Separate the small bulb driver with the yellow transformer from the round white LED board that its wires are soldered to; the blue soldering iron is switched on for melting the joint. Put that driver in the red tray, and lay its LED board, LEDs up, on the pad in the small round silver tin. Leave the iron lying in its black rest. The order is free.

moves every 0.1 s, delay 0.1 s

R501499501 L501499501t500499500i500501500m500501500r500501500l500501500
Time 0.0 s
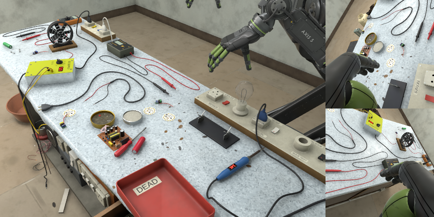C537 R540592542500600500400500507096t515488623i521606624m504606625r487607622l472604602e575552616 L554615454501600500600499492096t515512623i521394624m504394625r487393622l472396602e634606422

L501501497500502500500t500489501i500512501m500512500r500512500l500509505
L502505492500506500500i500513501r500512500l500508504
L503509485500510500500t500486501i500513500m500512500r500512500
L503513478500514501500t500487500i500512500m500512500r500512500l501511503
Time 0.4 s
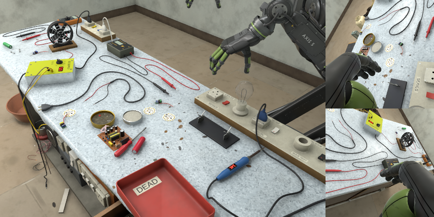C537 R540592542500600500400500507096t515488623i521606624m504606625r487607622l472604602e575552616 L554616453501600500599499488084t515503624i521405625m504403625r487403622l472402606e635609422

L503516475500517501500t500487500i500512500m500512500r500512500l500513502
L504517474500517500500t500488500i500512500m500512500r500512500l500513501
L504516474499517500500t500490500i500505500m500511500r500510500
L503515475499517500500t500497500i500505500m500505500r500505500l500501499
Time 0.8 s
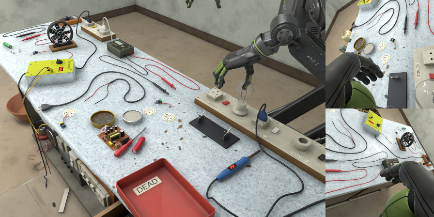C537 R540592541500600500400500507096t515488623i521606624m504606625r487607622l472604602e575552616 L556625440500600501593500462051t515487624i521421625m504419625r488419622l473421610e638617426

L503516475499517500500t500498500m500504500r500504500l500501500
L504516474499517500500t500499500i500502500m500501500
L504516474500517501500t500490498i500505499m500504499
L503515474500517501500t500496500i500503500m500502500
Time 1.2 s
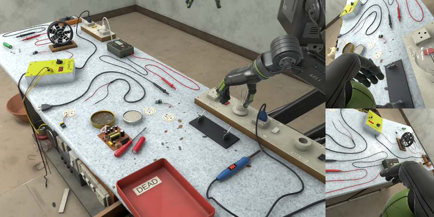C537 R540592542500600500400500507096t515488623i521606624m504606625r487607622l472604602e575552616 L557631430501600500582499442044t515484624i521424625m504424625r488424622l473422609e638618426

L503516475499517500500t500501500i500499500m500499500
L503516475499517500500t500504501m500498501
L504516474499515500500i500498500m500499500
L504516473499512501500
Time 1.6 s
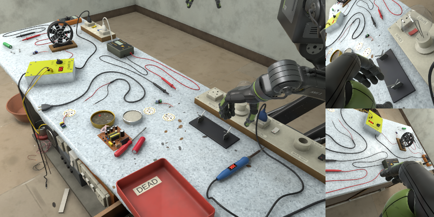C537 R540592542500600500400500507096t515488623i521606624m504606625r487607622l472604602e575552616 L558640417500600501562500421042t515481624i521425625m504424626r488424622l473422610e635614424

L504518472499508501500
L503519471500504500500
L503516474
L503512481499500500500
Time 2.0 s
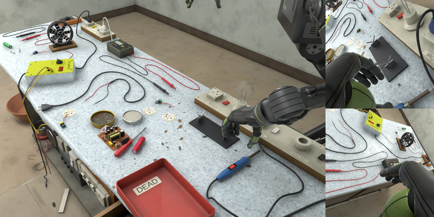C537 R540592542500600500400500507096t515488623i521606624m504606625r487607622l472604602e575552616 L559649405500600501553501415042t515482624i521425625m504425625r488424622l473422610e630609423

L503507489
hold
hold
hold
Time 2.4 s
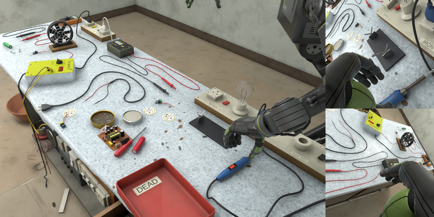C537 R540592542500600500400500507096t515488623i521606624m504606625r487607622l472604602e575552616 L560652400500600501553500415042t515482624i521425625m504425625r488424622l473422610e628608423

hold
hold
L501497502
hold
hold
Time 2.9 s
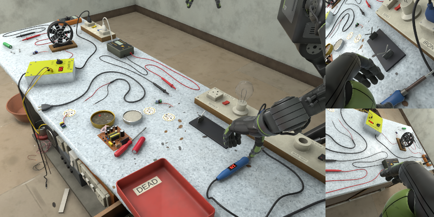C537 R540592542500600500400500507096t515488623i521606624m504606625r487607622l472604602e575552616 L560652400500600500553500415042t515482624i521425625m504425625r488424622l473422610e628608423

hold
L502504501
L502511501
L502517502
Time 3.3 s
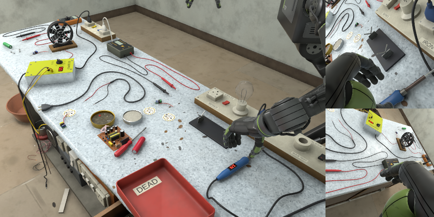C537 R540592542500600500400500507096t515488623i521606624m504606625r487607622l472604602e575552616 L560653400500600500553500415042t515482624i521425625m504425625r488424622l473422610e628608423

L502521502
L502520501
L501516501
L501511501
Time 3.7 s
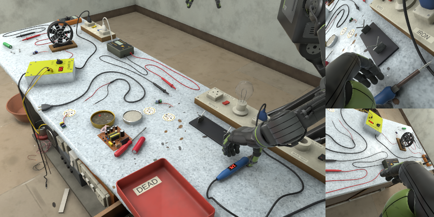C537 R540592542500600500400500507096t515488623i521606624m504606625r487607622l472604602e575552616 L560662401500600500553500415042t515482624i521425625m504425625r488424622l473422610e627612424

L501506501
hold
hold
L501502501t499500500
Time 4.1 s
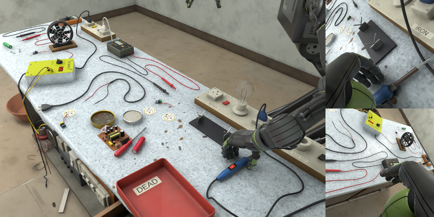C537 R540592542500600500400500507096t515488623i521606624m504606625r487607622l472604602e575552616 L560664401500600500553500415042t516482624i521425625m504425625r488424622l473422610e627613425

hold
Lt499495500i500504500m500505500r500505500l500503500
hold
Li500504500m500505500r500505500l500504500
Lt499494500i500504500m500505500r500505500l500503500
Li500504500m500505500r500505500l500504500
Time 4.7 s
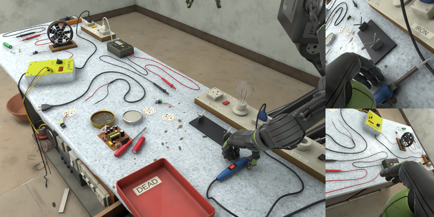C537 R540592542500600500400500507096t515488623i521606624m504606625r487607622l472604602e575552616 L560664400500600500553499415037t516481625i521428625m504430625r488429622l473425610e626613425

L501502502t499494500i500504500m500505500r500505500l500504500
Lt499493499i500504500m500505500r500505500l500504500
Lt500492499i500504500m500505500r500505500l500505500
Lt500492499i500504500m500505500r500505500l500505500
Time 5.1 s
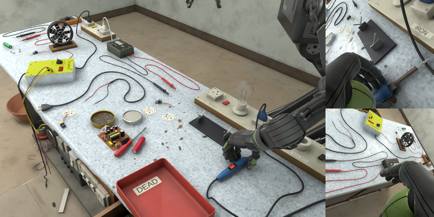C537 R540592542500600500400500507096t515488623i521606624m504606625r487607622l472604602e575552616 L561664400501600499553499415030t515480625i521433625m504436625r488435622l472430610e627613425

Li500504500m500505500r500505500l500506500
Lt500493500i500505500m500505500r500505500l500506500
Lt500493500i500505500m500505500r500505500l500506500
Lt500492500i500505500m500505500r500506500l500506500
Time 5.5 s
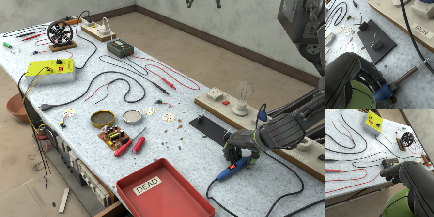C537 R540592542500600500400500507096t515488623i521606624m504606625r487607622l472604602e575552616 L560664400500600499553499415022t515476625i521437625m504441625r488441622l472436610e627613425

Lt500490499i500505500m500506500r500506500l500506500
Lt500494499i500505500m500500499l500506500
Li500505500r500501499
Lt500489498i500502499m500503499r500502499l501504499
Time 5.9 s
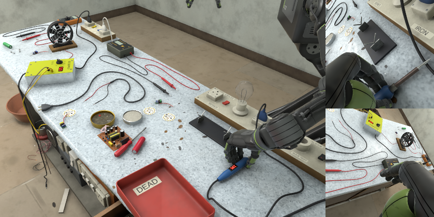C537 R540592542500600500400500507096t515488623i521606624m504606625r487607622l472604602e575552616 L560664400500600499553499415016t515476626i521443626m504445626r487447622l472445610e627613425

Lt500482496i500504498m500506499
Lt501476494i499507497m500507498
L501503502t501476494i499508497r501503499l500501500
hold
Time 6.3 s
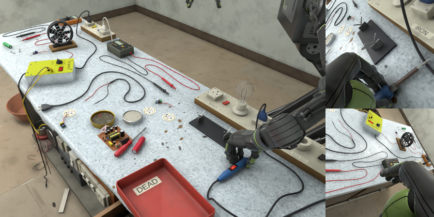C537 R540592542500600500400500507096t515488623i521606624m504606625r487607622l472604602e575552616 L560664400500600499553499415015t515475626i521444625m504446626r487447622l473448609e627613425

hold
L500496501t501477493m501506497
L498488501
L496475501500497501500e502490495
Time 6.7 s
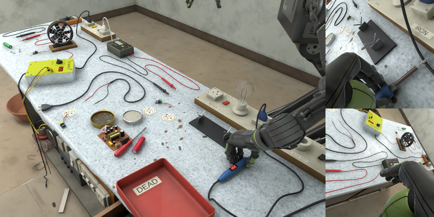C537 R540592542500600500400500507096t515488623i521606624m504606625r487607622l472604602e575552616 L560664400501600500553499415014t516474626i521444626m504446626r488448622l473449609e626613425

L494467502500494501500e506486494
L494465505500489500500t499479494i500510496m500508496e509491496
L493468509500485500500e512497497
L493475511499484500500
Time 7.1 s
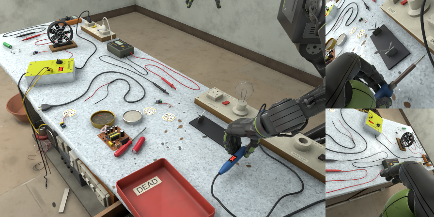C537 R540592542500600500400500507096t515488623i521606624m504606625r487607622l472604602e575552616 L557652401500600500561500421014t516473625i521443626m504445626r488447622l473449609e629608423

L493482513499483500500
L494488515499482501500
L495492515499482501500
L495493515500482500500
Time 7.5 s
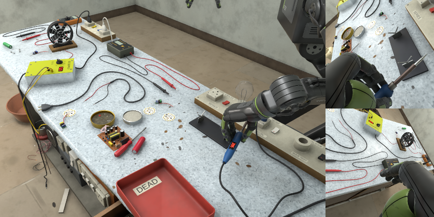C537 R540592542500600500400500507096t515488623i521606624m504606625r487607622l472604602e575552616 L554644406500600498579499439014t516473625i521443626m503445626r488447622l473449609e635611423

L494493516500482500500
L494493516499482501500
L495494515499482500500
L495494515499482500500
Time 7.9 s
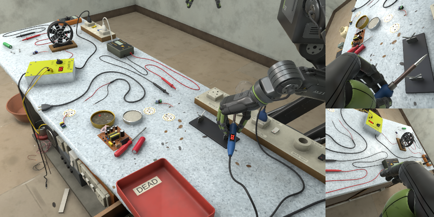C537 R540592542500600500400500507096t515488623i521606624m504606625r487607622l472604602e575552616 L551642412501600497593498463014t516473625i521443626m503445626r488447622l473449609e639616425

L495494516499482500500
L494494516500482501500t498479494m501509496
L495495516500482500500
L496497516499482500500
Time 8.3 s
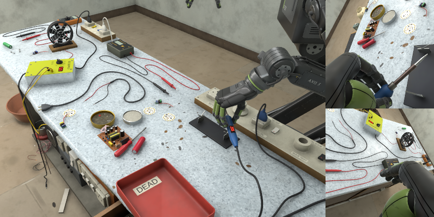C537 R540592542500600500400500507096t515488623i521606624m504606625r487607622l472604602e575552616 L548640418501600496599498490014t516473625i521443625m503445626r488447622l473449609e640617426

L496499517499482500500
L497501517499482500500
L497502517499482500500e496495498
L497502518499482500500
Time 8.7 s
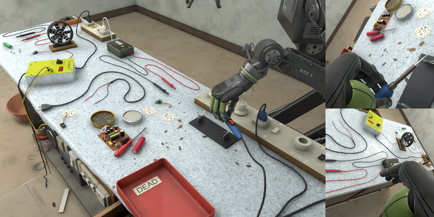C537 R540592542500600500400500507096t515488623i521606624m504606625r487607622l472604602e575552616 L546640425503600495598498517014t516473625i521443625m503446626r488447622l473449609e639617426

L497502518499482500500
L497502517500482500500
L498503516500482500500
L499508513499485501500
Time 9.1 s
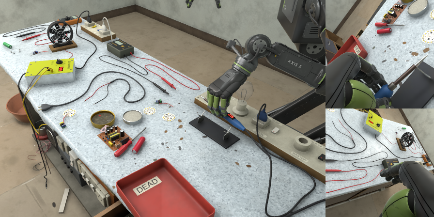C537 R540592542500600500400500507096t515488623i521606624m504606625r487607622l472604602e575552616 L544641433504600495590498543014t516473625i521443625m503446626r488447622l473449609e635614424

L499513510499490501500
L500516506500495500500t498479494m501510495
L501515502
L501508500
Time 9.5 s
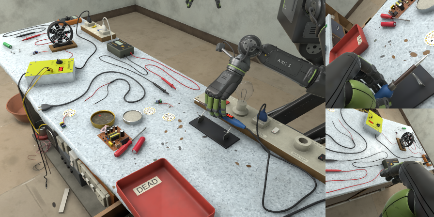C537 R540592542500600500400500507096t515488623i521606624m504606625r487607622l472604602e575552616 L543647437504600495582500558014t516473625i521443625m503446626r488447622l473449609e631616426

hold
L501499501
hold
hold
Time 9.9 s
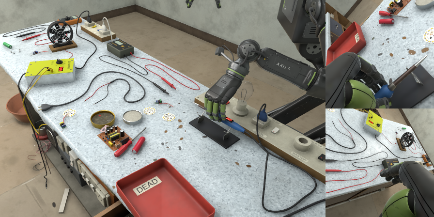C537 R540592541500600500400500507096t515488623i521606624m504606625r487607622l472604602e575552616 L543650437504600495582499558014t515473625i521443625m503446626r488447622l473449609e632617426

L501498501
L501499501499500499500
L500502500497501498500
L499505498496502497500
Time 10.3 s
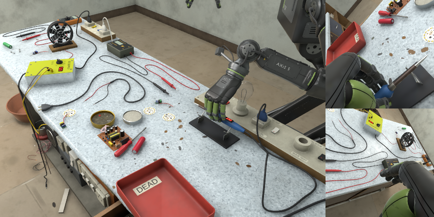C537 R540592542500600500400500507096t515488623i521606624m504606625r487607622l472604602e575552616 L544650437504600495582499557014t515473625i521443625m503446626r488447622l473449609e632617426

L499507498496502496500
L500508499497501497500
L500507500
L501505501
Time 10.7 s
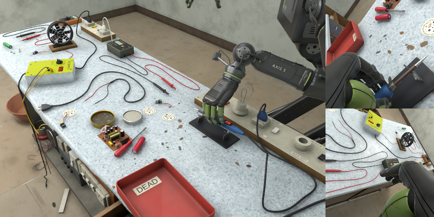C537 R540592542500600500400500507096t515488623i521606624m504606625r487607622l472604602e575552616 L543654436510599489583498555014t515473625i521443625m503446626r488447622l473449609e630617426

L501503501
L501501500
L501500501
hold
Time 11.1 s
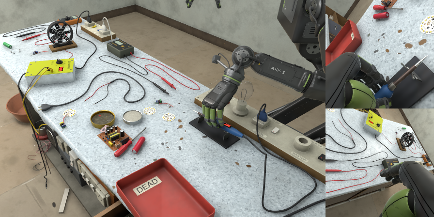C537 R540592542500600500400500507096t515488623i521606624m504606625r487607622l472604602e575552616 L543655435510599489583498555014t515473625i521443625m503446626r488447622l473449609e630618427

hold
Lt498489498i500504499m501505498r500501499
Lt501500500i500501500m500501500r500501500
Lt500502500i500498500m500498500r500498500l500498500
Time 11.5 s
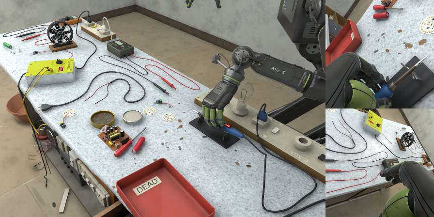C537 R540592542500600500400500507096t515488623i521606624m504606625r487607622l472604602e575552616 L543656435510599489583498555015t515474626i521443626m504445626r487447622l473449609e630618427

Lt500504500i500496500m500496500r500496500l500495500
Lt500508499i500489500m500489500r500482501l499485500
Lt500507499i500486500m500482499r500481500l500481500
Lt500501499i500490500m500487499r500487499
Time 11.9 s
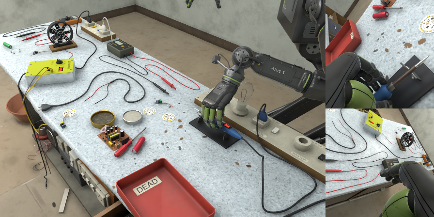C537 R540592542500600500400500507096t515488623i521606624m504606625r487607622l472604602e575552616 L543656436510599489583498555028t515480625i521435626m503438626r487436623l472439609e630618427

Lm501494499l501491500
Lt500497500r500500499l500496500
Lt500498500i500501500
Lm500501500
hold
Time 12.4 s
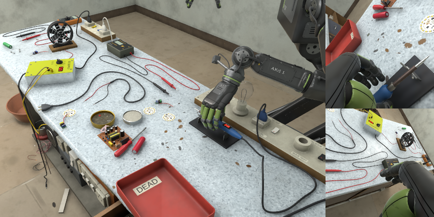C537 R540592542500600500400500507096t515488623i521606624m504606625r487607622l472604602e575552616 L543656436510599489583498555036t516479625i521428626m504428625r487428622l472427609e630618427

hold
L502494501
L504489500501501501500
L507483498503500503500
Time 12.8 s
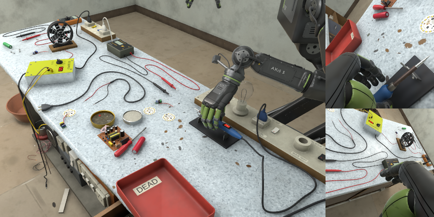C537 R540592542500600500400500507096t515488623i521606624m504606625r487607622l472604602e575552616 L543655436510599489583498555034t516478625i521429626m504429625r487428621l472426609e630617426

L509479496505500504500
L510481492508500506500
L511485488510500508500
L512491484512500509500
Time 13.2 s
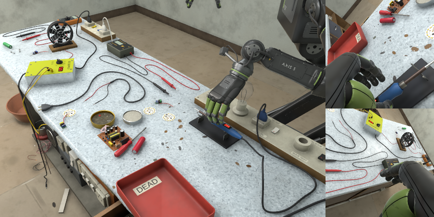C537 R540592542500600500400500507096t515488623i521606624m504606625r487607622l472604602e575552616 L546648434503600497583499555034t516478625i521429626m504429625r487428621l472426609e636616425

L513495483512500510500e529522513
L514497483513499511500
L514498483513499511500
L512500484513499510500
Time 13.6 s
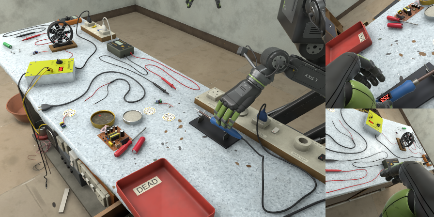C537 R540592542500600500400500507096t515488623i521606624m504606625r487607622l472604602e575552616 L551645427488598516583501556034t516478625i521429626m504429625r487428621l472426609e649626431

L511503485512499510500
L510506487511499510500
L508509490510499508500
L505511494507500505500
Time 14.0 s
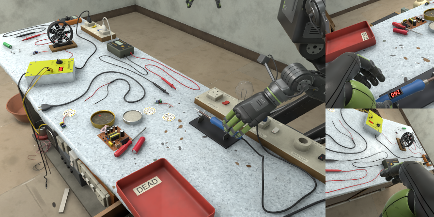C537 R540592542500600500400500507096t515488623i521606624m504606625r487607622l472604602e575552616 L555646421474591531582503557034t516478625i521429626m504429625r487428621l472426609e656634439

L502512498504500503500
L501510500
L500508501
L500504501500500500500
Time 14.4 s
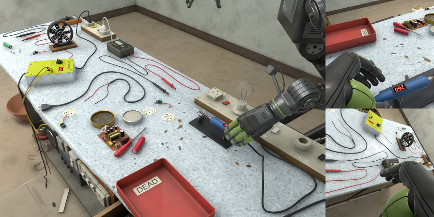C537 R540592542500600500400500507096t515488623i521606624m504606625r487607622l472604602e575552616 L556651419468586540582504558034t516478625i521429626m504429625r487428621l472426609e657637442

hold
hold
L500502502
L500506503
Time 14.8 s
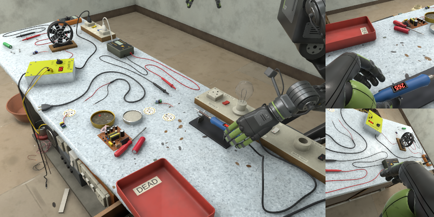C537 R540592542500600500400500507096t515488623i521606624m504606625r487607622l472604602e575552616 L556653419468586540582504558034t516478625i521429626m504429625r487428621l472426609e657638443

hold
hold
L501499501
hold
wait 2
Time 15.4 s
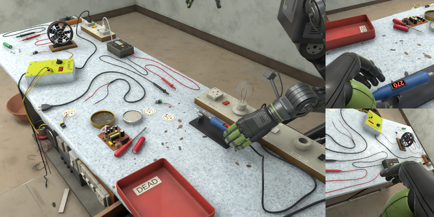C537 R540592542500600500400500507096t515488623i521606624m504606625r487607622l472604602e575552616 L556655420468586540582504558034t516478625i521429626m504429625r487428621l472426609e658638444

Lt499494500i500506500m500505500r500505500l500505500
hold
Li500506500m500505500r500505500l500505500
Lt500495500i500506500m500505500r500505500l500505500
Lt500495500i500506500m500505500r500505500l500505500
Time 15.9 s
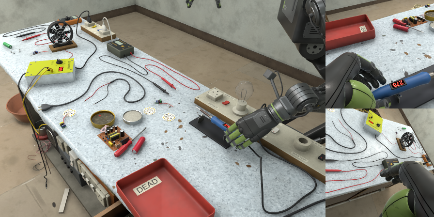C537 R540592542500600500400500507096t515488623i521606624m504606625r487607622l472604602e575552616 L556655420468586540582504558023t515473625i521436626m504434625r487433621l472432609e658638444

Lt501500500i500506500m500505500r500505500l500505500
Li500505500m500505500r500505500l500505500
Li500501499m500505500r500505500l500505500
Lm500505500r500505500l501505500
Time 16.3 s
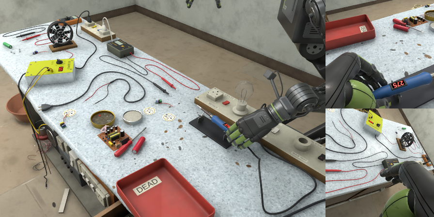C537 R540592542500600500400500507096t515488623i521606624m504606625r487607622l472604602e575552616 L556655420468586540582504558018t515473625i522441626m504440625r487440622l472438609e658638444

Lm500505499r500505500l501505500
Lt500490498i499505499m500501499r500505500l500505500
Lt501478494i499512497m500503498r500504500
Lt502473490i499514495m500505497
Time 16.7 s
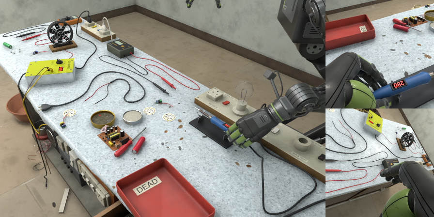C537 R540592542500600500400500507096t515488623i521606624m504606625r487607622l472604602e575552616 L556655420468586540582504558016t515473625i521441625m504443625r487445622l472444609e658638444

Lt502475491
Li499516494m501508496r500501500l500501500
Lt502477492r500501500
hold
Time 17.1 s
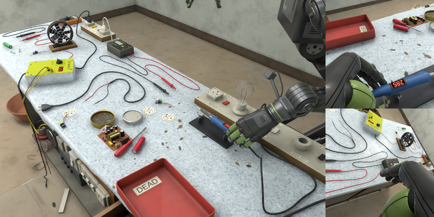C537 R540592542500600500400500507096t515488623i521606624m504606625r487607622l472604602e575552616 L556655420468586540582504558013t515469624i522441626m504442625r487448622l472446609e658638444

Lt502475491i498517493
Lt503472489i498519493m500509496
L500497501t503467486i498521491m500511495
L500495501
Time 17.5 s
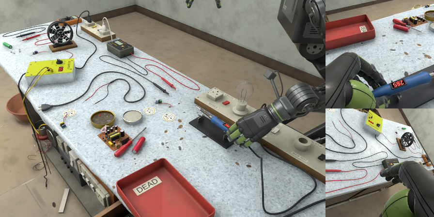C537 R540592542500600500400500507096t515488623i521606624m504606625r487607622l472604602e575552616 L556655420468586540582504558012t515469624i520441626m504443625r487449622l472447609e658638444

L500490501i501522491
L500485501i504522491m501509496
L501479501
L501475501
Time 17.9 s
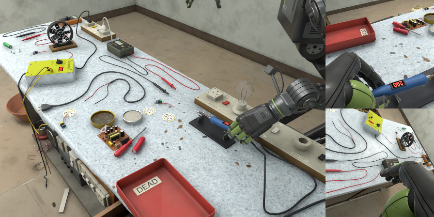C537 R540592541500600500400500507096t515488623i521606624m504606625r487607622l472604602e575552616 L556651420468586540582504558012t515469624i517441626m504443625r487449622l472447609e657637442

L501476501
L501481501
L500488501
L500494501
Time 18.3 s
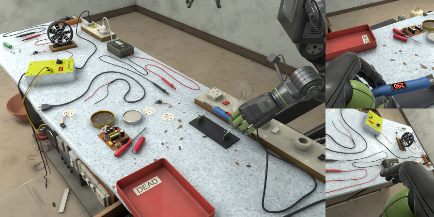C537 R540592542500600500400500507096t515488623i521606624m504606625r487607622l472604602e575552616 L556642420468586540582504558012t514469624i519441626m504443626r487449622l472447609e656634439

hold
L501498501
hold
L496496502500499501500
L486491505498497502500
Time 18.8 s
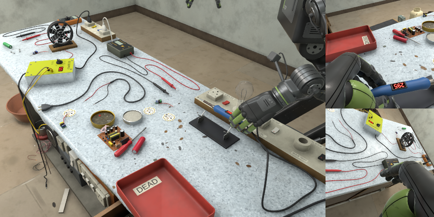C537 R540592542500600500400500507096t515488623i521606624m504606625r487607622l472604602e575552616 L556642420468586540581504558012t514469624i519441626m504443626r487449622l472447609e656634439

L474486509496496502500
L464481512496494502500t505469487i501523490m500510495
L458477513495493502500
L457476514494493503500
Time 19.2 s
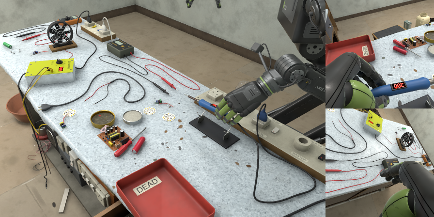C537 R540592542500600500400500507096t515488623i521606624m504606625r487607622l472604602e575552616 L543635423463587533577509563012t513469624i518441626m504443626r487449622l472447609e648632435

L456476514494493503500
L456476514493492502500
L459477513492492501500
L463478512491493499500i503524489
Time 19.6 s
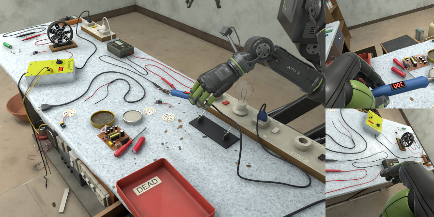C537 R540592542500600500400500507096t515488623i521606624m504606625r487607622l472604602e575552616 L525627428458588521570517569012t513469624i517441626m503443625r487449622l472447609e631622429

L465479510490493498500e452484506
L465479510489493497500e445499521
L463479512488493496500i500522490e441501529
L461478513486493495500
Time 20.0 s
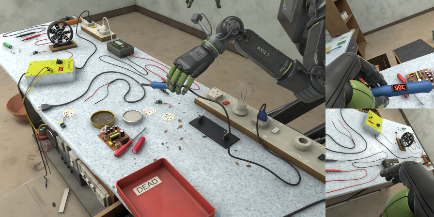C537 R540592541500600500400500507096t515488623i521606624m504606625r487607622l472604602e575552616 L506617432461592501563526573011t513469624i521442626m503443625r487449622l472447609e610616432

L459476513485493494500
L457475514485493494500i504524489m501508496
L457476515485492495500
L461481514485494497500
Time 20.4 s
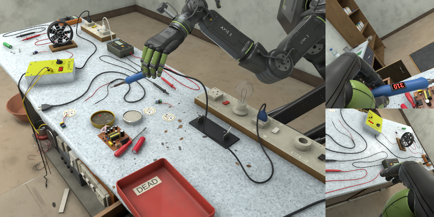C537 R540592542500600500400500507096t515488623i521606624m504606625r487607622l472604602e575552616 L490608435469593479559536573011t513469624i517441625m503444625r487449622l472447609e585610446

L466486512486498501500i500522490
L472494510486502505500
L477501508486505509500
L479505508486506510500
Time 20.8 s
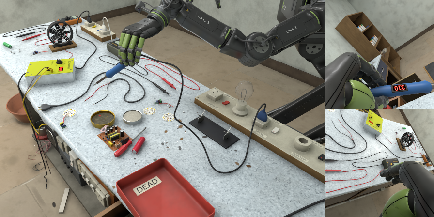C537 R540592542500600500400500507096t515488623i521606624m504606625r487607622l472604602e575552616 L473602440469584456555554564011t512469624i520442625m503443625r487449622l472447609e573602460

L479505507487507510500t508469487
L478504508487507511500
L479504508487507511500
L479504508487507510500
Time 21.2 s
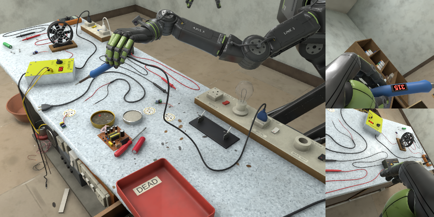C537 R540592541500600500400500507096t515488623i521606624m504606625r487607622l472604602e575552616 L462604442452568445551573546011t513469624i520442625m503443625r487449622l472447609e572606462

L480504506487506510500
L483503505489505509500
L488501504492504506500
L494499503495503504500
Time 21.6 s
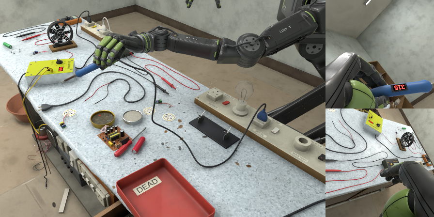C537 R540592542500600500400500507096t515488623i521606624m504606625r487607622l472604602e575552616 L454605444440552439544585529011t513469624i520442625m503443625r487449622l472447609e570606467

hold
hold
hold
hold
hold
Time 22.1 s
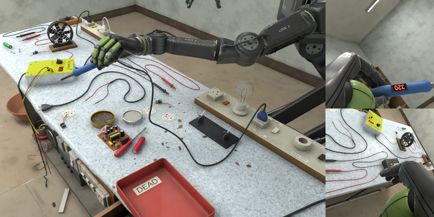C537 R540592541500600500400500507096t515488623i521606624m504606625r487607622l472604602e575552616 L452605444437547439542587524011t513469624i520442625m503443625r487449622l472447609e570606469

L503498501
Lt508469488
hold
hold
hold
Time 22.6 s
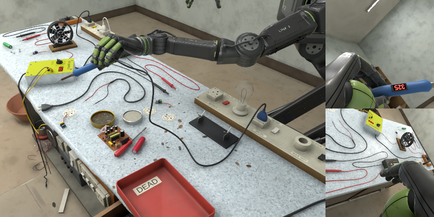C537 R540592542500600500400500507096t515488623i521606624m504606625r487607622l472604602e575552616 L452606444437547439542587524011t513469624i520442625m503443625r487449622l472447609e570606468

hold
hold
Le499492497
Le498486494
Le498486495
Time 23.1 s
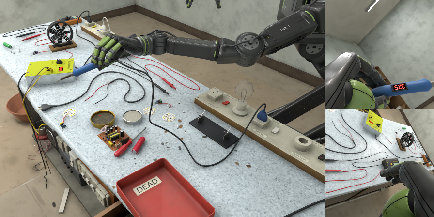C537 R540592542500600500400500507096t515488623i521606624m504606625r487607622l472604602e575552616 L452606444437547439542587524011t513469624i520442625m503444625r487449622l472447609e570605468

Le498487497
L502497501e498487497
Le498487498
Le496487500
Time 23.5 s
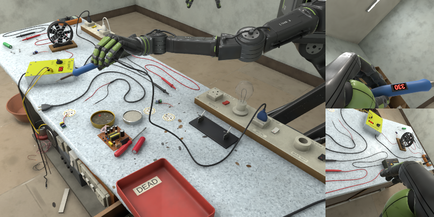C537 R540592542500600500400500507096t515488623i521606624m504606625r487607622l472604602e575552616 L452606444437547439542588524011t513469624i520442625m503444625r487449622l472447609e569599465

Le497485500
Lt509469487i500523490e497487501
Le497487502
L501498502e498486504
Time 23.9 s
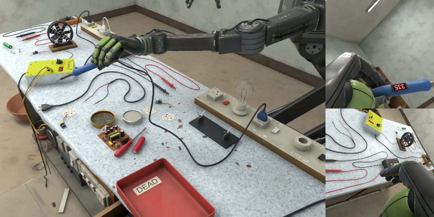C537 R540592542500600500400500507096t515488623i521606624m504606625r487607622l472604602e575552616 L452605444437547439542588524011t514469624i520442626m503444625r487449622l472447609e569593464

Le497489505
Le498489505
Le497488506
L502497502t506469487e498487506
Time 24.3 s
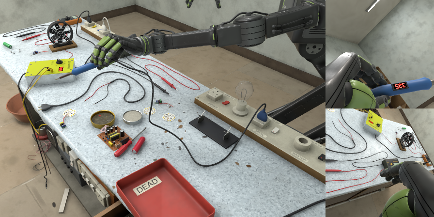C537 R540592542500600500400500507096t515488623i521606624m504606625r487607622l472604602e575552616 L452605444437547439542588524011t515469624i521441626m503444625r487449622l472447609e567588465

L502498502e496488508
Re500500499 L502499502501500499500e496489509
L502497501e496492507
L502497501500500500500
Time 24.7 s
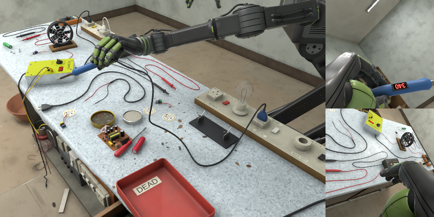C537 R540592542500600500400500507096t515488623i521606624m504606625r487607622l472604602e575552616 L452606444437547439542588524011t515469624i521441626m503444625r487449622l472447609e566582467

hold
hold
L502499501
R502502501e499505499 L502502501e499506502
R502509501e499512499 L502508501e499513503
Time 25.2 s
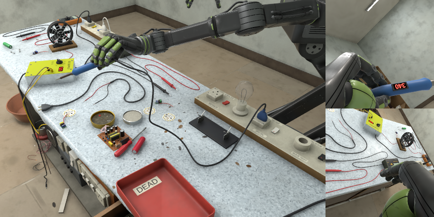C537 R540592542500600500400500507096t515488623i521606624m504606625r487607622l472604602e575552616 L452605444437548439542587524011t515469624i521441626m503444625r487449622l472447609e566581468

R501517501e499519499 L501515501e499520503
R501522501e499522500 L501521502e499525503
R501523501e499522500 L502522501e499525503
R501521501e499521500 L502519501t506470488i498524489e499522503
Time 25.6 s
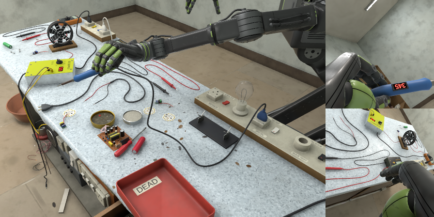C537 R540598542500600500400500507096t515488623i521606624m504606625r487607622l472604602e575559616 L452611444437548439543587524011t515469624i521441626m503444625r487449622l472447609e566588468

R501518501e500520500 L502517501e499521503
R501517501e500520500 L502517501e499522502
R501518501e500520500 L502517501e499522502
R501518501e500520500 L501517500i496522490e499521502
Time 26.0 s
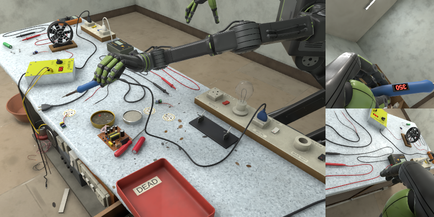C537 R540609542500600500400500507096t515488623i521606624m504606625r487607622l472604602e575568616 L452622444437548439542587524011t515469624i523442626m503444625r487449622l472447609e566597468

R501518501e500520499 L501517501e499521502
R501514501e501519499 L502513501e500518500
R502506501e501511499 L502505501e500512500
R502500501
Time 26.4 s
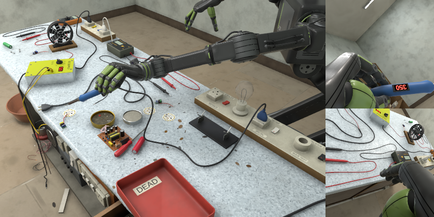C537 R540617542500600500400500507096t515488623i521606624m504606625r487607622l472604602e575576616 L452630444437548439543587524011t515469624i524442626m503444625r487449622l472447609e566605468

hold
hold
hold
Li496523489
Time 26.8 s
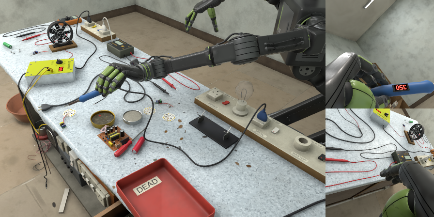C537 R540617542500600500400500507096t515488623i521606624m504606625r487607622l472604602e575577616 L452630444437548439542587524011t515469624i524442626m503444625r487449622l472447609e566606468

hold
L500500503499500500500
L497502506498501498500
L495505509497502497500
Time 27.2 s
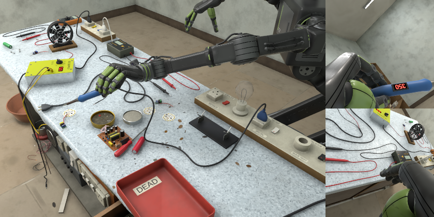C537 R540617542500600500400500507096t515488623i521606624m504606625r487607622l472604602e575577616 L452630444437548439542587524011t515469624i521442626m503444625r487449622l472447609e566606468

L494507510497501497500t507470488i499525488e497515513
L494509510497501497500e497516515
L497509506497501498500
L499507504498501499500
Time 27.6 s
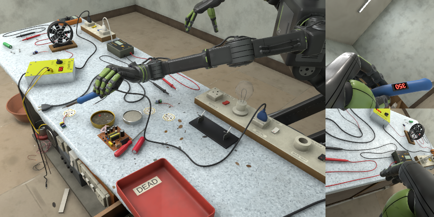C537 R540617542500600500400500507096t515488623i521606624m504606625r487607622l472604602e575577616 L449634448438548438548586519011t515469624i521442626m503444625r487449622l472447609e564611473

L501506502
L502502502
L502499501
hold
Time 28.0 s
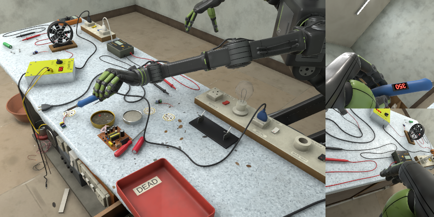C537 R540617542500600500400500507096t515488623i521606624m504606625r487607622l472604602e575577616 L448638449438548438549586517011t515469624i521442626m503444625r487449622l472447609e564614475

hold
hold
L502502501
L502505502
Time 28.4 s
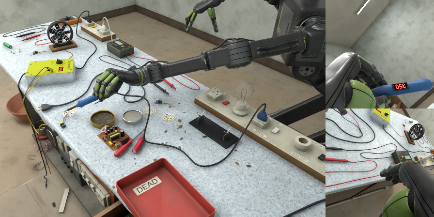C537 R540617542500600500400500507096t515488623i521606624m504606625r487607622l472604602e575577616 L448638449438548438549586517011t515469624i521442626m503444625r487449622l472447609e564614475

L502505502
L503503501
L507501501
L511499502
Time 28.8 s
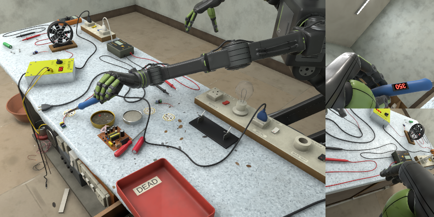C537 R540617542500600500400500507096t515488623i521606624m504606625r487607622l472604602e575577616 L448640449438548438549586517011t515469624i521442626m503444625r487449622l472447609e564615476

L514498502t505470488
L515498502
L514498502
L513498503e507498485
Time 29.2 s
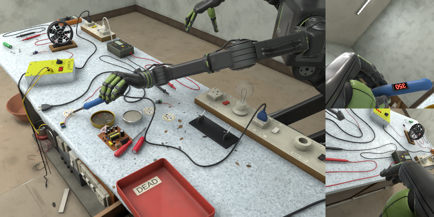C537 R540617542500600500400500507096t515488623i521606624m504606625r487607622l472604602e575577616 L453641450438548438548586517011t515469624i521442626m503444625r487449622l472447609e566611468

L509498502
L504498501
R501500501
hold
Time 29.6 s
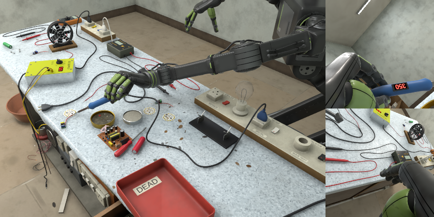C537 R540617542500600500400500507096t515488623i521606624m504606625r487607622l472604602e575576616 L457641450438548438549586517011t515469624i521442626m503444625r487449622l472447609e568610464

hold
hold
L501496501
L501494501
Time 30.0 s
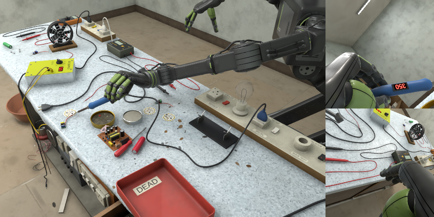C537 R540617542500600500400500507096t515488623i521606624m504606625r487607622l472604602e575576616 L457641450438548438549586517011t515469624i521442626m503444625r487449622l472447609e568610464

L500493502500499500500
L499492503499498500500
L497493506498498500500
L496495507497497500500
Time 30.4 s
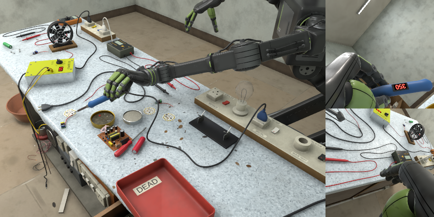C537 R540617542500600500400500507096t515488623i521606624m504606625r487607622l472604602e575576616 L456639451439548437549586518011t515469624i521442626m503444625r487449622l472447609e567610465

L495498509496496500500
L495498510496496501500
L495499510497496501500
L496499507497496500500
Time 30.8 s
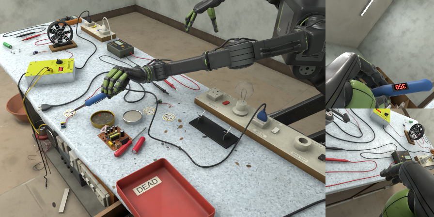C537 R540617542500600500400500507096t515488623i521606624m504606625r487607622l472604602e575576616 L454638454442544431548587516011t515469624i521442626m503444625r487449622l472447609e564613473

L499500505
L501499503499499501500
L501499502
L501499502
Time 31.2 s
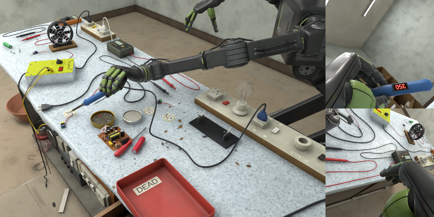C537 R540617542500600500400500507096t515488623i521606624m504606625r487607622l472604602e575576616 L452638456445542428547587515011t515469624i521442626m503444625r487449622l472447609e563616480

hold
hold
L501500500i498526487
L500502500
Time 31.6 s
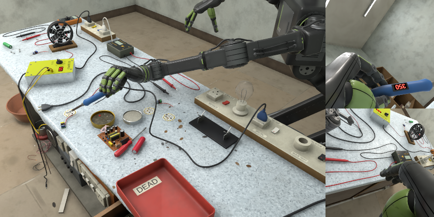C537 R540617542500600500400500507096t515488623i521606624m504606625r487607622l472604602e575576616 L452639456445542428546587515011t515469624i521442626m503444625r487449622l472447609e563616480

L500503500
L501502501
L502501501
L503499502
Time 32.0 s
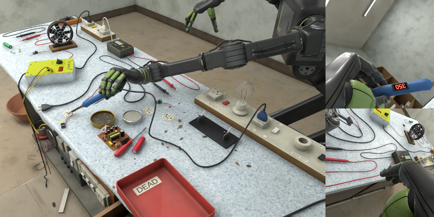C537 R540617542500600500400500507096t515488623i521606624m504606625r487607622l472604602e575576616 L451640456445542428546587515011t515469624i521442626m503444625r487449622l472447609e563618483

L507498504
L511498506
L515498507
L517497506t504471489m501506497
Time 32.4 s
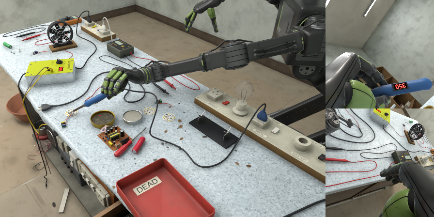C537 R540617542500600500400500507096t515488623i521606624m504606625r487607622l472604602e575576616 L454641457445542428546587515011t515469624i521442626m503445625r487449622l472447609e563617479

L511496504
L504494502
L501493501
L501492500
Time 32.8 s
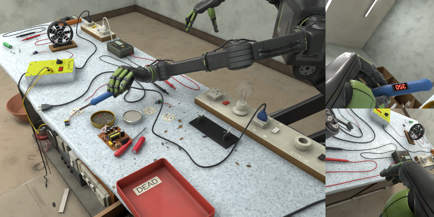C537 R540617541500600500400500507096t515488623i521606624m504606625r487607622l472604602e575576616 L458640459445542428546587515011t515470624i521442626m503444625r487449622l472447609e565613473

hold
L502497501t507470488
hold
hold
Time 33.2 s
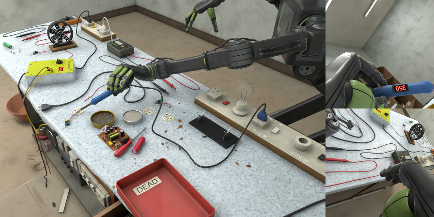C537 R540617542500600500400500507096t515488623i521606624m504606625r487607622l472604602e575576616 L458638459445542428546587515011t514470624i521443625m503444625r487449622l472447609e565612472

hold
hold
hold
L501496501
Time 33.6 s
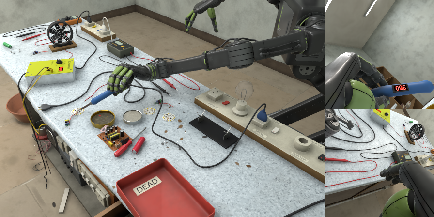C537 R540617542500600500400500507096t515488623i521606624m504606625r487607622l472604602e575576616 L458638459445542428546587515011t514470624i521443625m503444625r487449622l472447609e565612472

L500493501
L499490500500500499500
L498489500500501498500
L496488500499501496500e499492502
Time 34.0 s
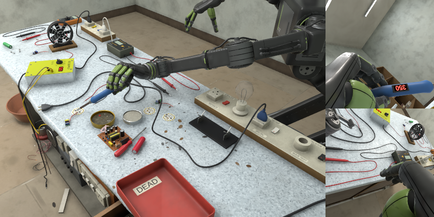C537 R540617542500600500400500507096t515488623i521606624m504606625r487607622l472604602e575576616 L457637458445542428547587515011t514470624i521443625m503444625r487449622l472447609e565611472

L493487500499501494500e497492506
L492488501500502494500e497492506
L494490501500502495500e499494504
L496494500499501496500
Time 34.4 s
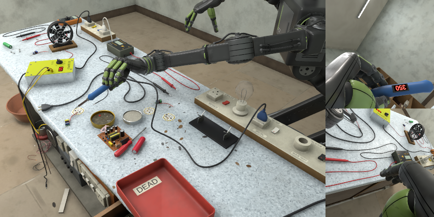C537 R540617542500600500400500507096t515488623i521606624m504606625r487607622l472604602e575577616 L454632458447546429554583514011t514470624i521443625m503444625r487449622l472447609e564608473

L498496500
hold
L501498501500500500500
hold
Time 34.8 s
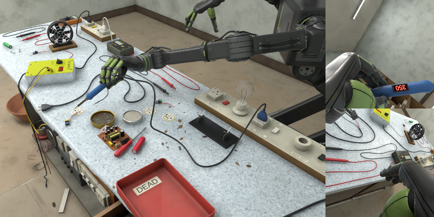C537 R540617542500600500400500507096t515488623i521606624m504606625r487607622l472604602e575577616 L453631458449547429557581513011t514470624i521443625m503444625r487449622l472447609e564607474

hold
L503503501
L504507500
L503507500t508469488m501507497
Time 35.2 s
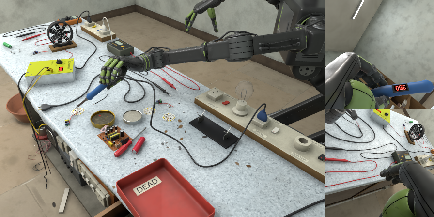C537 R540617542500600500400500507096t515488623i521606624m504606625r487607622l472604602e575577616 L453632458449548429558581513011t514470624i521443625m503444625r487449622l472447609e564607474

L502504500
L501502501
L502500501
L507499503
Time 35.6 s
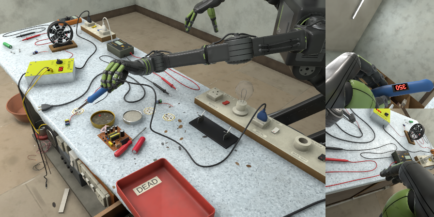C537 R540617542500600500400500507096t515488623i521606624m504606625r487607622l472604602e575577616 L453635458449548429557581513011t515470625i521443625m503444625r487449622l472447609e564609474

L512498505
L519497505
L522497505
L515495503
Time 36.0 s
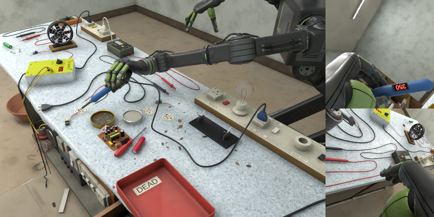C537 R540617542500600500400500507096t515488623i521606624m504606625r487607622l472604602e575577616 L456635459448548429557581512011t515470625i521443625m504445625r487449622l472447609e566607469

L505492501
L500490500
L500491501
L501494501
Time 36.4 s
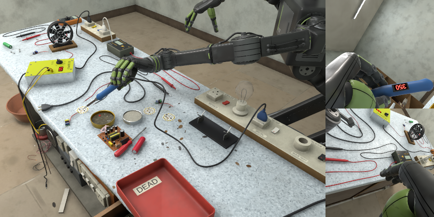C537 R540617542500600500400500507096t515488623i521606624m504606625r487607622l472604602e575577616 L461633460448548429557581513011t515470625i521443625m504445625r487449622l472447609e567605466

hold
hold
hold
hold
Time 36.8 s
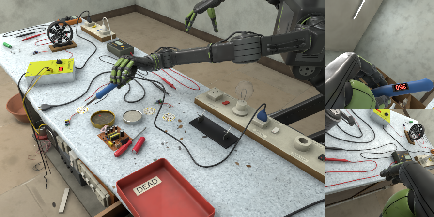C537 R540617542500600500400500507096t515488623i521606624m504606625r487607622l472604602e575577616 L461632460449548429557581513011t515470625i521443625m504445625r487449622l472447609e567604465

L501498501
L500498501
hold
hold
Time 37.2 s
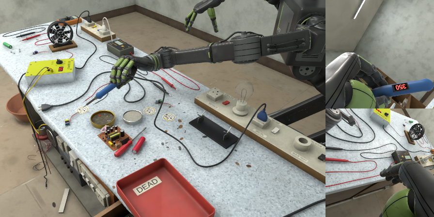C537 R540617542500600500400500507096t515488623i521606624m504606625r487607622l472604602e575577616 L461632459449548429557581513011t515470625i521443625m504445625r487449622l472447609e567604466

hold
L498499501
L495500502
L493503503
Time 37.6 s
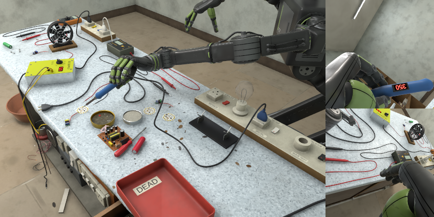C537 R540617542500600500400500507096t515488623i521606624m504606625r487607622l472604602e575577616 L461632459449548429557581513011t515470625i521443625m504445625r487449622l472447609e567605466

L494503502
L497502502
L500500501
hold
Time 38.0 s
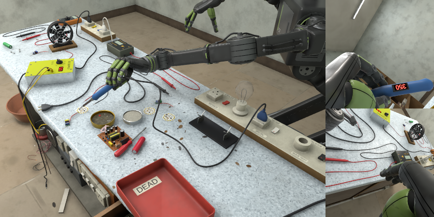C537 R540617542500600500400500507096t515488623i521606624m504606625r487607622l472604602e575577616 L457634460449548429558581513011t515470625i521443625m504445625r487449622l472447609e565607470

hold
L501500500
L501502500e498501503
L501503500e498500504
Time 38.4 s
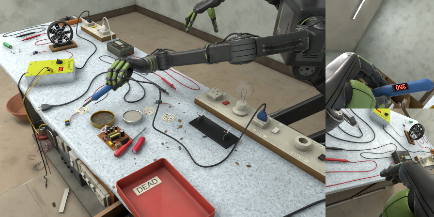C537 R540617542500600500400500507096t515488623i521606624m504606625r487607622l472604602e575577616 L457634460449548429557581513011t515470625i521443625m504445625r487449622l472447609e565607470

L501501501
L504500502
L506499502
L508498501
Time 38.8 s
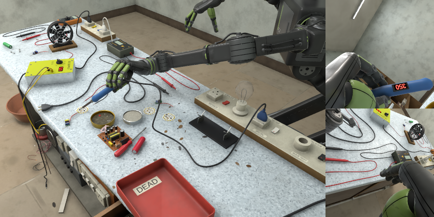C537 R540617542500600500400500507096t515488623i521606624m504606625r487607622l472604602e575577616 L458636460448548429557581512011t515470625i521443625m504445625r487449622l472447609e565607470

L510498502
L512498501
L512498502
L511498502
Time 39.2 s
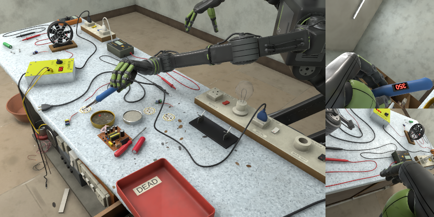C537 R540617542500600500400500507096t515488623i521606624m504606625r487607622l472604602e575577616 L461636460448548429557581513011t516470625i521443625m504445625r487449622l472447609e567606467

L510498502
L507498501
hold
hold
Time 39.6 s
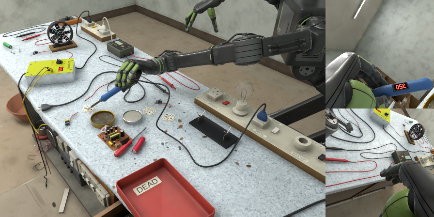C537 R540617542500600500400500507096t515488623i521606624m504606625r487607622l472604602e575577616 L465636461448548429557581513011t516470625i521443625m504445625r487449622l472447609e568605463

hold
hold
L504498501
L507498501t505469488m501505497
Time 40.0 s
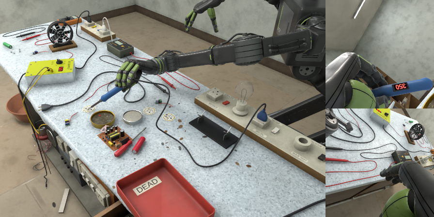C537 R540617542500600500400500507096t515488623i521606624m504606625r487607622l472604602e575577616 L465636461449548429557581513011t516470625i521443625m504445625r487449622l472447609e568604463

L510498501
L512498501
L513498502
L512498502
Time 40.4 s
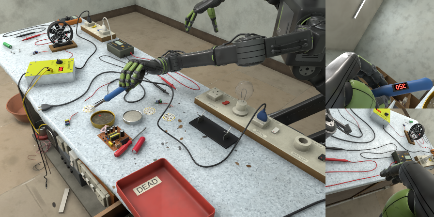C537 R540617542500600500400500507096t515488623i521606624m504606625r487607622l472604602e575577616 L468636461449548429557581513011t515470625i521443625m504445625r487449622l472447609e569604460

L508498501
hold
hold
hold
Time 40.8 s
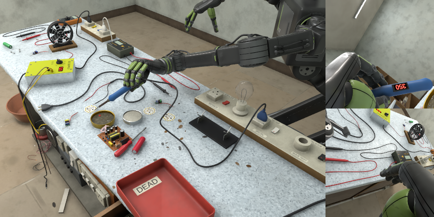C537 R540617542500600500400500507096t515488623i521606624m504606625r487607622l472604602e575577616 L472636461448548429557581513011t515470625i521443625m504445625r487449622l472447609e571603458

L497494501
L492490501e497495507
L487492502
L485497502
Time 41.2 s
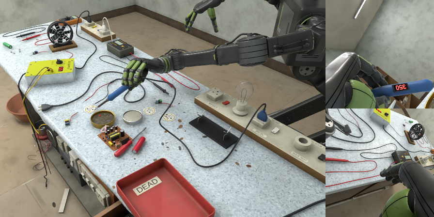C537 R540617542500600500400500507096t515488623i521606624m504606625r487607622l472604602e575577616 L471635461449548429557581513011t515470624i522443625m504444625r487449622l472447609e570602460

L489501501
L496502500500500500500
L500502501
L501502501
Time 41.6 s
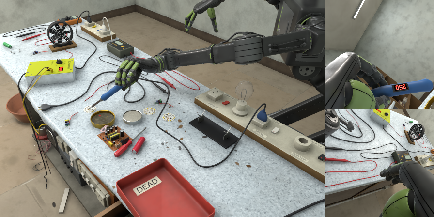C537 R540617542500600500400500507096t515488623i521606624m504606625r487607622l472604602e575577616 L465635461449548429558581513011t515470624i522443625m504444625r487449622l472447609e568604464

hold
hold
hold
L503498500
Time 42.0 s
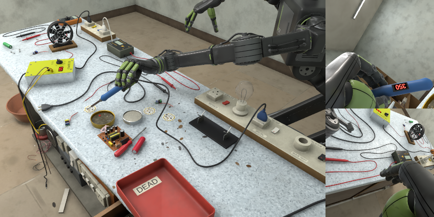C537 R540617542500600500400500507096t515488623i521606624m504606625r487607622l472604602e575577616 L465636461449548429558581513011t515470625i522443625m504444625r487449622l472447609e568605464

L506498500
L508498500
L509498500
L511498500
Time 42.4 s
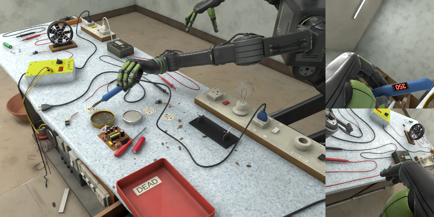C537 R540617542500600500400500507096t515488623i521606624m504606625r487607622l472604602e575577616 L467636461449548429558581513011t515470625i522443625m504444625r487449622l472447609e569604462

L512498500
L512498500
L511498500e503495495
L507498501
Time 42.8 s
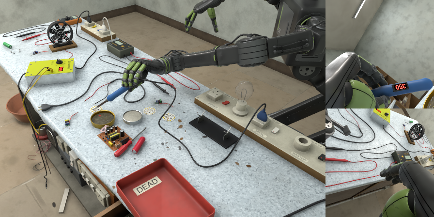C537 R540617542500600500400500507096t515488623i521606624m504606625r487607622l472604602e575577616 L471636461449548429557581513011t515470625i522443625m504444625r487449622l472447609e571603458

hold
hold
hold
L504498501
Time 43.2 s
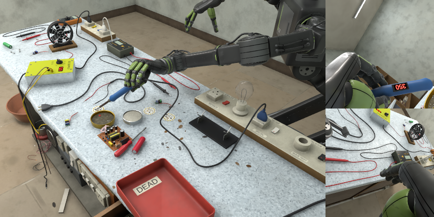C537 R540617542500600500400500507096t515488623i521606624m504606625r487607622l472604602e575577616 L473636461449548429557581513011t515470625i522443625m504444625r487449622l472447609e571602458

L507498502
L510498502t507469488
L512498502
L513498503
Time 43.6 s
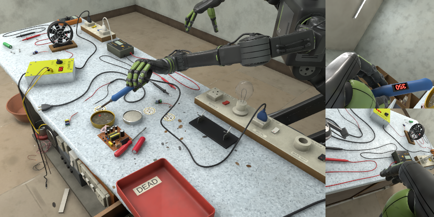C537 R540617542500600500400500507096t515488623i521606624m504606625r487607622l472604602e575577616 L475636461449548429558581513011t515470625i522443625m504444625r487449622l472447609e572602456

L513498503
L513499503
L511499502
L507498501
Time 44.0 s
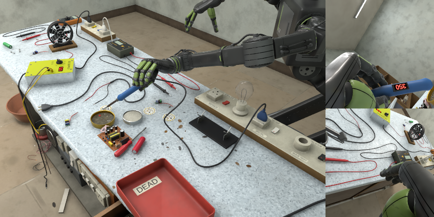C537 R540617542500600500400500507096t515488623i521606624m504606625r487607622l472604602e575577616 L480636462449548429558581513011t515470625i522443625m504444625r487449622l472447609e574601453

hold
hold
hold
hold
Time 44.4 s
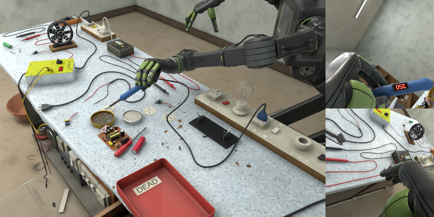C537 R540617542500600500400500507096t515488623i521606624m504606625r487607622l472604602e575577616 L482636462449548429558581513011t515470625i522443625m504444625r487449622l472447609e574601453

L504499501
L508499501
L511498501
L514497501e504495495
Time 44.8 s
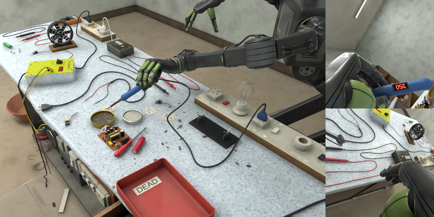C537 R540617542500600500400500507096t515488623i521606624m504606625r487607622l472604602e575577616 L483636462449548429558581513011t516470625i522443625m504444625r487449622l472447609e575601452

L515498501
L514498502
L514499502
L514497501
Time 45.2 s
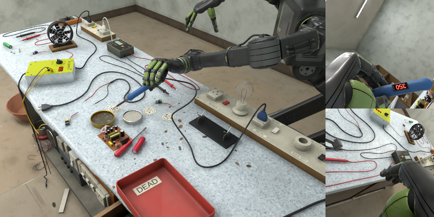C537 R540617542500600500400500507096t515488623i521606624m504606625r487607622l472604602e575577616 L489636462449548429558581513011t515470625i522443625m504444625r487449622l472447609e577600449

L513497501
L511497501
L507495501
L503492501
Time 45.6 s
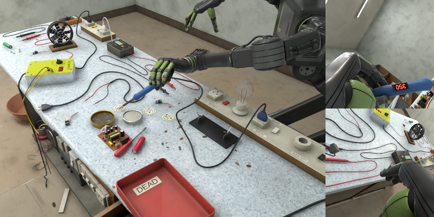C537 R540617542500600500400500507096t515488623i521606624m504606625r487607622l472604602e575577616 L494635463449548429558581513011t515470625i522443625m504444625r487449622l472447609e579600447

hold
hold
hold
L497488500
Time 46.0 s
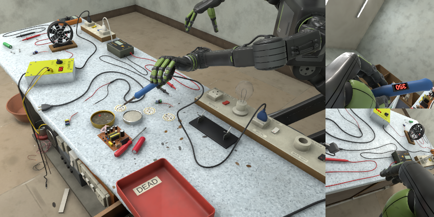C537 R540617542500600500400500507096t515488623i521606624m504606625r487607622l472604602e575577616 L495634463449548429558581513011t515470625i522443625m504444625r487449622l472447609e580599446

L492479497e501490501
L482477492499501500500e500490502
L471481488498502501500e498493504
L462486484498502501500
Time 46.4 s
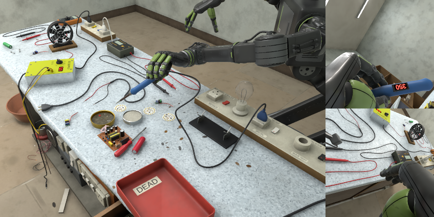C537 R540617542500600500400500507096t515488623i521606624m504606625r487607622l472604602e575577616 L490628461449548429558581512011t515470625i522443625m504444625r487449622l472447609e580596446

L457492482498502501500
L455497481498502501500
L457499481498502501500e485508521
L461502483498502501500
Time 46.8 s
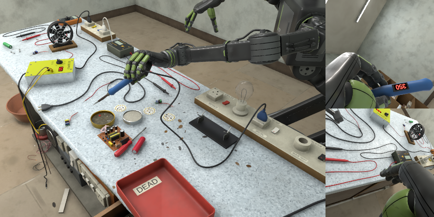C537 R540617542500600500400500507096t515488623i521606624m504606625r487607622l472604602e575577616 L471624452447545429558581508011t515470625i522443625m504444625r487449622l472447609e575597452

L464505485499502501500
L470508487499502501500
L475508489498502501500
L481509492
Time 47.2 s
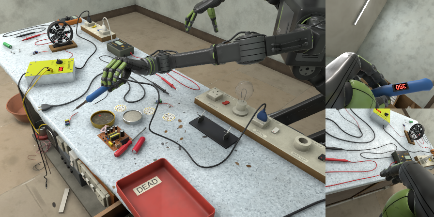C537 R540617542500600500400500507096t515488623i521606624m504606625r487607622l472604602e575577616 L455627445445544429557582506011t515470625i522443625m504444625r487449622l472447609e568603463

L487509495
L493507497
L497505499
L500502500
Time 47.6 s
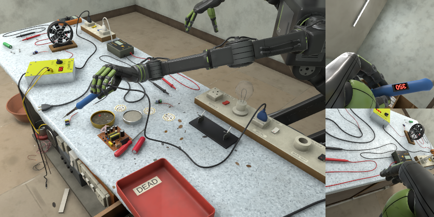C537 R540617542500600500400500507096t515488623i521606624m504606625r487607622l472604602e575577616 L448630442444543429557582504011t515470625i522443625m504444625r487449622l472447609e564611472

Lm500505498
hold
hold
hold
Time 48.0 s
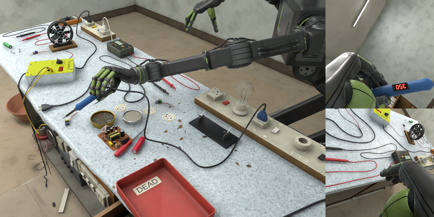C537 R540617542500600500400500507096t515488623i521606624m504606625r487607622l472604602e575577616 L448632442444542429557582504011t515470625i522443625m504444626r487449622l472447609e564613474

hold
L502501499
L501505498
L501506499
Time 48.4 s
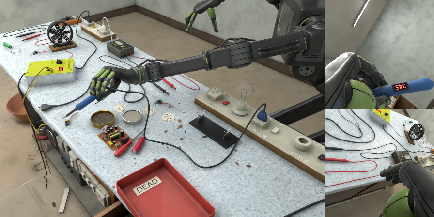C537 R540617542500600500400500507096t515488623i521606624m504606625r487607622l472604602e575577616 L448632441444542429557582504011t515470625i522443625m504444626r487449622l472447609e564613474

L502503501
L504499502
L506498503
L508497504
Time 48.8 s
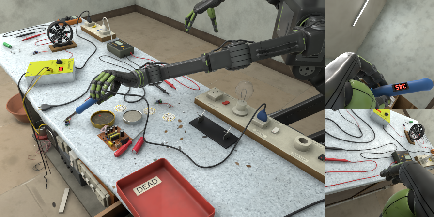C537 R540617542500600500400500507096t515488623i521606624m504606625r487607622l472604602e575577616 L448635441444543429557582504011t515470625i522443625m504444626r487449622l472447609e564615475

L509498505
L509498505
L508498504
L505498503
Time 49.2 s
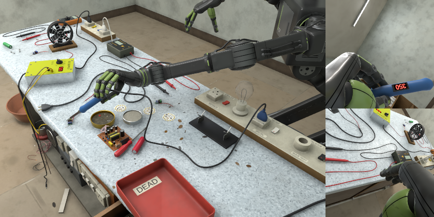C537 R540617542500600500400500507096t515488623i521606624m504606625r487607622l472604602e575577616 L451635443444542429557582504011t515470625i522443625m504444626r487449622l472447609e566612469

hold
hold
L503497504500500499500
L506496507499499499500
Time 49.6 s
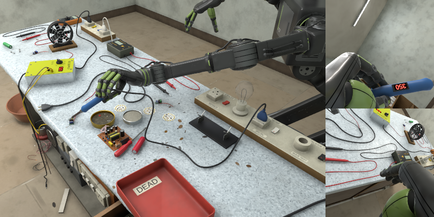C537 R540617542500600500400500507096t515488623i521606624m504606625r487607622l472604602e575577616 L452635443444542429557582504011t515470625i522443625m504444626r487449622l472447609e566611468

L508495508499497499500e499494501
L508496509500497498500e498492502
L507496510500497498500
L507497508
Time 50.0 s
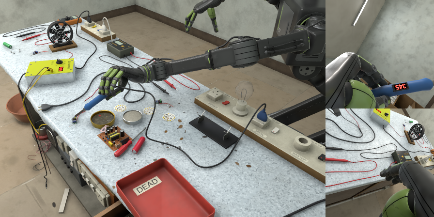C537 R540617542500600500400500507096t515488623i521606624m504606625r487607622l472604602e575577616 L454634446447543427559581505011t515470625i522443625m504444626r487449622l472447609e566608467

L505497505
L502498501500499500500
L501498501
hold
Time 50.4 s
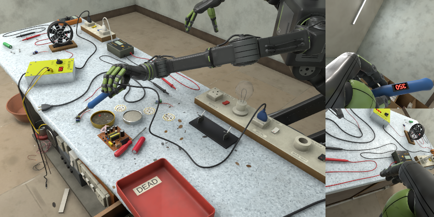C537 R540617542500600500400500507096t515488623i521606624m504606625r487607622l472604602e575577616 L456634448449544426559580506011t515470625i522443625m504444626r487449622l472447609e566607467

Lt505469488
hold
hold
hold
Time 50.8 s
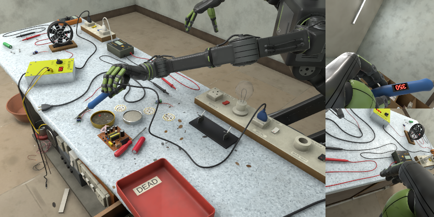C537 R540617542500600500400500507096t515488623i521606624m504606625r487607622l472604602e575577616 L456634448449544426559580506011t514470624i522443625m504444626r487449622l472447609e566607467

hold
L504497502
L508496504
L510495505
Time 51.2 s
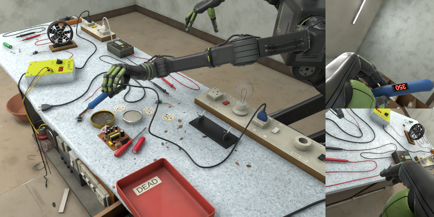C537 R540617542500600500400500507096t515488623i521606624m504606625r487607622l472604602e575577616 L456634448449544426560580506011t514470624i522443625m504444626r487449622l472447609e567607467

L511496506
L511498507
L511498507
L511498507
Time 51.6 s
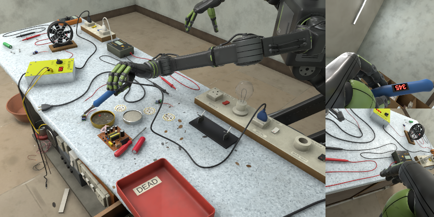C537 R540617542500600500400500507096t515488623i521606624m504606625r487607622l472604602e575577616 L460633450449544426559580506011t514470624i522443625m504444626r487449622l472447609e568604463

L510498505
L506498503
Lt507469488m501506497
hold
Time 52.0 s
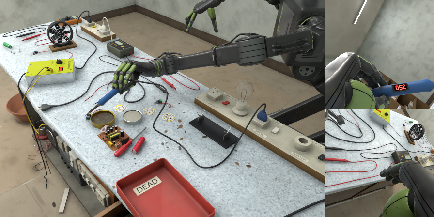C537 R540617542500600500400500507096t515488623i521606624m504606625r487607622l472604602e575577616 L464633453449544426559580506011t514470624i522443625m504444626r487449622l472447609e570603460

hold
L500490501
L501481501
L508475497503500500500
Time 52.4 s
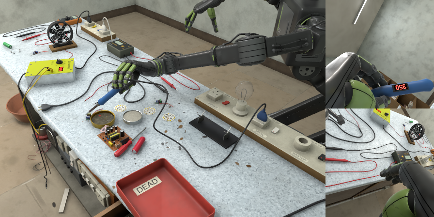C537 R540617542500600500400500507096t515488623i521606624m504606625r487607622l472604602e575577616 L463632453449544426559580506011t515470625i522443625m504444626r487449622l472447609e570603460

L516475493508500500500e514481480
L528479487513500499500
L537485483516500499500
L540488480517500499500
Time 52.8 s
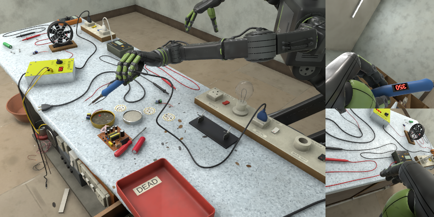C537 R540617542500600500400500507096t515488623i521606624m504606625r487607622l472604602e575577616 L468623451449550430560579513011t515470625i522443625m504444626r487449622l472447609e576596451

L540489480518501498500e538495462
L540489481518501498500e539496466
L539491481518501498500e540502469
L537495482518501497500e541506472
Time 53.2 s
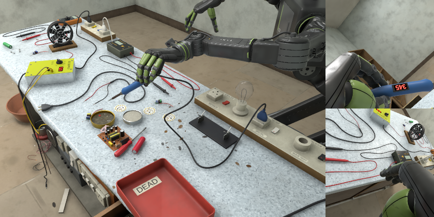C537 R540617541500600500400500507096t515488623i521606624m504606625r487607622l472604602e575577616 L485620442450568446562572533011t515470625i522443625m504444626r487449622l472447609e593593435

L535499482518502496500e538509477
L532502483517503496500e538510480
L531504483517504496500
L530505483517504496500
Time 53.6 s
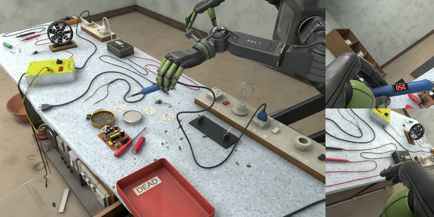C537 R540617542500600500400500507096t515488623i521606624m504606625r487607622l472604602e575577616 L503620434453583470566556550011t515470625i522443625m504444626r487449622l472447609e610597424

L530504483517503496500
L531505484517503496500
L533506485517503496500
L535508486517502495500
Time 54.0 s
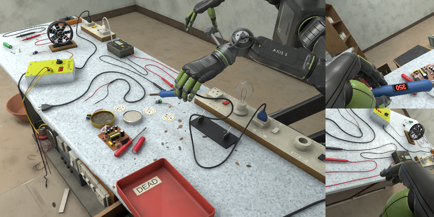C537 R540617542500600500400500507096t515488623i521606624m504606625r487607622l472604602e575577616 L516623427457590495572537559011t515470625i522443625m504444626r487449622l472447609e626604419

L538510488517500494500t508469488m500505498
L540512490517498494500
L541513491517498494500e530524502
L542513492517498494500e528525504
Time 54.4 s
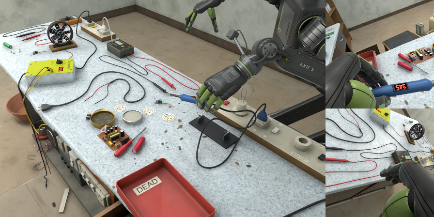C537 R540617542500600500400500507096t515488623i521606624m504606625r487607622l472604602e575577616 L532628423464591519574515566011t516470625i522443625m504445626r487449622l472447609e640613418

L541514492516498494500e529520505
L537518493513498495500e528517506
L531521495510498496500e526518508
L522520497
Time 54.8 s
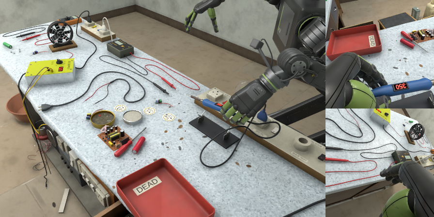C537 R540617542500600500400500507096t515488623i521606624m504606625r487607622l472604602e575577616 L548634420470588538572495569011t516470625i521443626m504445626r487449622l472447609e653622420

L512516499502500499500
L505510500
hold
hold
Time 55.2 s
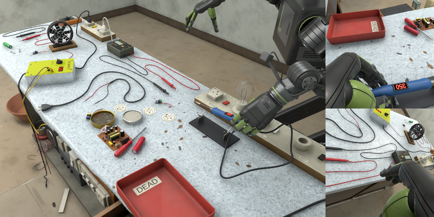C537 R540617542500600500400500507096t515488623i521606624m504606625r487607622l472604602e575577616 L557643419472585544571488569011t516470625i521443626m504445626r487449622l472447609e660626423

hold
hold
hold
Lt506469487
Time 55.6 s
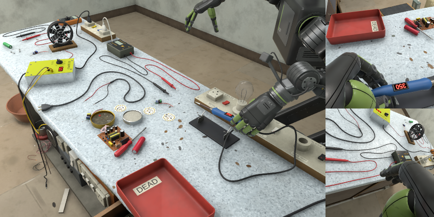C537 R540617542500600500400500507096t515488623i521606624m504606625r487607622l472604602e575577616 L557643419472585544571488569011t516470625i521443626m504445626r487449622l472447609e660626423

L500499501
hold
hold
hold
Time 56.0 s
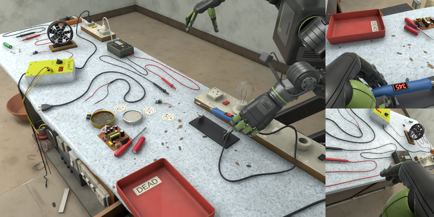C537 R540617542500600500400500507096t515488623i521606624m504606625r487607622l472604602e575577616 L557643419472585544571488569011t516470624i521443626m504445626r487449622l472447609e660626423

L500503501501499501500
L500507501502499502500
L501512502503498502500
L501516502503498502500
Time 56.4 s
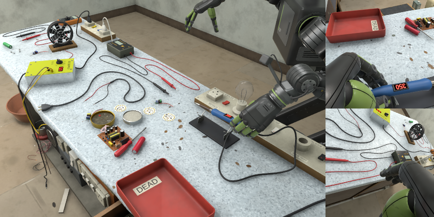C537 R540617542500600500400500507096t515488623i521606624m504606625r487607622l472604602e575577616 L556645419470584545571488569011t516470624i521443626m504445626r487449622l472447609e661627423

L501516502502498502500
L501514501501498502500e505508504
L501512501501499501500
L500508501
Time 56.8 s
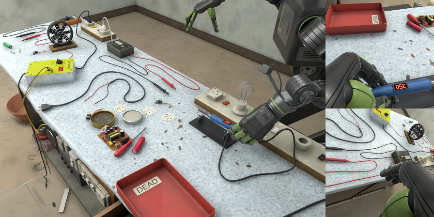C537 R540617542500600500400500507096t515488623i521606624m504606625r487607622l472604602e575577616 L557652420467582546569488571011t516470624i521442626m504445626r487449622l472447609e664630425

L500505501
L500503501
hold
Lt504464484i498521492m501510495r500503500l501502500
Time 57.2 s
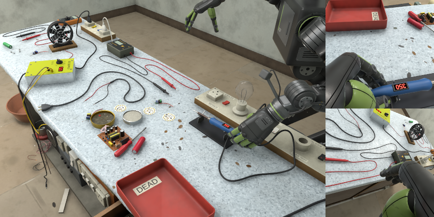C537 R540617542500600500400500507096t515488623i521606624m504606625r487607622l472604602e575577616 L556655420466582547569487571011t516470624i521443626m504445626r487449622l472447609e664630425

hold
hold
hold
Lt503468487i497520491m500509495r500499500l499500500
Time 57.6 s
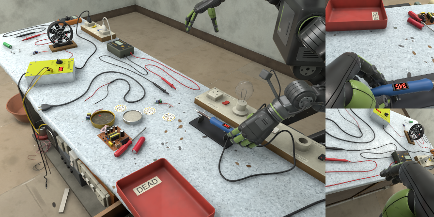C537 R540617542500600500400500507096t515488623i521606624m504606625r487607622l472604602e575577616 L557655420466582547569487571011t515469624i522441627m505444626r487451622l473448609e664630425

Lt502482494i498508496m499500498r500491501l498493501
Lt500501500i500494499m499492500r500485501l499482501
L500500500t501510501i501490499m500489500r500482500l501480500
Lt501512501i501488499m501490499
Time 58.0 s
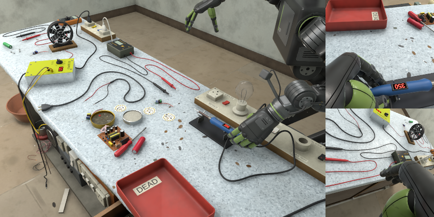C537 R540617542500600500400500507096t515488623i521606624m504606625r487607622l472604602e575577616 L557655420466582547569488571013t514468624i521439626m504441626r487443622l471441610e664630425

Lt501510500m500491499r500491499l501493499
Lt500503499i500497500
Lm500498500r500497500
Lt500498500
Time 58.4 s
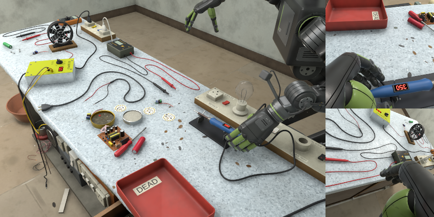C537 R540617541500600500400500507096t515488623i521606624m504606625r487607622l472604602e575577616 L556655420466582547569487571035t515479625i521428625m504430625r487430622l473427609e664630425

hold
hold
L502493499t500508500i500492500m500492500r500492500l500492500
L503485498
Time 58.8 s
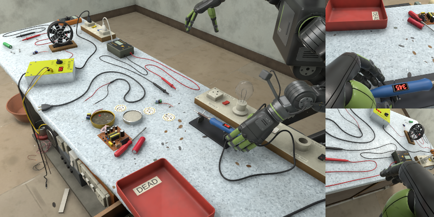C537 R540617542500600500400500507096t515488623i521606624m504606625r487607622l472604602e575577616 L556655420466582547569487571034t515478624i521429625m504429625r487428622l472426609e664630425

L504475497
L502466498499501500500e492495496
L494463501497503499500e482490492
L484464504494505499500e474483489
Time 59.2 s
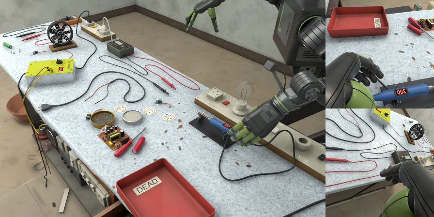C537 R540617542500600500400500507096t515488623i521606624m504606625r487607622l472604602e575577616 L558647418466582547569488571049t515485624i521421625m504421625r487421622l472418609e663629424

L473471506490507498500e468478488
L466477507487509498500
L463480507486510498500
L464482507486510498500
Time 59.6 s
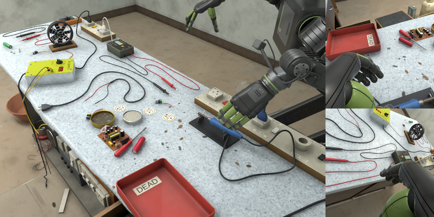C537 R540617542500600500400500507096t515488623i521606624m504606625r487607622l472604602e575577616 L549634419472587540575494566050t515486624i521421625m504421625r487421622l472418609e650620419

L471485507488508498500
L479489505491506499500
L490494503
L498497501499501500500
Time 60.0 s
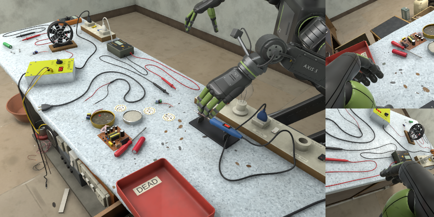C537 R540617542500600500400500507096t515488623i521606624m504606625r487607622l472604602e575577616 L535628421480595526583502555050t515486624i521421625m504421625r487421622l472418609e636610418

hold
hold
hold
hold
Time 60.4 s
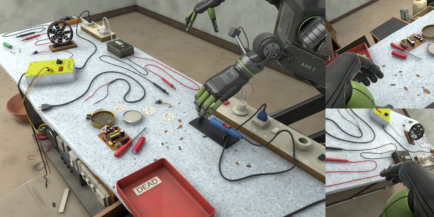C537 R540617542500600500400500507096t515488623i521606624m504606625r487607622l472604602e575577616 L534627421481595524584503553050t515486624i521421625m504421625r487421622l472418609e635609418

Lt500501500i500499500
Lt500506501i499492501m500509497r500506498l500501500
Lt500515501i497483501m501526481r501523488l503517498
Lt500522499i495481499m501533462r502535469l506537483
Lt500520498i495482497m501524457r503532455l506540461
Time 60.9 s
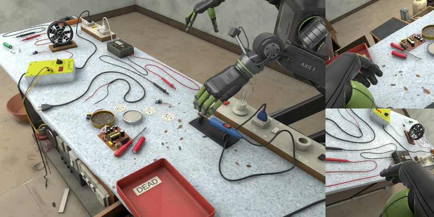C537 R540617542500600500400500507096t515488623i521606624m504606625r487607622l472604602e575577616 L534627421481595524584503554055t515492625i520412627m505433620r488430618l473423609e636609418

Li497490498m501510470r502515459l503524458
Li499495499m501501488l500506470
Lm501500495l500500489
hold
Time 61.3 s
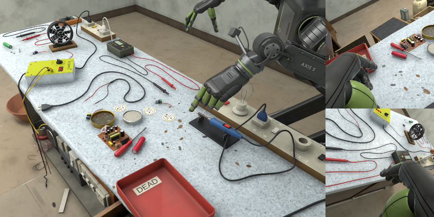C537 R540617542500600500400500507096t515488623i521606624m504606625r487607622l472604602e575577616 L534627421481595524584503554071t515512623i515395624m506457576r490460569l478462565e636609418

L496499504498501500500t500485501i500511501r500500499l501499497
L489499508495503499500t500484500i500512501
L480500513492506498500t500486498i500513499
L471500518489508498500t500491493i500512489
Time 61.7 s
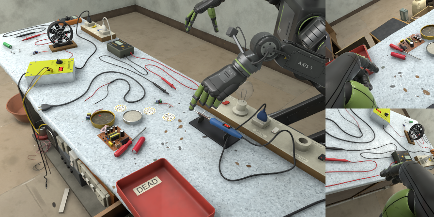C537 R540617542500600500400500507096t515488623i521606624m504606625r487607622l472604602e575577616 L531627423482596522586504552054t515500624i515405625m507456574r490460566l479461560e633608418

L466500522487510498500t500490486i500512484
L465501523486510498500t501491493i500505497
L465500523486510498500t500494498i500504500m500500498r500500498l500500498
L466500522486510498500t500499496i500501497m499500500r500500499l500501500e464481515
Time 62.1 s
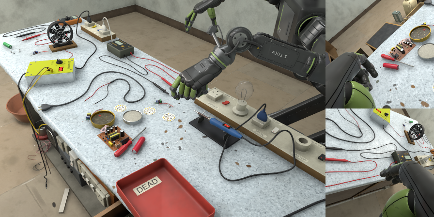C537 R540617542500600500400500507096t515488623i521606624m504606625r487607622l472604602e575577616 L517628430488599506592509538034t515487613i515419613m507456574r490460566l479461560e619600421

L467500522486510498500t500497495i501504495l500500499e466481517
L467500522486510499500t500493495i501506497m500500497r500500498l500499498
L466502523486510498500t500501500i500499500m500500501r500500501l500500501
L467504523486510498500t500499500i500501499m501500499r500500499l501500500
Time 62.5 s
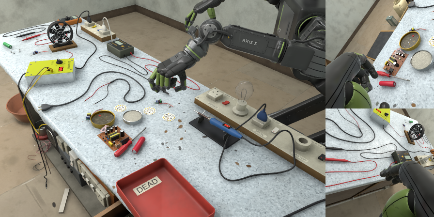C537 R540617542500600500400500507096t515488623i521606624m504606625r487607622l472604602e575577616 L502629439491599486597511521028t516483609i516423612m506456573r490460565l479461558e603593428

L468507524486510499500t500504501i500496500m500500502r500500502l500500502
L469513525486510499500t500498500i500502499m500500499r500500499l500500499
L471518527487510498500t500494499i500506498m500500497r500500497l500500497e469499529
L472521528487510498500r500500497l501500497
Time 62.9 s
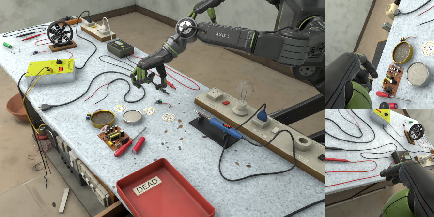C537 R540617542500600500400500507096t515488623i521606624m504606625r487607622l472604602e575577616 L489632447492595470599511505029t515484610i516422612m506456573r490460565l479461559e588590439

L472522529487510499500t500505500i500495500m500500502r500500502l500500502
L472523529487509499500t500507499i499493499r500500502l500500502
L473523527488509498500r500500502
L474524524489508498500r500500501l500500501
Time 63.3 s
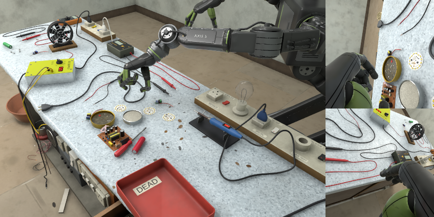C537 R540617542500600500400500507096t515488623i521606624m504606625r487607622l472604602e575577616 L474643460489586451599505487029t516483609i516422610m506457573r490460565l479461559e575593454

L477525517491507499500
L480525510494505500500
L484522503497502501500
L490517499
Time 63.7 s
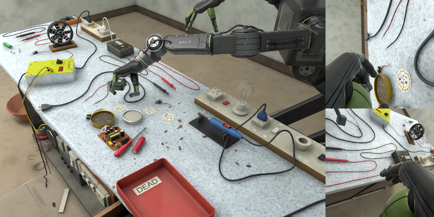C537 R540617542500600500400500507096t515488623i521606624m504606625r487607622l472604602e575577616 L463654467486580441597500476032t516485608i516421609m506456574r490460566l478461559e566601469

L495509498499500501500
L499502499
hold
hold
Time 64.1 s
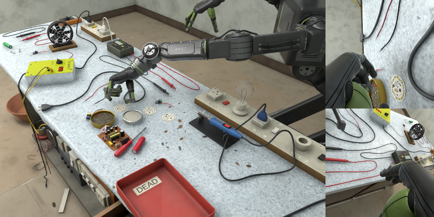C537 R540617542500600500400500507096t515488623i521606624m504606625r487607622l472604602e575577616 L459659467485579440597500476032t516485608i516421609m506456574r490460566l478461559e564607475

hold
hold
hold
L502498501
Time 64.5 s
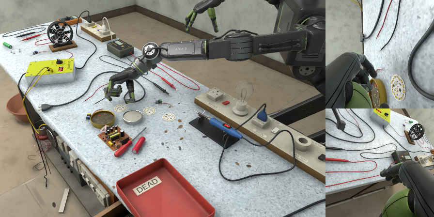C537 R540617542500600500400500507096t515488623i521606624m504606625r487607622l472604602e575577616 L459659466485579440597500476032t516485608i516421609m506456574r490460566l478461559e564607475

hold
hold
hold
L502502501
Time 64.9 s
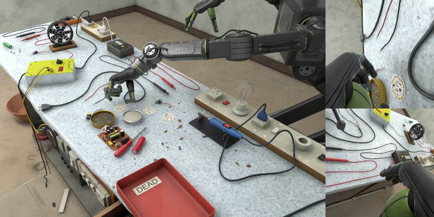C537 R540617542500600500400500507096t515488623i521606624m504606625r487607622l472604602e575577616 L459659466485579440597500476032t516485608i516421609m506456574r490460566l478461559e564606475

L503506501
L503511501
L503513500
L503512501
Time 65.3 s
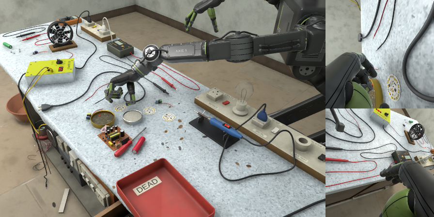C537 R540617542500600500400500507096t515488623i521606624m504606625r487607622l472604602e575577616 L460661467485579440597500476032t516485608i516421609m506456574r490460566l478461559e564608474

L503509501
L502506501
L502503500
hold
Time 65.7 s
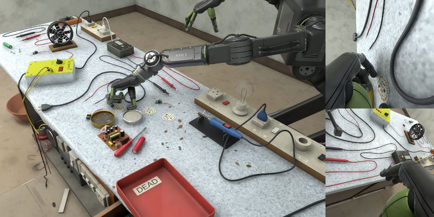C537 R540617542500600500400500507096t515488623i521606624m504606625r487607622l472604602e575577616 L460666467485579440597500476032t515485608i516421609m506456574r490460566l478461559e564610474

L501502500
Lt502501501
hold
Lt503496499i501505499
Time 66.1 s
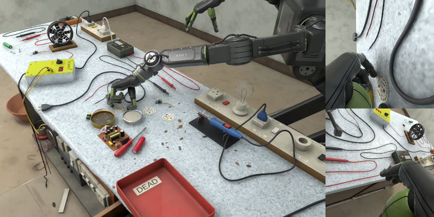C537 R540617542500600500400500507096t515488623i521606624m504606625r487607622l472604602e575577616 L460667467485579440597500476031t514485608i516421609m506456574r490460566l478461559e564610475

Lt502495499
hold
Lt502494500i501505500
Li501505500
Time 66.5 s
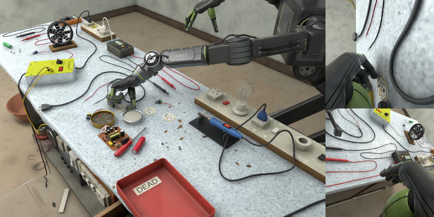C537 R540617542500600500400500507096t515488623i521606624m504606625r487607622l472604602e575577616 L460667466485579440597500476026t515482607i516425608m506456574r490460566l478461559e564610475

Lt501498500i500502500
Lt501499499i500502499
Lt501497499i501504498m500500497r500500497l501500497
hold
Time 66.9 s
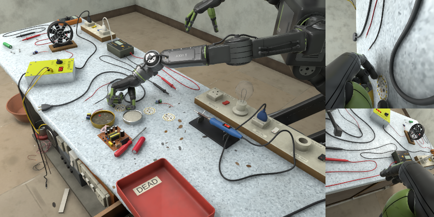C537 R540617542500600500400500507096t515488623i521606624m504606625r487607622l472604602e575577616 L460667466485579440597501476025t515481606i516425608m506456574r490460566l478461559e564610475

Li501505499m500500497r500500497
Lm500500497r500500497l501500498
hold
Lm500500497r500500497l500500498
hold
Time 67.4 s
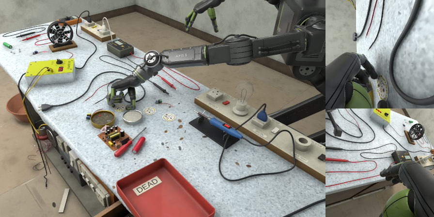C537 R540617542500600500400500507096t515488623i521606624m504606625r487607622l472604602e575577616 L460667466485579440597501476025t515481606i516425608m506456569r490460561l479461556e564610475

L502499501m500500497r500499498l500499498
L502496501e499496501
L502490501e501492499
L502483501m500499498r499499499l500499499e500490497
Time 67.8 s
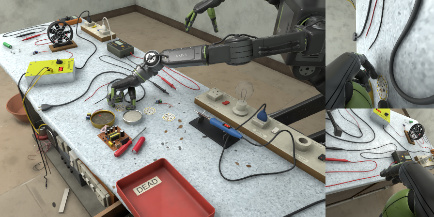C537 R540617542500600500400500507096t515488623i521606624m504606625r487607622l472604602e575577616 L460667466485579440597500476025t516481607i516426608m506456566r491459559l479460553e564610474

L504479498
L506478494
L511481487r500499499
L517486480
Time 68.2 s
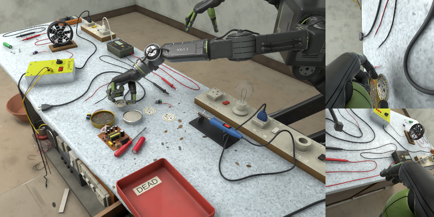C537 R540617542500600500400500507096t515488623i521606624m504606625r487607622l472604602e575577616 L461659465485579440597500475025t516481607i517426608m506455564r490459558l479459553e565604471

L522491475
L524495473
L520500477
L514505484
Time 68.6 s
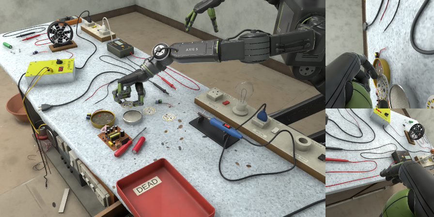C537 R540617541500600500400500507096t515488623i521606624m504606625r487607622l472604602e575577616 L470655455485579440597500476025t516481607i517426608m506455564r490458557l479459552e572599456

L507508493
L503509499
L501504501
hold
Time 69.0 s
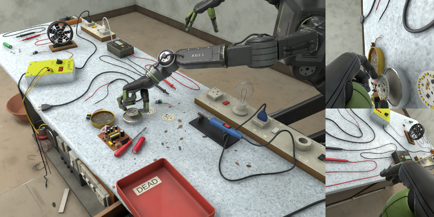C537 R540617542500600500400500507096t515488623i521606624m504606625r487607622l472604602e575577616 L473659450485579440597500476025t516481607i517426608m506455564r490458557l479459552e575601452

hold
L501503500e498499503
L500507499
L500507499
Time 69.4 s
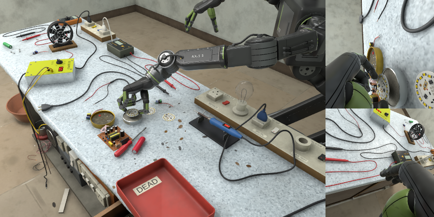C537 R540617542500600500400500507096t515488623i521606624m504606625r487607622l472604602e575577616 L473660450485579440597500476025t516481607i517426608m506455564r490458557l479459552e575600452

L500505500
L501502501
hold
hold
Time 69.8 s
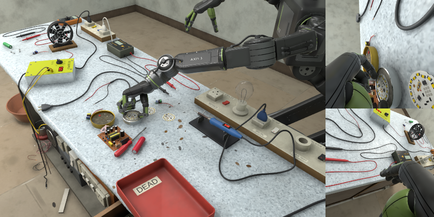C537 R540617542500600500400500507096t515488623i521606624m504606625r487607622l472604602e575577616 L473663450485579440597500476025t516481607i517426608m506455564r490458557l479459552e574602453

hold
Lt499498499i500502499
Lt500501500i500501500
Lt499502501i500498500
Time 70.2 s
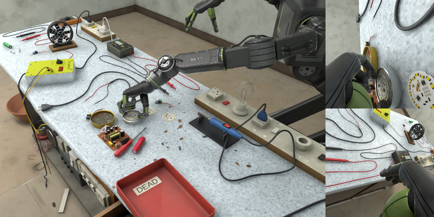C537 R540617542500600500400500507096t515488623i521606624m504606625r487607622l472604602e575577616 L473663450485579440597500476025t516481607i516426608m506455564r490458557l479459552e574602452

Lt499503501i500497500
hold
Lt500502500
hold
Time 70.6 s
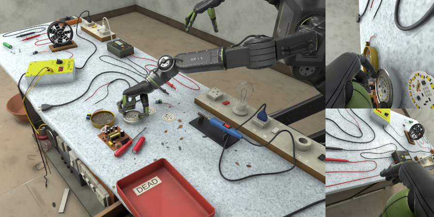C537 R540617542500600500400500507096t515488623i521606624m504606625r487607622l472604602e575577616 L473663450485579440597500476028t515483607i516424608m506455564r490458557l479459552e574602452

Li500499500
hold
Lt500501500i500498500
hold
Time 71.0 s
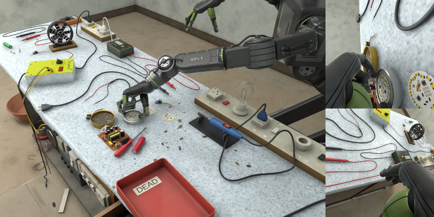C537 R540617542500600500400500507096t515488623i521606624m504606625r487607622l472604602e575577616 L473663450485579440597500476029t515484607i516423607m506455564r490458557l479459552e574602452

hold
L501493501t500502501i500499501
L501487501
L500479502501499501500t501500500m500501503r500500502l500500502
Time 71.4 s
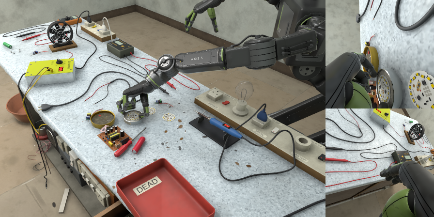C537 R540617542500600500400500507096t515488623i521606624m504606625r487607622l472604602e575577616 L473662450485579440597500476031t516484607i516422608m506455564r490458557l479459552e574601452

L498475504503498502500m500501505l500500503
L495478507505495503500t500499499i500501499m500500506r500502506l500501503
L492484509506493504500m500500506l500500503
L490490512508491506500m500500505r500501505l500500502
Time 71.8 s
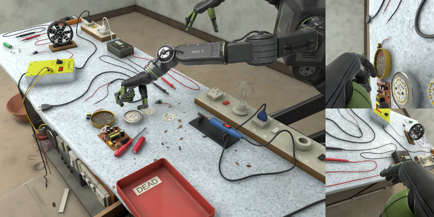C537 R540617542500600500400500507096t515488623i521606624m504606625r487607622l472604602e575577616 L472654451485580442598503478030t516484607i516421608m506456568r490458559l478459555e575598453

L489496513510489507500r500500502l500500502
L488498514511488508500m500500502r500500502
L488498513510488508500
L488497513510488508500l501500501
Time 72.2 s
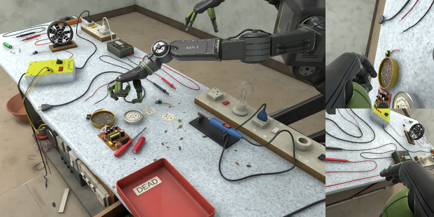C537 R540617542500600500400500507096t515488623i521606624m504606625r487607622l472604602e575577616 L466652457485587453599515497030t516484607i516422607m506456574r490460565l478460558e571600458

L488498514510489508500
L488498514510489508500l500501501
L489498513510489507500l500501501
L491498511508491506500
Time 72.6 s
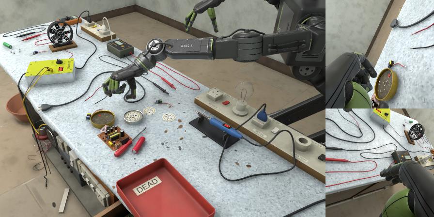C537 R540617542500600500400500507096t515488623i521606624m504606625r487607622l472604602e575577616 L460652463481591464595526517030t516484607i516422607m506456574r490460566l479460559e567602466

L494498508505493505500
L498498504
L500498502501499501500
hold
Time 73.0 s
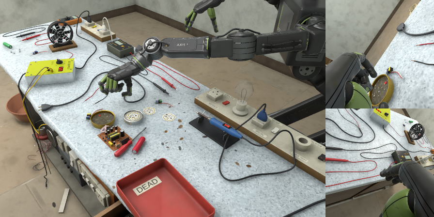C537 R540617542500600500400500507096t515488623i521606624m504606625r487607622l472604602e575577616 L457652466479593470591530529030t516484607i516422607m506456574r490460566l478461559e565604471

hold
Le499497503
hold
Le499492505
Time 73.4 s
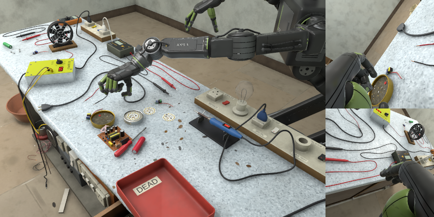C537 R540617542500600500400500507096t515488623i521606624m504606625r487607622l472604602e575577616 L457652466479593471591530530030t516484607i516422607m506456574r490460566l478461559e565604472

Le499490506
L501497502e498491508
Le499492508
Le499492508
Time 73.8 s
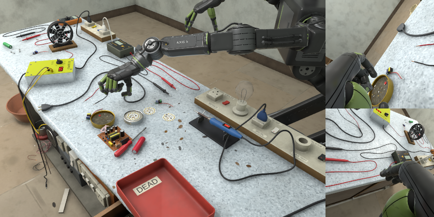C537 R540617542500600500400500507096t515488623i521606624m504606625r487607622l472604602e575577616 L457652466478593470591530529030t516484607i516422607m506456574r490460566l478461559e564600474

hold
Le498497506
hold
hold
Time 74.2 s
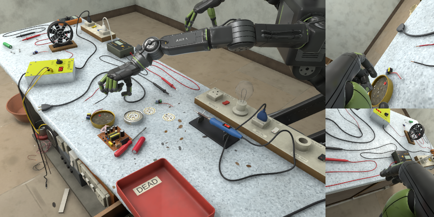C537 R540617542500600500400500507096t515488623i521606624m504606625r487607622l472604602e575577616 L457652466479593470591530530030t516484607i516422607m506456574r490460566l478461559e564597476

hold
Lt501499500i500499501
Lt519490504i499488506m500500510r500500502
Lt542471500i502464506m498483538r499497524l501502508
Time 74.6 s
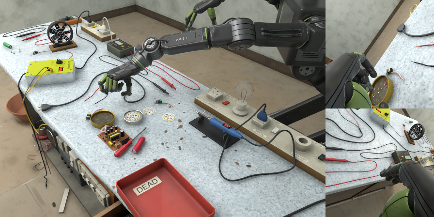C537 R540617542500600500400500507096t515488623i521606624m504606625r487607622l472604602e575577616 L457651466478593470591530530030t516484607i516422607m506456574r490460566l478461559e564596477

Lt550451488i506448497m497435549r495464552l495488535
Lt534438472i510451484m498401523r493411539l486449543
Lt504439465i508474487m500409488r494405509l479423521
Lt486458475i505488490r497432480l483433494
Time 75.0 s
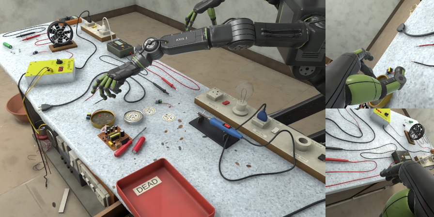C537 R540617542500600500400500507096t515488623i521606624m504606625r487607622l472604602e575577616 L457652466479593470591530530040t571438599i521369608m503397627r486425619l474448596e564596477

Lt490483489i502498498m501490492r500483490l494473489
Lt494499503i502505504m501516511l500493494
Lt493509512i503512511m501568521r502539518l502511507
Lt485515517i502523518m501602487r505585501l510550509
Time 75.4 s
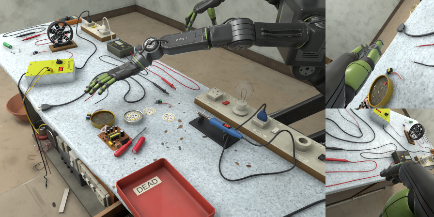C537 R540617542500600500400500507096t515488623i521606624m504606625r487607622l472604602e575577616 L457652466479593470591530530029t561399574i526359599m504351607r483362604l459386593e564596477

Lt476519515i501525517m501587451r506591463l517576481
Lt480512507m501542441r505559442l515561457
Lt487508504i500510504l510524456
Lt495503501r501501483l504502477
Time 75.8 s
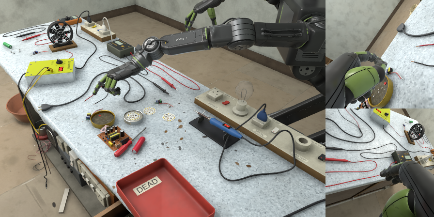C537 R540617542500600500400500507096t515488623i521606624m504606625r487607622l472604602e575577616 L457652466479593470591530530000t537418594i529387620m506461577r490462579l475461579e564596477

Lt499503501m500499496r500500494
L502501501r500499495l500500496
L502507501t500502500l500500498
L502515501e499515498
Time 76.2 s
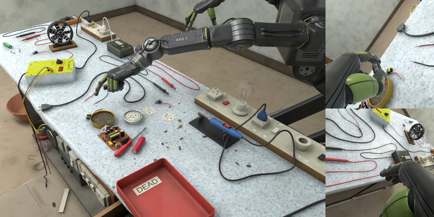C537 R540617542500600500400500507096t515488623i521606624m504606625r487607622l472604602e575577616 L457652466478593470591530530000t533421595i528391621m506460565r490463561l478463556e564596476

L502523501e499522497
L503527500e499523498
L502524501e499522500
L502517501e499518502
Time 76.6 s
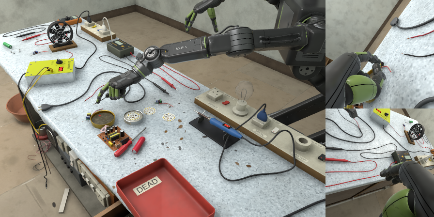C537 R540617542500600500400500507096t515488623i521606624m504606625r487607622l472604602e575577616 L457660467479593470591530529000t533422595i528391621m506460564r490462558l478463554e564604475

L502511500e499513502
L502507501e499509502
L502504501500501500500
L503501502500503499500i500500501
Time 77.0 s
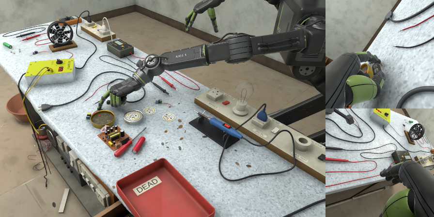C537 R540617542500600500400500507096t515488623i521606624m504606625r487607622l472604602e575577616 L457668467478593470591530530000t533422595i528390621m506460564r490462558l478463554e563609476

L506500502500507498500
L508499504500510498500i501502501
L508498503501510498500
L507498503501508498500
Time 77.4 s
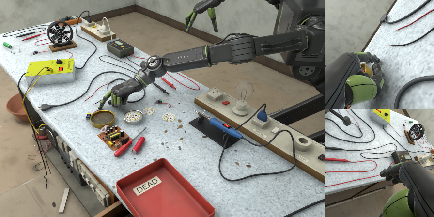C537 R540617542500600500400500507096t515488623i521606624m504606625r487607622l472604602e575577616 L459668467477593472593529521000t533422595i528387620m506460564r490462558l478463554e565607471

Li500502501
hold
hold
L500482499500500501500
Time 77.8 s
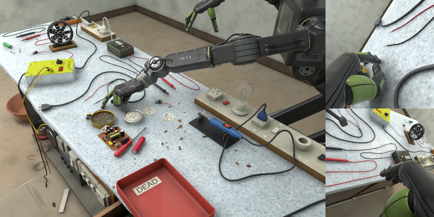C537 R540617542500600500400500507096t515488623i521606624m504606625r487607622l472604602e575577616 L460668468477594475595527515000t533422595i529390621m506460564r490462558l478463554e566606467

L497467497500500503500
L488464489500498508500
L482472485500496512500i500499500
L487485489500497509500
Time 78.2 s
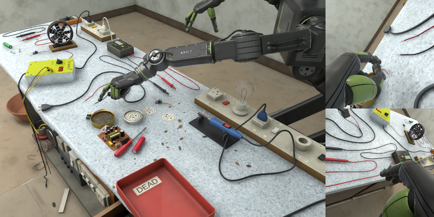C537 R540617542500600500400500507096t515488623i521606624m504606625r487607622l472604602e575577616 L457658465472593475593533516000t533422595i529391622m506460564r490462558l478463554e567603466

hold
hold
hold
Lt501502501i498499500m500500502r500500502l500500502
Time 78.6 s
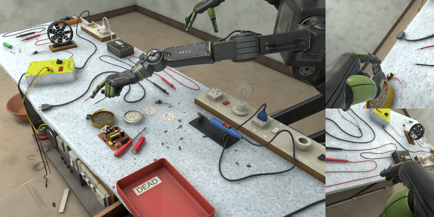C537 R540617542500600500400500507096t515488623i521606624m504606625r487607622l472604602e575577616 L453655463466590474590540518000t533422595i529390622m506460564r490462558l478463554e566604467

L501498501t502505506i498496498l501500502
Lt502505506m501500502
Lt502505506i498497498m500500502r499500502l500500502
Lt502506506i498496498m500500502
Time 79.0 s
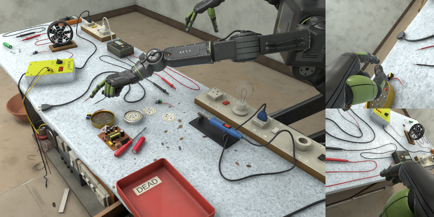C537 R540617542500600500400500507096t515488623i521606624m504606625r487607622l472604602e575577616 L453654462465590474590540518000t534426599i527387620m506460566r490462560l479463556e566604467

L502498501t502506506i498496498m499500502r499500502
Lt502506505i499496498m499500502r499500502l500500502
Lt502506505i499496498m500500502l500500502
Lt502507505i500496498m500500502r499500502
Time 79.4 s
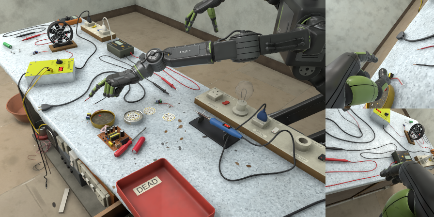C537 R540617542500600500400500507096t515488623i521606624m504606625r487607622l472604602e575577616 L453654463465590474590540518000t537433606i525383618m505460568r489463563l478463558e566604467

Lt502507505i500496498m500500502r500500502l500500502
Lt502507505i500496498m500500502r500500502
Lt502507504i500497498m500500502r500500502l500500502
Lt501506503m500500502r500500502
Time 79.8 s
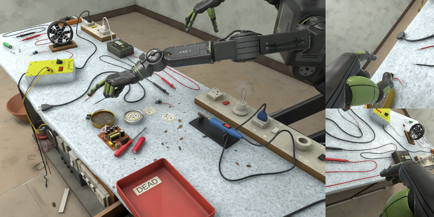C537 R540617542500600500400500507096t515488623i521606624m504606625r487607622l472604602e575577616 L453654463465590474590540518007t539441612i525377616m505460571r489463565l477463560e566604467

Lt508499499i500496497m500500507r500500502
Lt520484489i501490492m500489534r500500515l500502505
Lt523468475i501487489m499443553r500472548l497490528
Lt510459466i502486486m499398529r496419546l488453542
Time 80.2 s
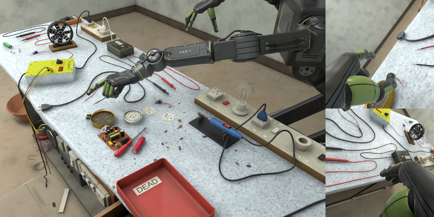C537 R540617542500600500400500507096t515488623i521606624m504606625r487607622l472604602e575577616 L453654462465590474590540518010t549441612i525372612m505460583r489463570l477463563e566604467

Lt498467471m499401495r494400516l483424524
Lt491479481i501494493m499442475r494422483l483427495
Lt494491493i500497497m500481485l494458481
Lt496496497m500494494r499489490l500485488
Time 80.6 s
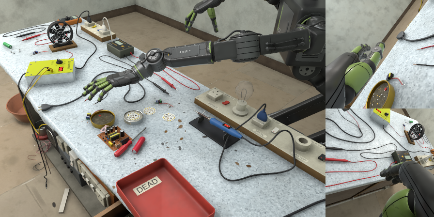C537 R540617542500600500400500507096t515488623i521606624m504606625r487607622l472604602e575577616 L453654462465590474590540518029t561402578i527359599m504357612r484376614l463405604e566604467

Lt498499501m500503503
Lm500503503
Lm500503503
Lm500503503
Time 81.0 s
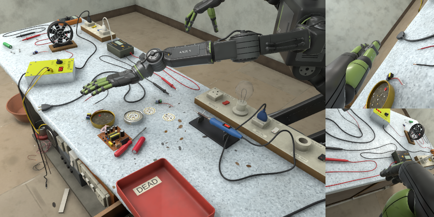C537 R540617542500600500400500507096t515488623i521606624m504606625r487607622l472604602e575577616 L453654463465590474590540518028t556396574i527356596m504350606r482356598l461378587e566604467

hold
Lm500503503
Lm500503503
Lm500503503
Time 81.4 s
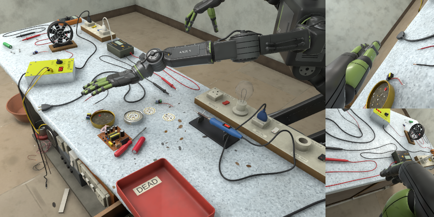C537 R540617542500600500400500507096t515488623i521606624m504606625r487607622l472604602e575577616 L453654463465590474590540518026t555396575i527356596m504353609r482356598l461378587e566604467

Lm500503503
Lm500503503
hold
Lm500501501
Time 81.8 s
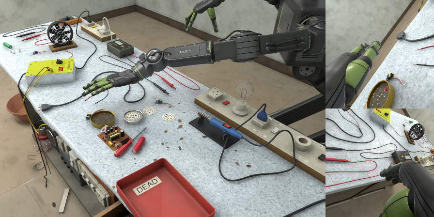C537 R540617542500600500400500507096t515488623i521606624m504606625r487607622l472604602e575577616 L453654463465590474590540518024t555396575i527356596m504357613r482356598l461378587e566604467

hold
L501500501m500499499
L501512501
L501525501
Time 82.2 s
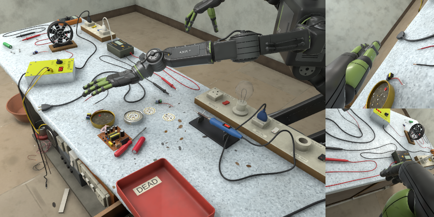C537 R540617542500600500400500507096t515488623i521606624m504606625r487607622l472604602e575577616 L453655462465590474590540518024t555396575i527356596m504358613r482356598l461378587e566604467

L501532501m500501500
L502530501e496519510
L502517500m500501501e499510507
Lm500503502
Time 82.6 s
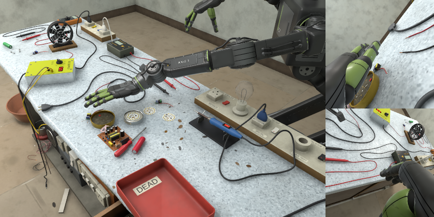C537 R540617542500600500400500507096t515488623i521606624m504606625r487607622l472604602e575577616 L453668463466590474590539518024t555396575i527356596m504358613r482356598l461378587e565611470

L502498501
Lm500501501
Lm500501501
L502502500
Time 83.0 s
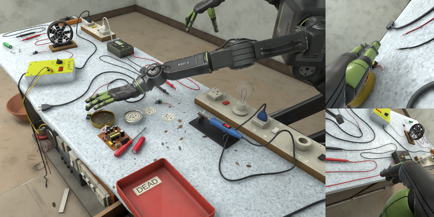C537 R540617542500600500400500507096t515488623i521606624m504606625r487607622l472604602e575577616 L453669463465590474590540518022t555396575i527356596m504361615r482356598l461378587e565612471

L502505500m499500500
L503507500m500500499
L503508500
L503507500m500501500
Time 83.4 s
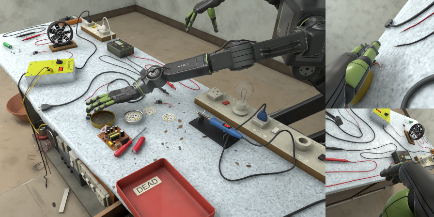C537 R540617542500600500400500507096t515488623i521606624m504606625r487607622l472604602e575577616 L453671462465590474590540518022t555396575i527356596m504361616r482356598l461378587e565613471

L502505501m500503502
L502501503500501499500
L504499505500502497500
L506497507501503495500m501502502
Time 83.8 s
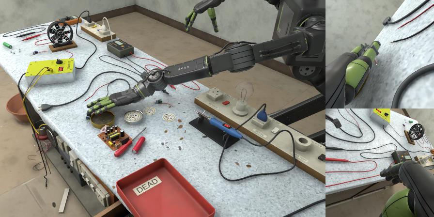C537 R540617542500600500400500507096t515488623i521606624m504606625r487607622l472604602e575577616 L454674462465590474590540518023t555396575i527356596m503360614r482356598l461378587e565615471

L508495508502504493500
L509494509502506492500
L511493509501507491500
L512492508501509491500
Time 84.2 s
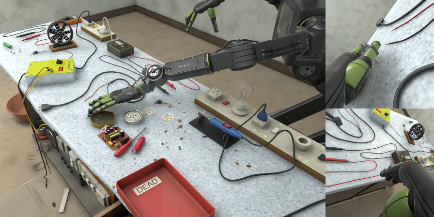C537 R540617542500600500400500507096t515488623i521606624m504606625r487607622l472604602e575577616 L456672465472593478594532513024t555396575i527356596m502359613r482356598l461378587e566612469

L513493507501510491500m501503502
L511494505501509493500
L509495504501507495500
L506497502500503497500m501503502
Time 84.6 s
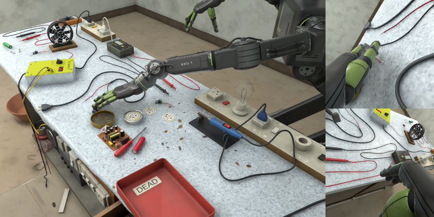C537 R540617542500600500400500507096t515488623i521606624m504606625r487607622l472604602e575577616 L461670468480596482598520500023t555396575i527356596m502359613r482356598l461378587e568609464

hold
L502499501500500499500
hold
hold
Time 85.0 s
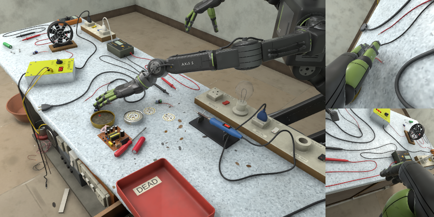C537 R540617542500600500400500507096t515488623i521606624m504606625r487607622l472604602e575577616 L462669468482597483598518498023t555396575i527356596m503359613r482356598l461378587e568608463

L505498501499503498500
L509497500499507497500
Re500500500 L514495499499510495500e506494488
L517494498498512494500
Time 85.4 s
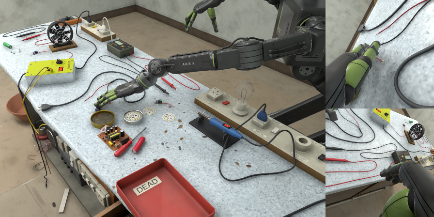C537 R540617542500600500400500507096t515488623i521606624m504606625r487607622l472604602e575577616 L464669468483597483598516493023t555396575i527356596m503359613r482356598l461378587e569608461

L518494497498512494500
L518494496498511494500
L517494494497510494500
L517495494497508495500
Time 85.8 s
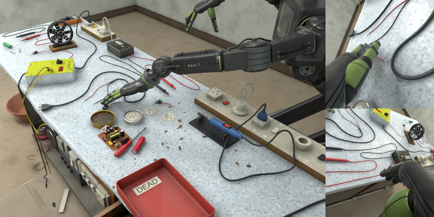C537 R540617542500600500400500507096t515488623i521606624m504606625r487607622l472604602e575577616 L471667467488598482597507475023t555396575i527356596m503359613r482356598l461378587e573605454

L518496494498506495500
L518496495498504496500
L518496496498502496500
L518497496498501496500
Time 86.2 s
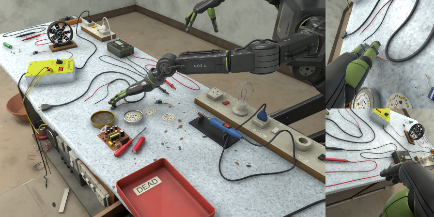C537 R540617542500600500400500507096t515488623i521606624m504606625r487607622l472604602e575577616 L478665464493598480594500466023t555396575i527356596m503359613r482356598l461378587e577603448

L515498498498500497500
L511498499
L506499500
hold
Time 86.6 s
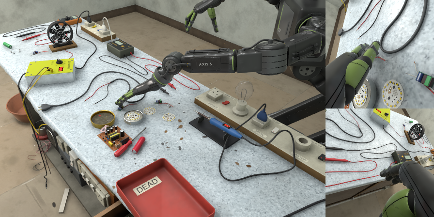C537 R540617542500600500400500507096t515488623i521606624m504606625r487607622l472604602e575577616 L485664462496597478594496465023t555396575i527356596m503359613r482356598l461378587e581602444

hold
L500490501e498493503
L499479501
L495467503
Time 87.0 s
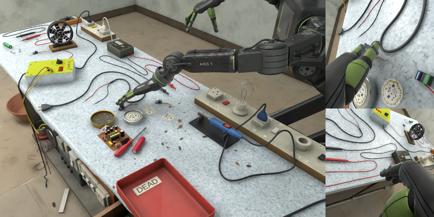C537 R540617542500600500400500507096t515488623i521606624m504606625r487607622l472604602e575577616 L485664462496597478594496465023t555396575i527356596m503359613r482356598l461378587e581600444

L493463505
L495474504
hold
hold
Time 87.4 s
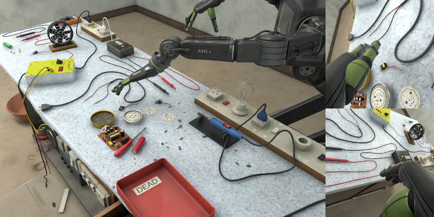C537 R540617542500600500400500507096t515488623i521606624m504606625r487607622l472604602e575577616 L482651463496597478594495465022t555396575i527356596m503362615r482356598l461378587e580596447

hold
hold
Li500500501
L501498501t510507503i498505506m500508504r500502502
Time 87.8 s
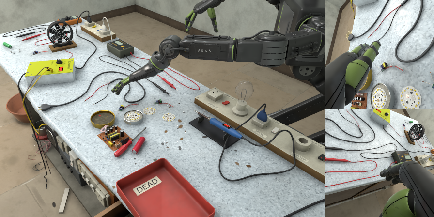C537 R540617542500600500400500507096t515488623i521606624m504606625r487607622l472604602e575577616 L482651463497597478594495465022t555396575i527356596m503362615r482356598l461378587e579596447

Lt522530519i494516516m500543511r501520515l500508507
Lt514561538i491528522m501578493r504572518l506542518
Lt480586546i491527518m503581459r507597483l515575499
Lt441588531i494523512m503549454r506577455l516569470
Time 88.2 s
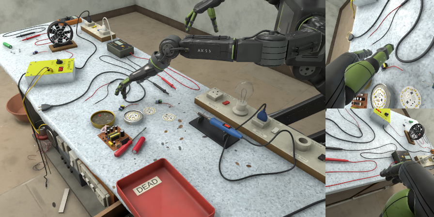C537 R540617542500600500400500507096t515488623i521606624m504606625r487607622l472604602e575577616 L482651463497597477594495465019t576423592i521371611m503407625r484384616l462392597e579596447

Lt450558513m502516470r504532455l505539459
Lt467530499l506510474
Lt489511497i500502501m500501494r500501493l504501490
Lt493504498m500500495r500500495l502500495
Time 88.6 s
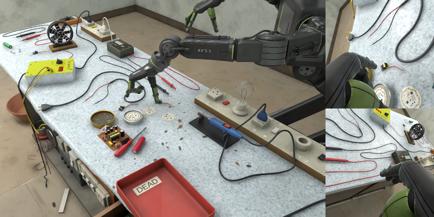C537 R540617542500600500400500507096t515488623i521606624m504606625r487607622l472604602e575577616 L482651463496597477594495465068t522508625i515394623m506457579r490460571l477461564e579596447

L500499501t497488501i500517501
L497499502499500502500t498485501i500512502
L494499503499500503500t500486498i500512500
L491500504499500505500t500489492i500511489
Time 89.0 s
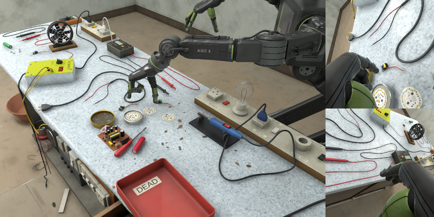C537 R540617542500600500400500507096t515488623i521606624m504606625r487607622l472604602e575577616 L481651463495597477594496465055t515502624i515407625m506457574r490460566l479461560e579596447

L489500504499499506500t501487483i500512485
L489500504499498506500i501510484
L489500504499499506500t501489490i502509492
L490500504499499506500t501490496i502510497
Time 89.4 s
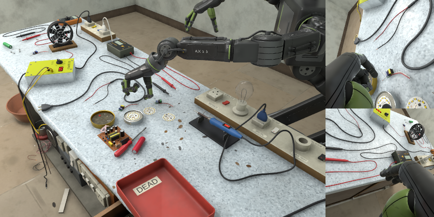C537 R540617542500600500400500507096t515488623i521606624m504606625r487607622l472604602e575577616 L476651465488596476594503467032t516485610i515421611m506457574r490460566l479461560e577597449

L490500503499499506500t499499500i500501499
L489500504498499506500t500496498i500503498m500500498r500499498l500500499
L489500504498499506500t500499500i500503500m500500501r500499500l501500500e494501508
L489500504499499506500m500500501l500500501e495500508
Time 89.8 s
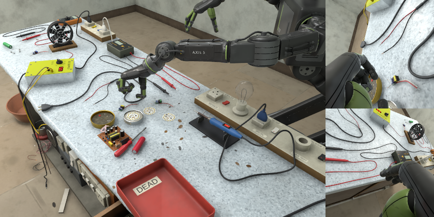C537 R540617542500600500400500507096t515488623i521606624m504606625r487607622l472604602e575577616 L470652466480594474594510468022t516479607i517427607m506457574r490460566l479461559e576599451

L490500504499499506500t500498501m500500501r500500501l500500501
L491502504499499505500t500497499i500502499m500500499r500500499l500500499
L492504503499500504500t500498500i500501500m500500499r500501500l501500500
L494506502t500499499i500503499r500500499l500500499
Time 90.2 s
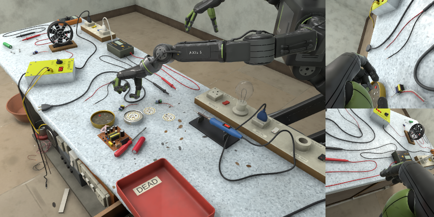C537 R540617542500600500400500507096t515488623i521606624m504606625r487607622l472604602e575577616 L465653467473592472593518469016t517475607i517431608m506457574r490459566l479461560e573599454

L495506502500500501500t501500500i500500501m500500501r500500501l500500501
L496508501500499501500i500499500
L497507501
L499505501
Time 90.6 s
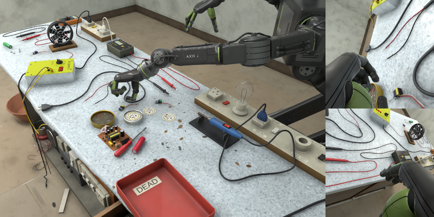C537 R540617542500600500400500507096t515488623i521606624m504606625r487607622l472604602e575577616 L462657468471591472593519469015t517474606i517432608m506457574r490460566l479461560e571602457

L500503501
hold
L501498501
hold
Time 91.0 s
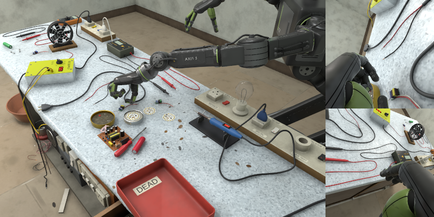C537 R540617542500600500400500507096t515488623i521606624m504606625r487607622l472604602e575577616 L461659468471591471593520469015t518474606i517431607m506457575r490460567l479461560e571604458

hold
L501502501
L501506500499500499500
L501510500499501498500
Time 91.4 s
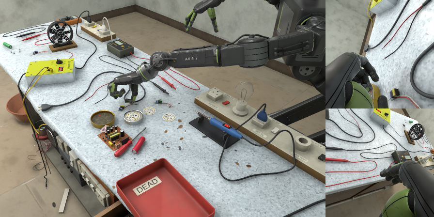C537 R540617542500600500400500507096t515488623i521606624m504606625r487607622l472604602e575577616 L461659468471591471593520469015t518474606i517431607m506457575r490460567l479461560e571604458

L501513500500501498500
L502512500500500499500
L502509500
L501506501
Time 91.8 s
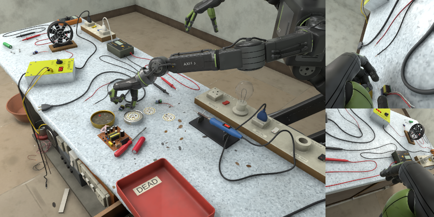C537 R540617542500600500400500507096t515488623i521606624m504606625r487607622l472604602e575577616 L461665467473592471593517468015t518474606i517431607m506457575r490460567l479461560e570607460

L501503501t499500500
L502501501500500499500
hold
Lt500501501
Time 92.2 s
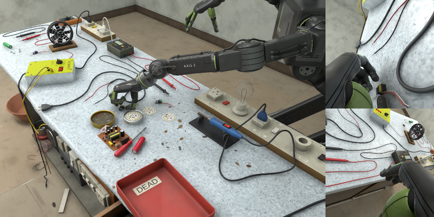C537 R540617542500600500400500507096t515488623i521606624m504606625r487607622l472604602e575577616 L461667467474592471593517468015t517474606i517431607m506457575r490460567l479461560e569608461

hold
Lt501496501i500505500
hold
hold
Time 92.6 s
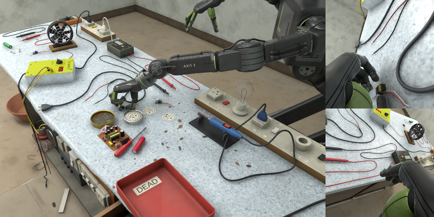C537 R540617542500600500400500507096t515488623i521606624m504606625r487607622l472604602e575577616 L462667467474592471593516468014t517473606i517432607m506457575r490460567l479461560e569608461

Li501505500
Lt501499500i501505500
Lt501498500i501505500
Lt500497500i500505500
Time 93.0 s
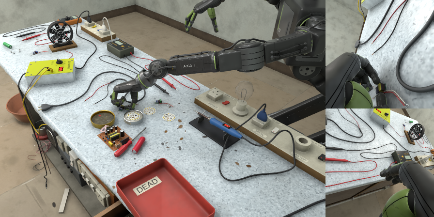C537 R540617542500600500400500507096t515488623i521606624m504606625r487607622l472604602e575577616 L462667467474592471593516468007t517470606i518438608m506457575r490460567l479461560e569608461

Li500505500
Lt501500500i500501499m500500499r500500499l500500499
Lt501497498i501503497m500500497r500500497l501500497
hold
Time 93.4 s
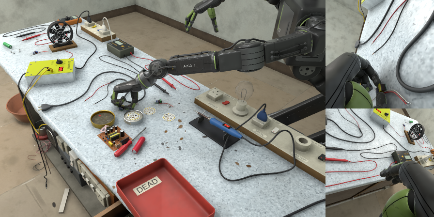C537 R540617542500600500400500507096t515488623i521606624m504606625r487607622l472604602e575577616 L462667467474592471593516468004t517468606i518442608m506457575r490460567l479461560e569608461

Lt501495498i501504498m500500497r500500497l501499497
Lm500500497r500500497l501500497
Lm500500497r500500497
Lm500500497r500500497l500500498
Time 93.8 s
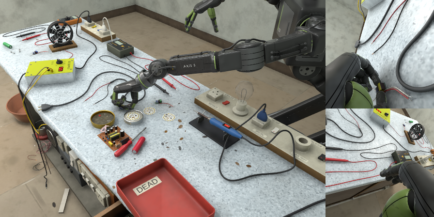C537 R540617542500600500400500507096t515488623i521606624m504606625r487607622l472604602e575577616 L462667467474592471593516468003t518467606i519442607m506457571r490460563l479460557e569608461

L501499501
L501497501t500497498m500500497r500500497l500500498
L501492501
L501481501t500498498i500504499m500500497r500499498l500499498
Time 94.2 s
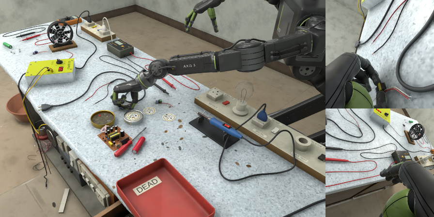C537 R540617542500600500400500507096t515488623i521606624m504606625r487607622l472604602e575577616 L462667467474592471593516468003t518467606i519442607m506456567r490460560l479460554e569608461

L502471500t500499499i500503500m500499498l500499499
L504464496500499501500i500502500m500499500r499498500l500499500e503480494
L507462491500497501500t499499499m500500502r499499501l500500502
L512466482500494501500m500500503r500500502
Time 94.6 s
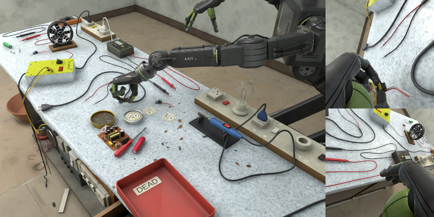C537 R540617542500600500400500507096t515488623i521606624m504606625r487607622l472604602e575577616 L462656466474592471594517469003t518467606i518442608m506456564r490459558l479460552e571602458

L516473472501491502500
L520480464501489503500
L522485460501488503500
L523486458502487503500
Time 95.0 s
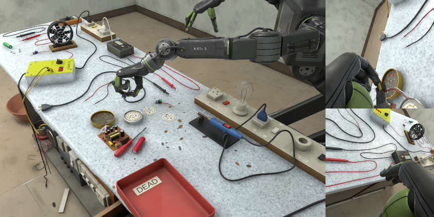C537 R540617542500600500400500507096t515488623i521606624m504606625r487607622l472604602e575577616 L468645454475591468596520481003t518467606i518442608m506456567r490459560l478460554e578595449

L523486458502487503500
L523485458501487503500e522495480
L523486458501487503500e520494483
L520490457501487503500
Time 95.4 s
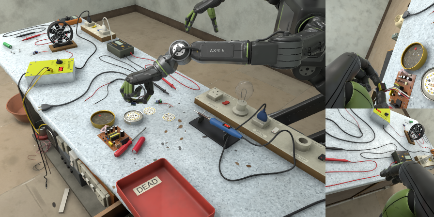C537 R540617542500600500400500507096t515488623i521606624m504606625r487607622l472604602e575577616 L477640438476591466597525498003t518467606i518442608m506456567r490459560l478460554e588593438

L516496456501487502500
L512502455502486502500
L509507453501486503500
L508509452501487504500
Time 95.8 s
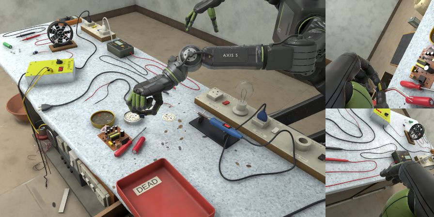C537 R540617542500600500400500507096t515488623i521606624m504606625r487607622l472604602e575577616 L485637415480591464593529521003t517467606i518442608m506456567r490459560l478460554e594594433

L507509453501487504500
L508509454501487503500e494505504
L508509456501488503500
L507509460500491503500t499498498i500503499
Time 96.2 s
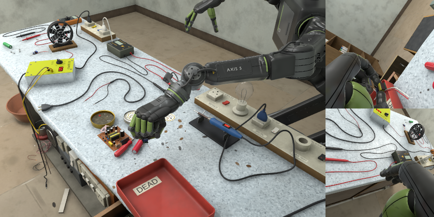C537 R540617541500600500400500507096t515488623i521606624m504606625r487607622l472604602e575577616 L488642397482591462587533537003t517467606i518442608m506456567r490459560l478460554e594598433

L508513465500494502500m500500499
L509515471t500497498i501504499r500499499l500500499
L509514476i501504498m500500498r500499498l500499498
L508511481t500498498i501503499
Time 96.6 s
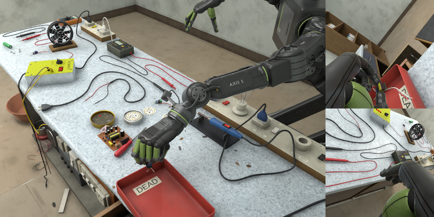C537 R540617542500600500400500507096t515488623i521606624m504606625r487607622l472604602e575577616 L492649378484591461581534548003t517467606i518442608m507456567r490459560l478460554e591603435

L506508487i500502499l501500500
L504504494499499500500t500499498m500500501r500500501
Lm500500502l501501502
Lr500501502
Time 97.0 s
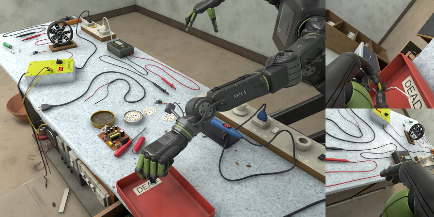C537 R540617542500600500400500507096t515488623i521606624m504606625r487607622l472604602e575577616 L494653371484591461581535548003t517467606i518441608m507456565r490458558l479459553e589607436

hold
hold
hold
L502498503
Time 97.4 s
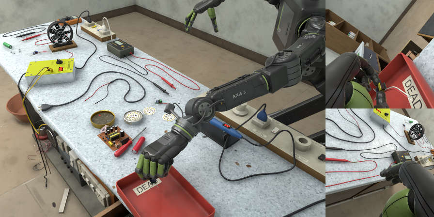C537 R540617542500600500400500507096t515488623i521606624m504606625r487607622l472604602e575577616 L494653371485591461580535548003t518467606i518442608m507456567r491459560l479460554e589607436

hold
hold
hold
L502502502
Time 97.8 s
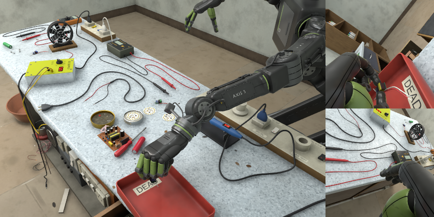C537 R540617542500600500400500507096t515488623i521606624m504606625r487607622l472604602e575577616 L494653372485591461580535548003t518467606i518442608m507456567r491459560l479460554e589606436

L502507502
L501513501
L501517501
L501516502
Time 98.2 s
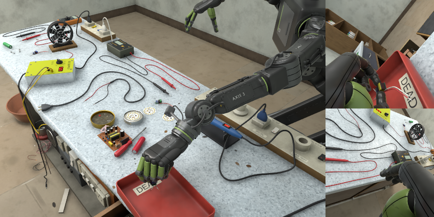C537 R540617542500600500400500507096t515488623i521606624m504606625r487607622l472604602e575577616 L494657372485591461580535548003t518467606i518442608m507456567r491459560l479460554e588608437

L502513501
L502509502
L502505502
L502503502
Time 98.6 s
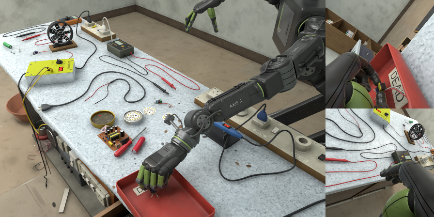C537 R540617542500600500400500507096t515488623i521606624m504606625r487607622l472604602e575577616 L494664372485591461580535548003t518467606i518442608m507456567r491459560l479460554e587612438

L502501501
L502500501
hold
Lt499498499i501503499
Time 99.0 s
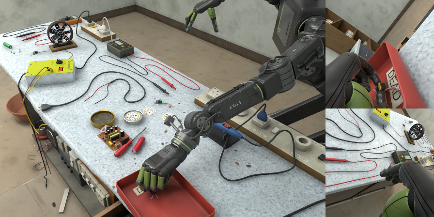C537 R540617542500600500400500507096t515488623i521606624m504606625r487607622l472604602e575577616 L494665372484591461580535548003t518467606i518442608m507456567r491459560l479460554e586613439

Li501504499r499499499
Lt499497498i501505498m500500499r499499498l500499499
L502501501m500500497l500499498
L502502501r500499497
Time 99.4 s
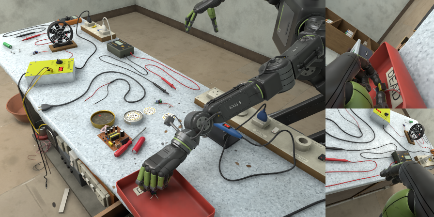C537 R540617542500600500400500507096t515488623i521606624m504606625r487607622l472604602e575577616 L494665372485591461580535548003t517467606i519442608m507456567r490458559l479460554e586613439

Lt500497498m500499497l500499498
hold
hold
Lt500499499i500503499
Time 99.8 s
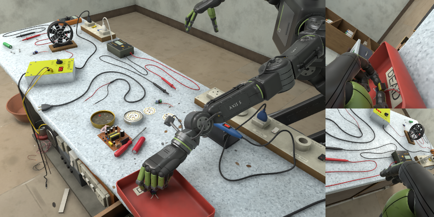C537 R540617542500600500400500507096t515488623i521606624m504606625r487607622l472604602e575577616 L494665372485591461580535548003t517466606i519441608m507455564r490457557l478458552e586614439

Lt500500499i500501500m500501501l500501501
Lt500503500i500498500
Lt500505501i500496500
Lt500506501i500495500
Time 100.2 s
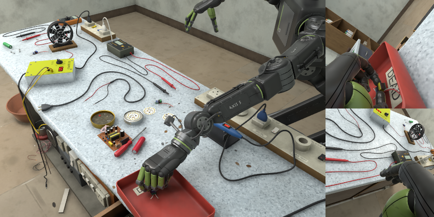C537 R540617542500600500400500507096t515488623i521606624m504606625r487607622l472604602e575577616 L494665372485591461580534548003t517466606i518440608m507456564r490457557l478459552e586614439

Lt500506501
Lt501506501i500498500
Lt501506501
Lt501507502
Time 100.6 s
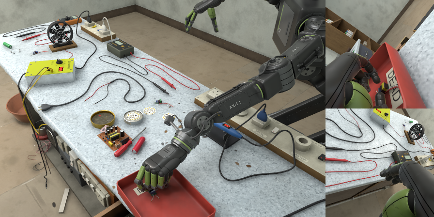C537 R540617542500600500400500507096t515488623i521606624m504606625r487607622l472604602e575577616 L494665372485591461580534548007t516468605i518436608m507456564r490457557l478459552e586614439

Lt501508502
hold
Lt502507502
hold
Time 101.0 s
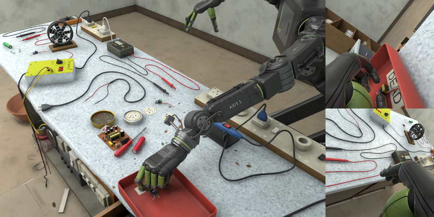C537 R540617542500600500400500507096t515488623i521606624m504606625r487607622l472604602e575577616 L494664372485591461581534548011t516471605i518436608m507456564r490457557l478459552e586613439

hold
L501497500
L501489500
L501477500t502503501
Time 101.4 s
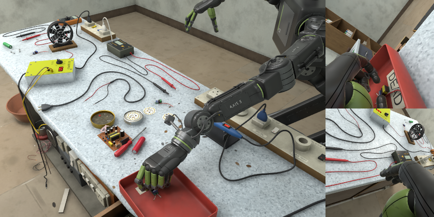C537 R540617542500600500400500507096t515488623i521606624m504606625r487607622l472604602e575577616 L494664372485591461581534548012t516473606i518436608m507456564r490457557l478459552e586613439

L502466502t500497500i499499500m500500503r500501502l501500502
L504461505t499495499m500500506r500503504l500500503e510478491
L507461506t499495499m500501507r500502506l500501503e513477489
L510461508m500500506e518479487
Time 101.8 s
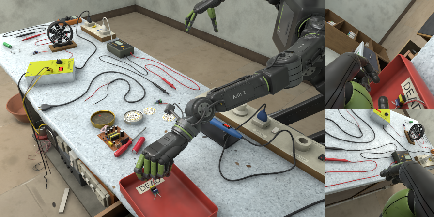C537 R540617542500600500400500507096t515488623i521606624m504606625r487607622l472604602e575577616 L494652372485591460580535548014t518474607i517435608m507456567r490459559l478459554e590606435

L513462511m500500504l501500502e522482486
L512467511i500500499r500500502l501500502
L510476509m500500502r500500502
L506487505r500500502l500500502
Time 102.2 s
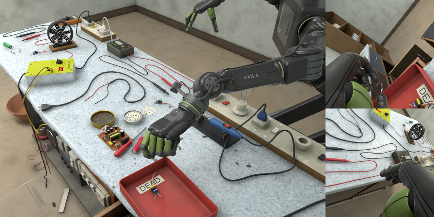C537 R540617542500600500400500507096t515488623i521606624m504606625r487607622l472604602e575577616 L499636376484590460580535548011t517471606i517435608m507456573r490460563l478460557e599597429

Lr500500502
Ll500500501
L500498501500501500500
hold
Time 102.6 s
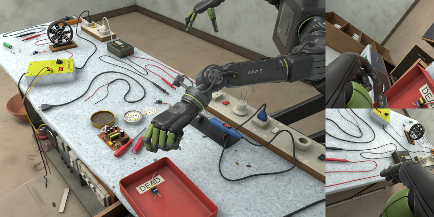C537 R540617542500600500400500507096t515488623i521606624m504606625r487607622l472604602e575577616 L500633377485590460580535548011t517471606i517434607m507456574r490460566l478460558e601597429

Ll500501501
hold
Ll501501501
hold
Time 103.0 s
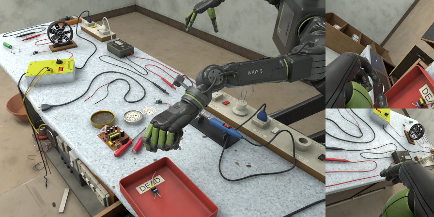C537 R540617542500600500400500507096t515488623i521606624m504606625r487607622l472604602e575577616 L500633377484590460581535548011t517471606i517434607m507456574r490460566l478461559e601597429

hold
hold
hold
hold
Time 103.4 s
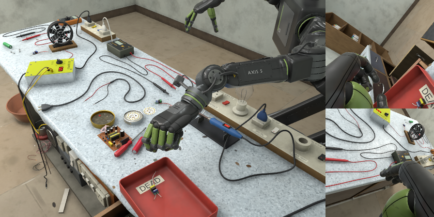C537 R540617542500600500400500507096t515488623i521606624m504606625r487607622l472604602e575577616 L500633377484591460581535548011t517471606i517434607m507456574r490460566l479461560e601597429

hold
hold
hold
hold
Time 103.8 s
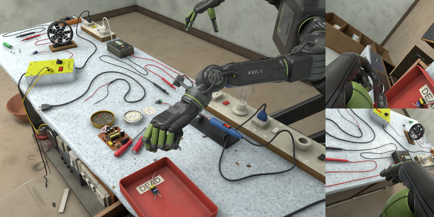C537 R540617542500600500400500507096t515488623i521606624m504606625r487607622l472604602e575577616 L500633377484591460581535548011t517471606i517434607m507456574r490460566l479461560e601597429

hold
hold
hold
hold
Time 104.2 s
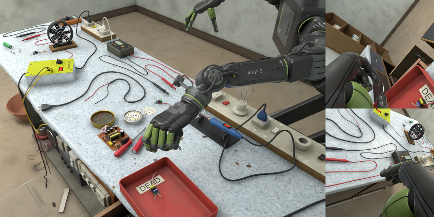C537 R540617542500600500400500507096t515488623i521606624m504606625r487607622l472604602e575577616 L500633377484591460581535548011t517471606i517434607m507456574r490460566l479461560e601597429

done
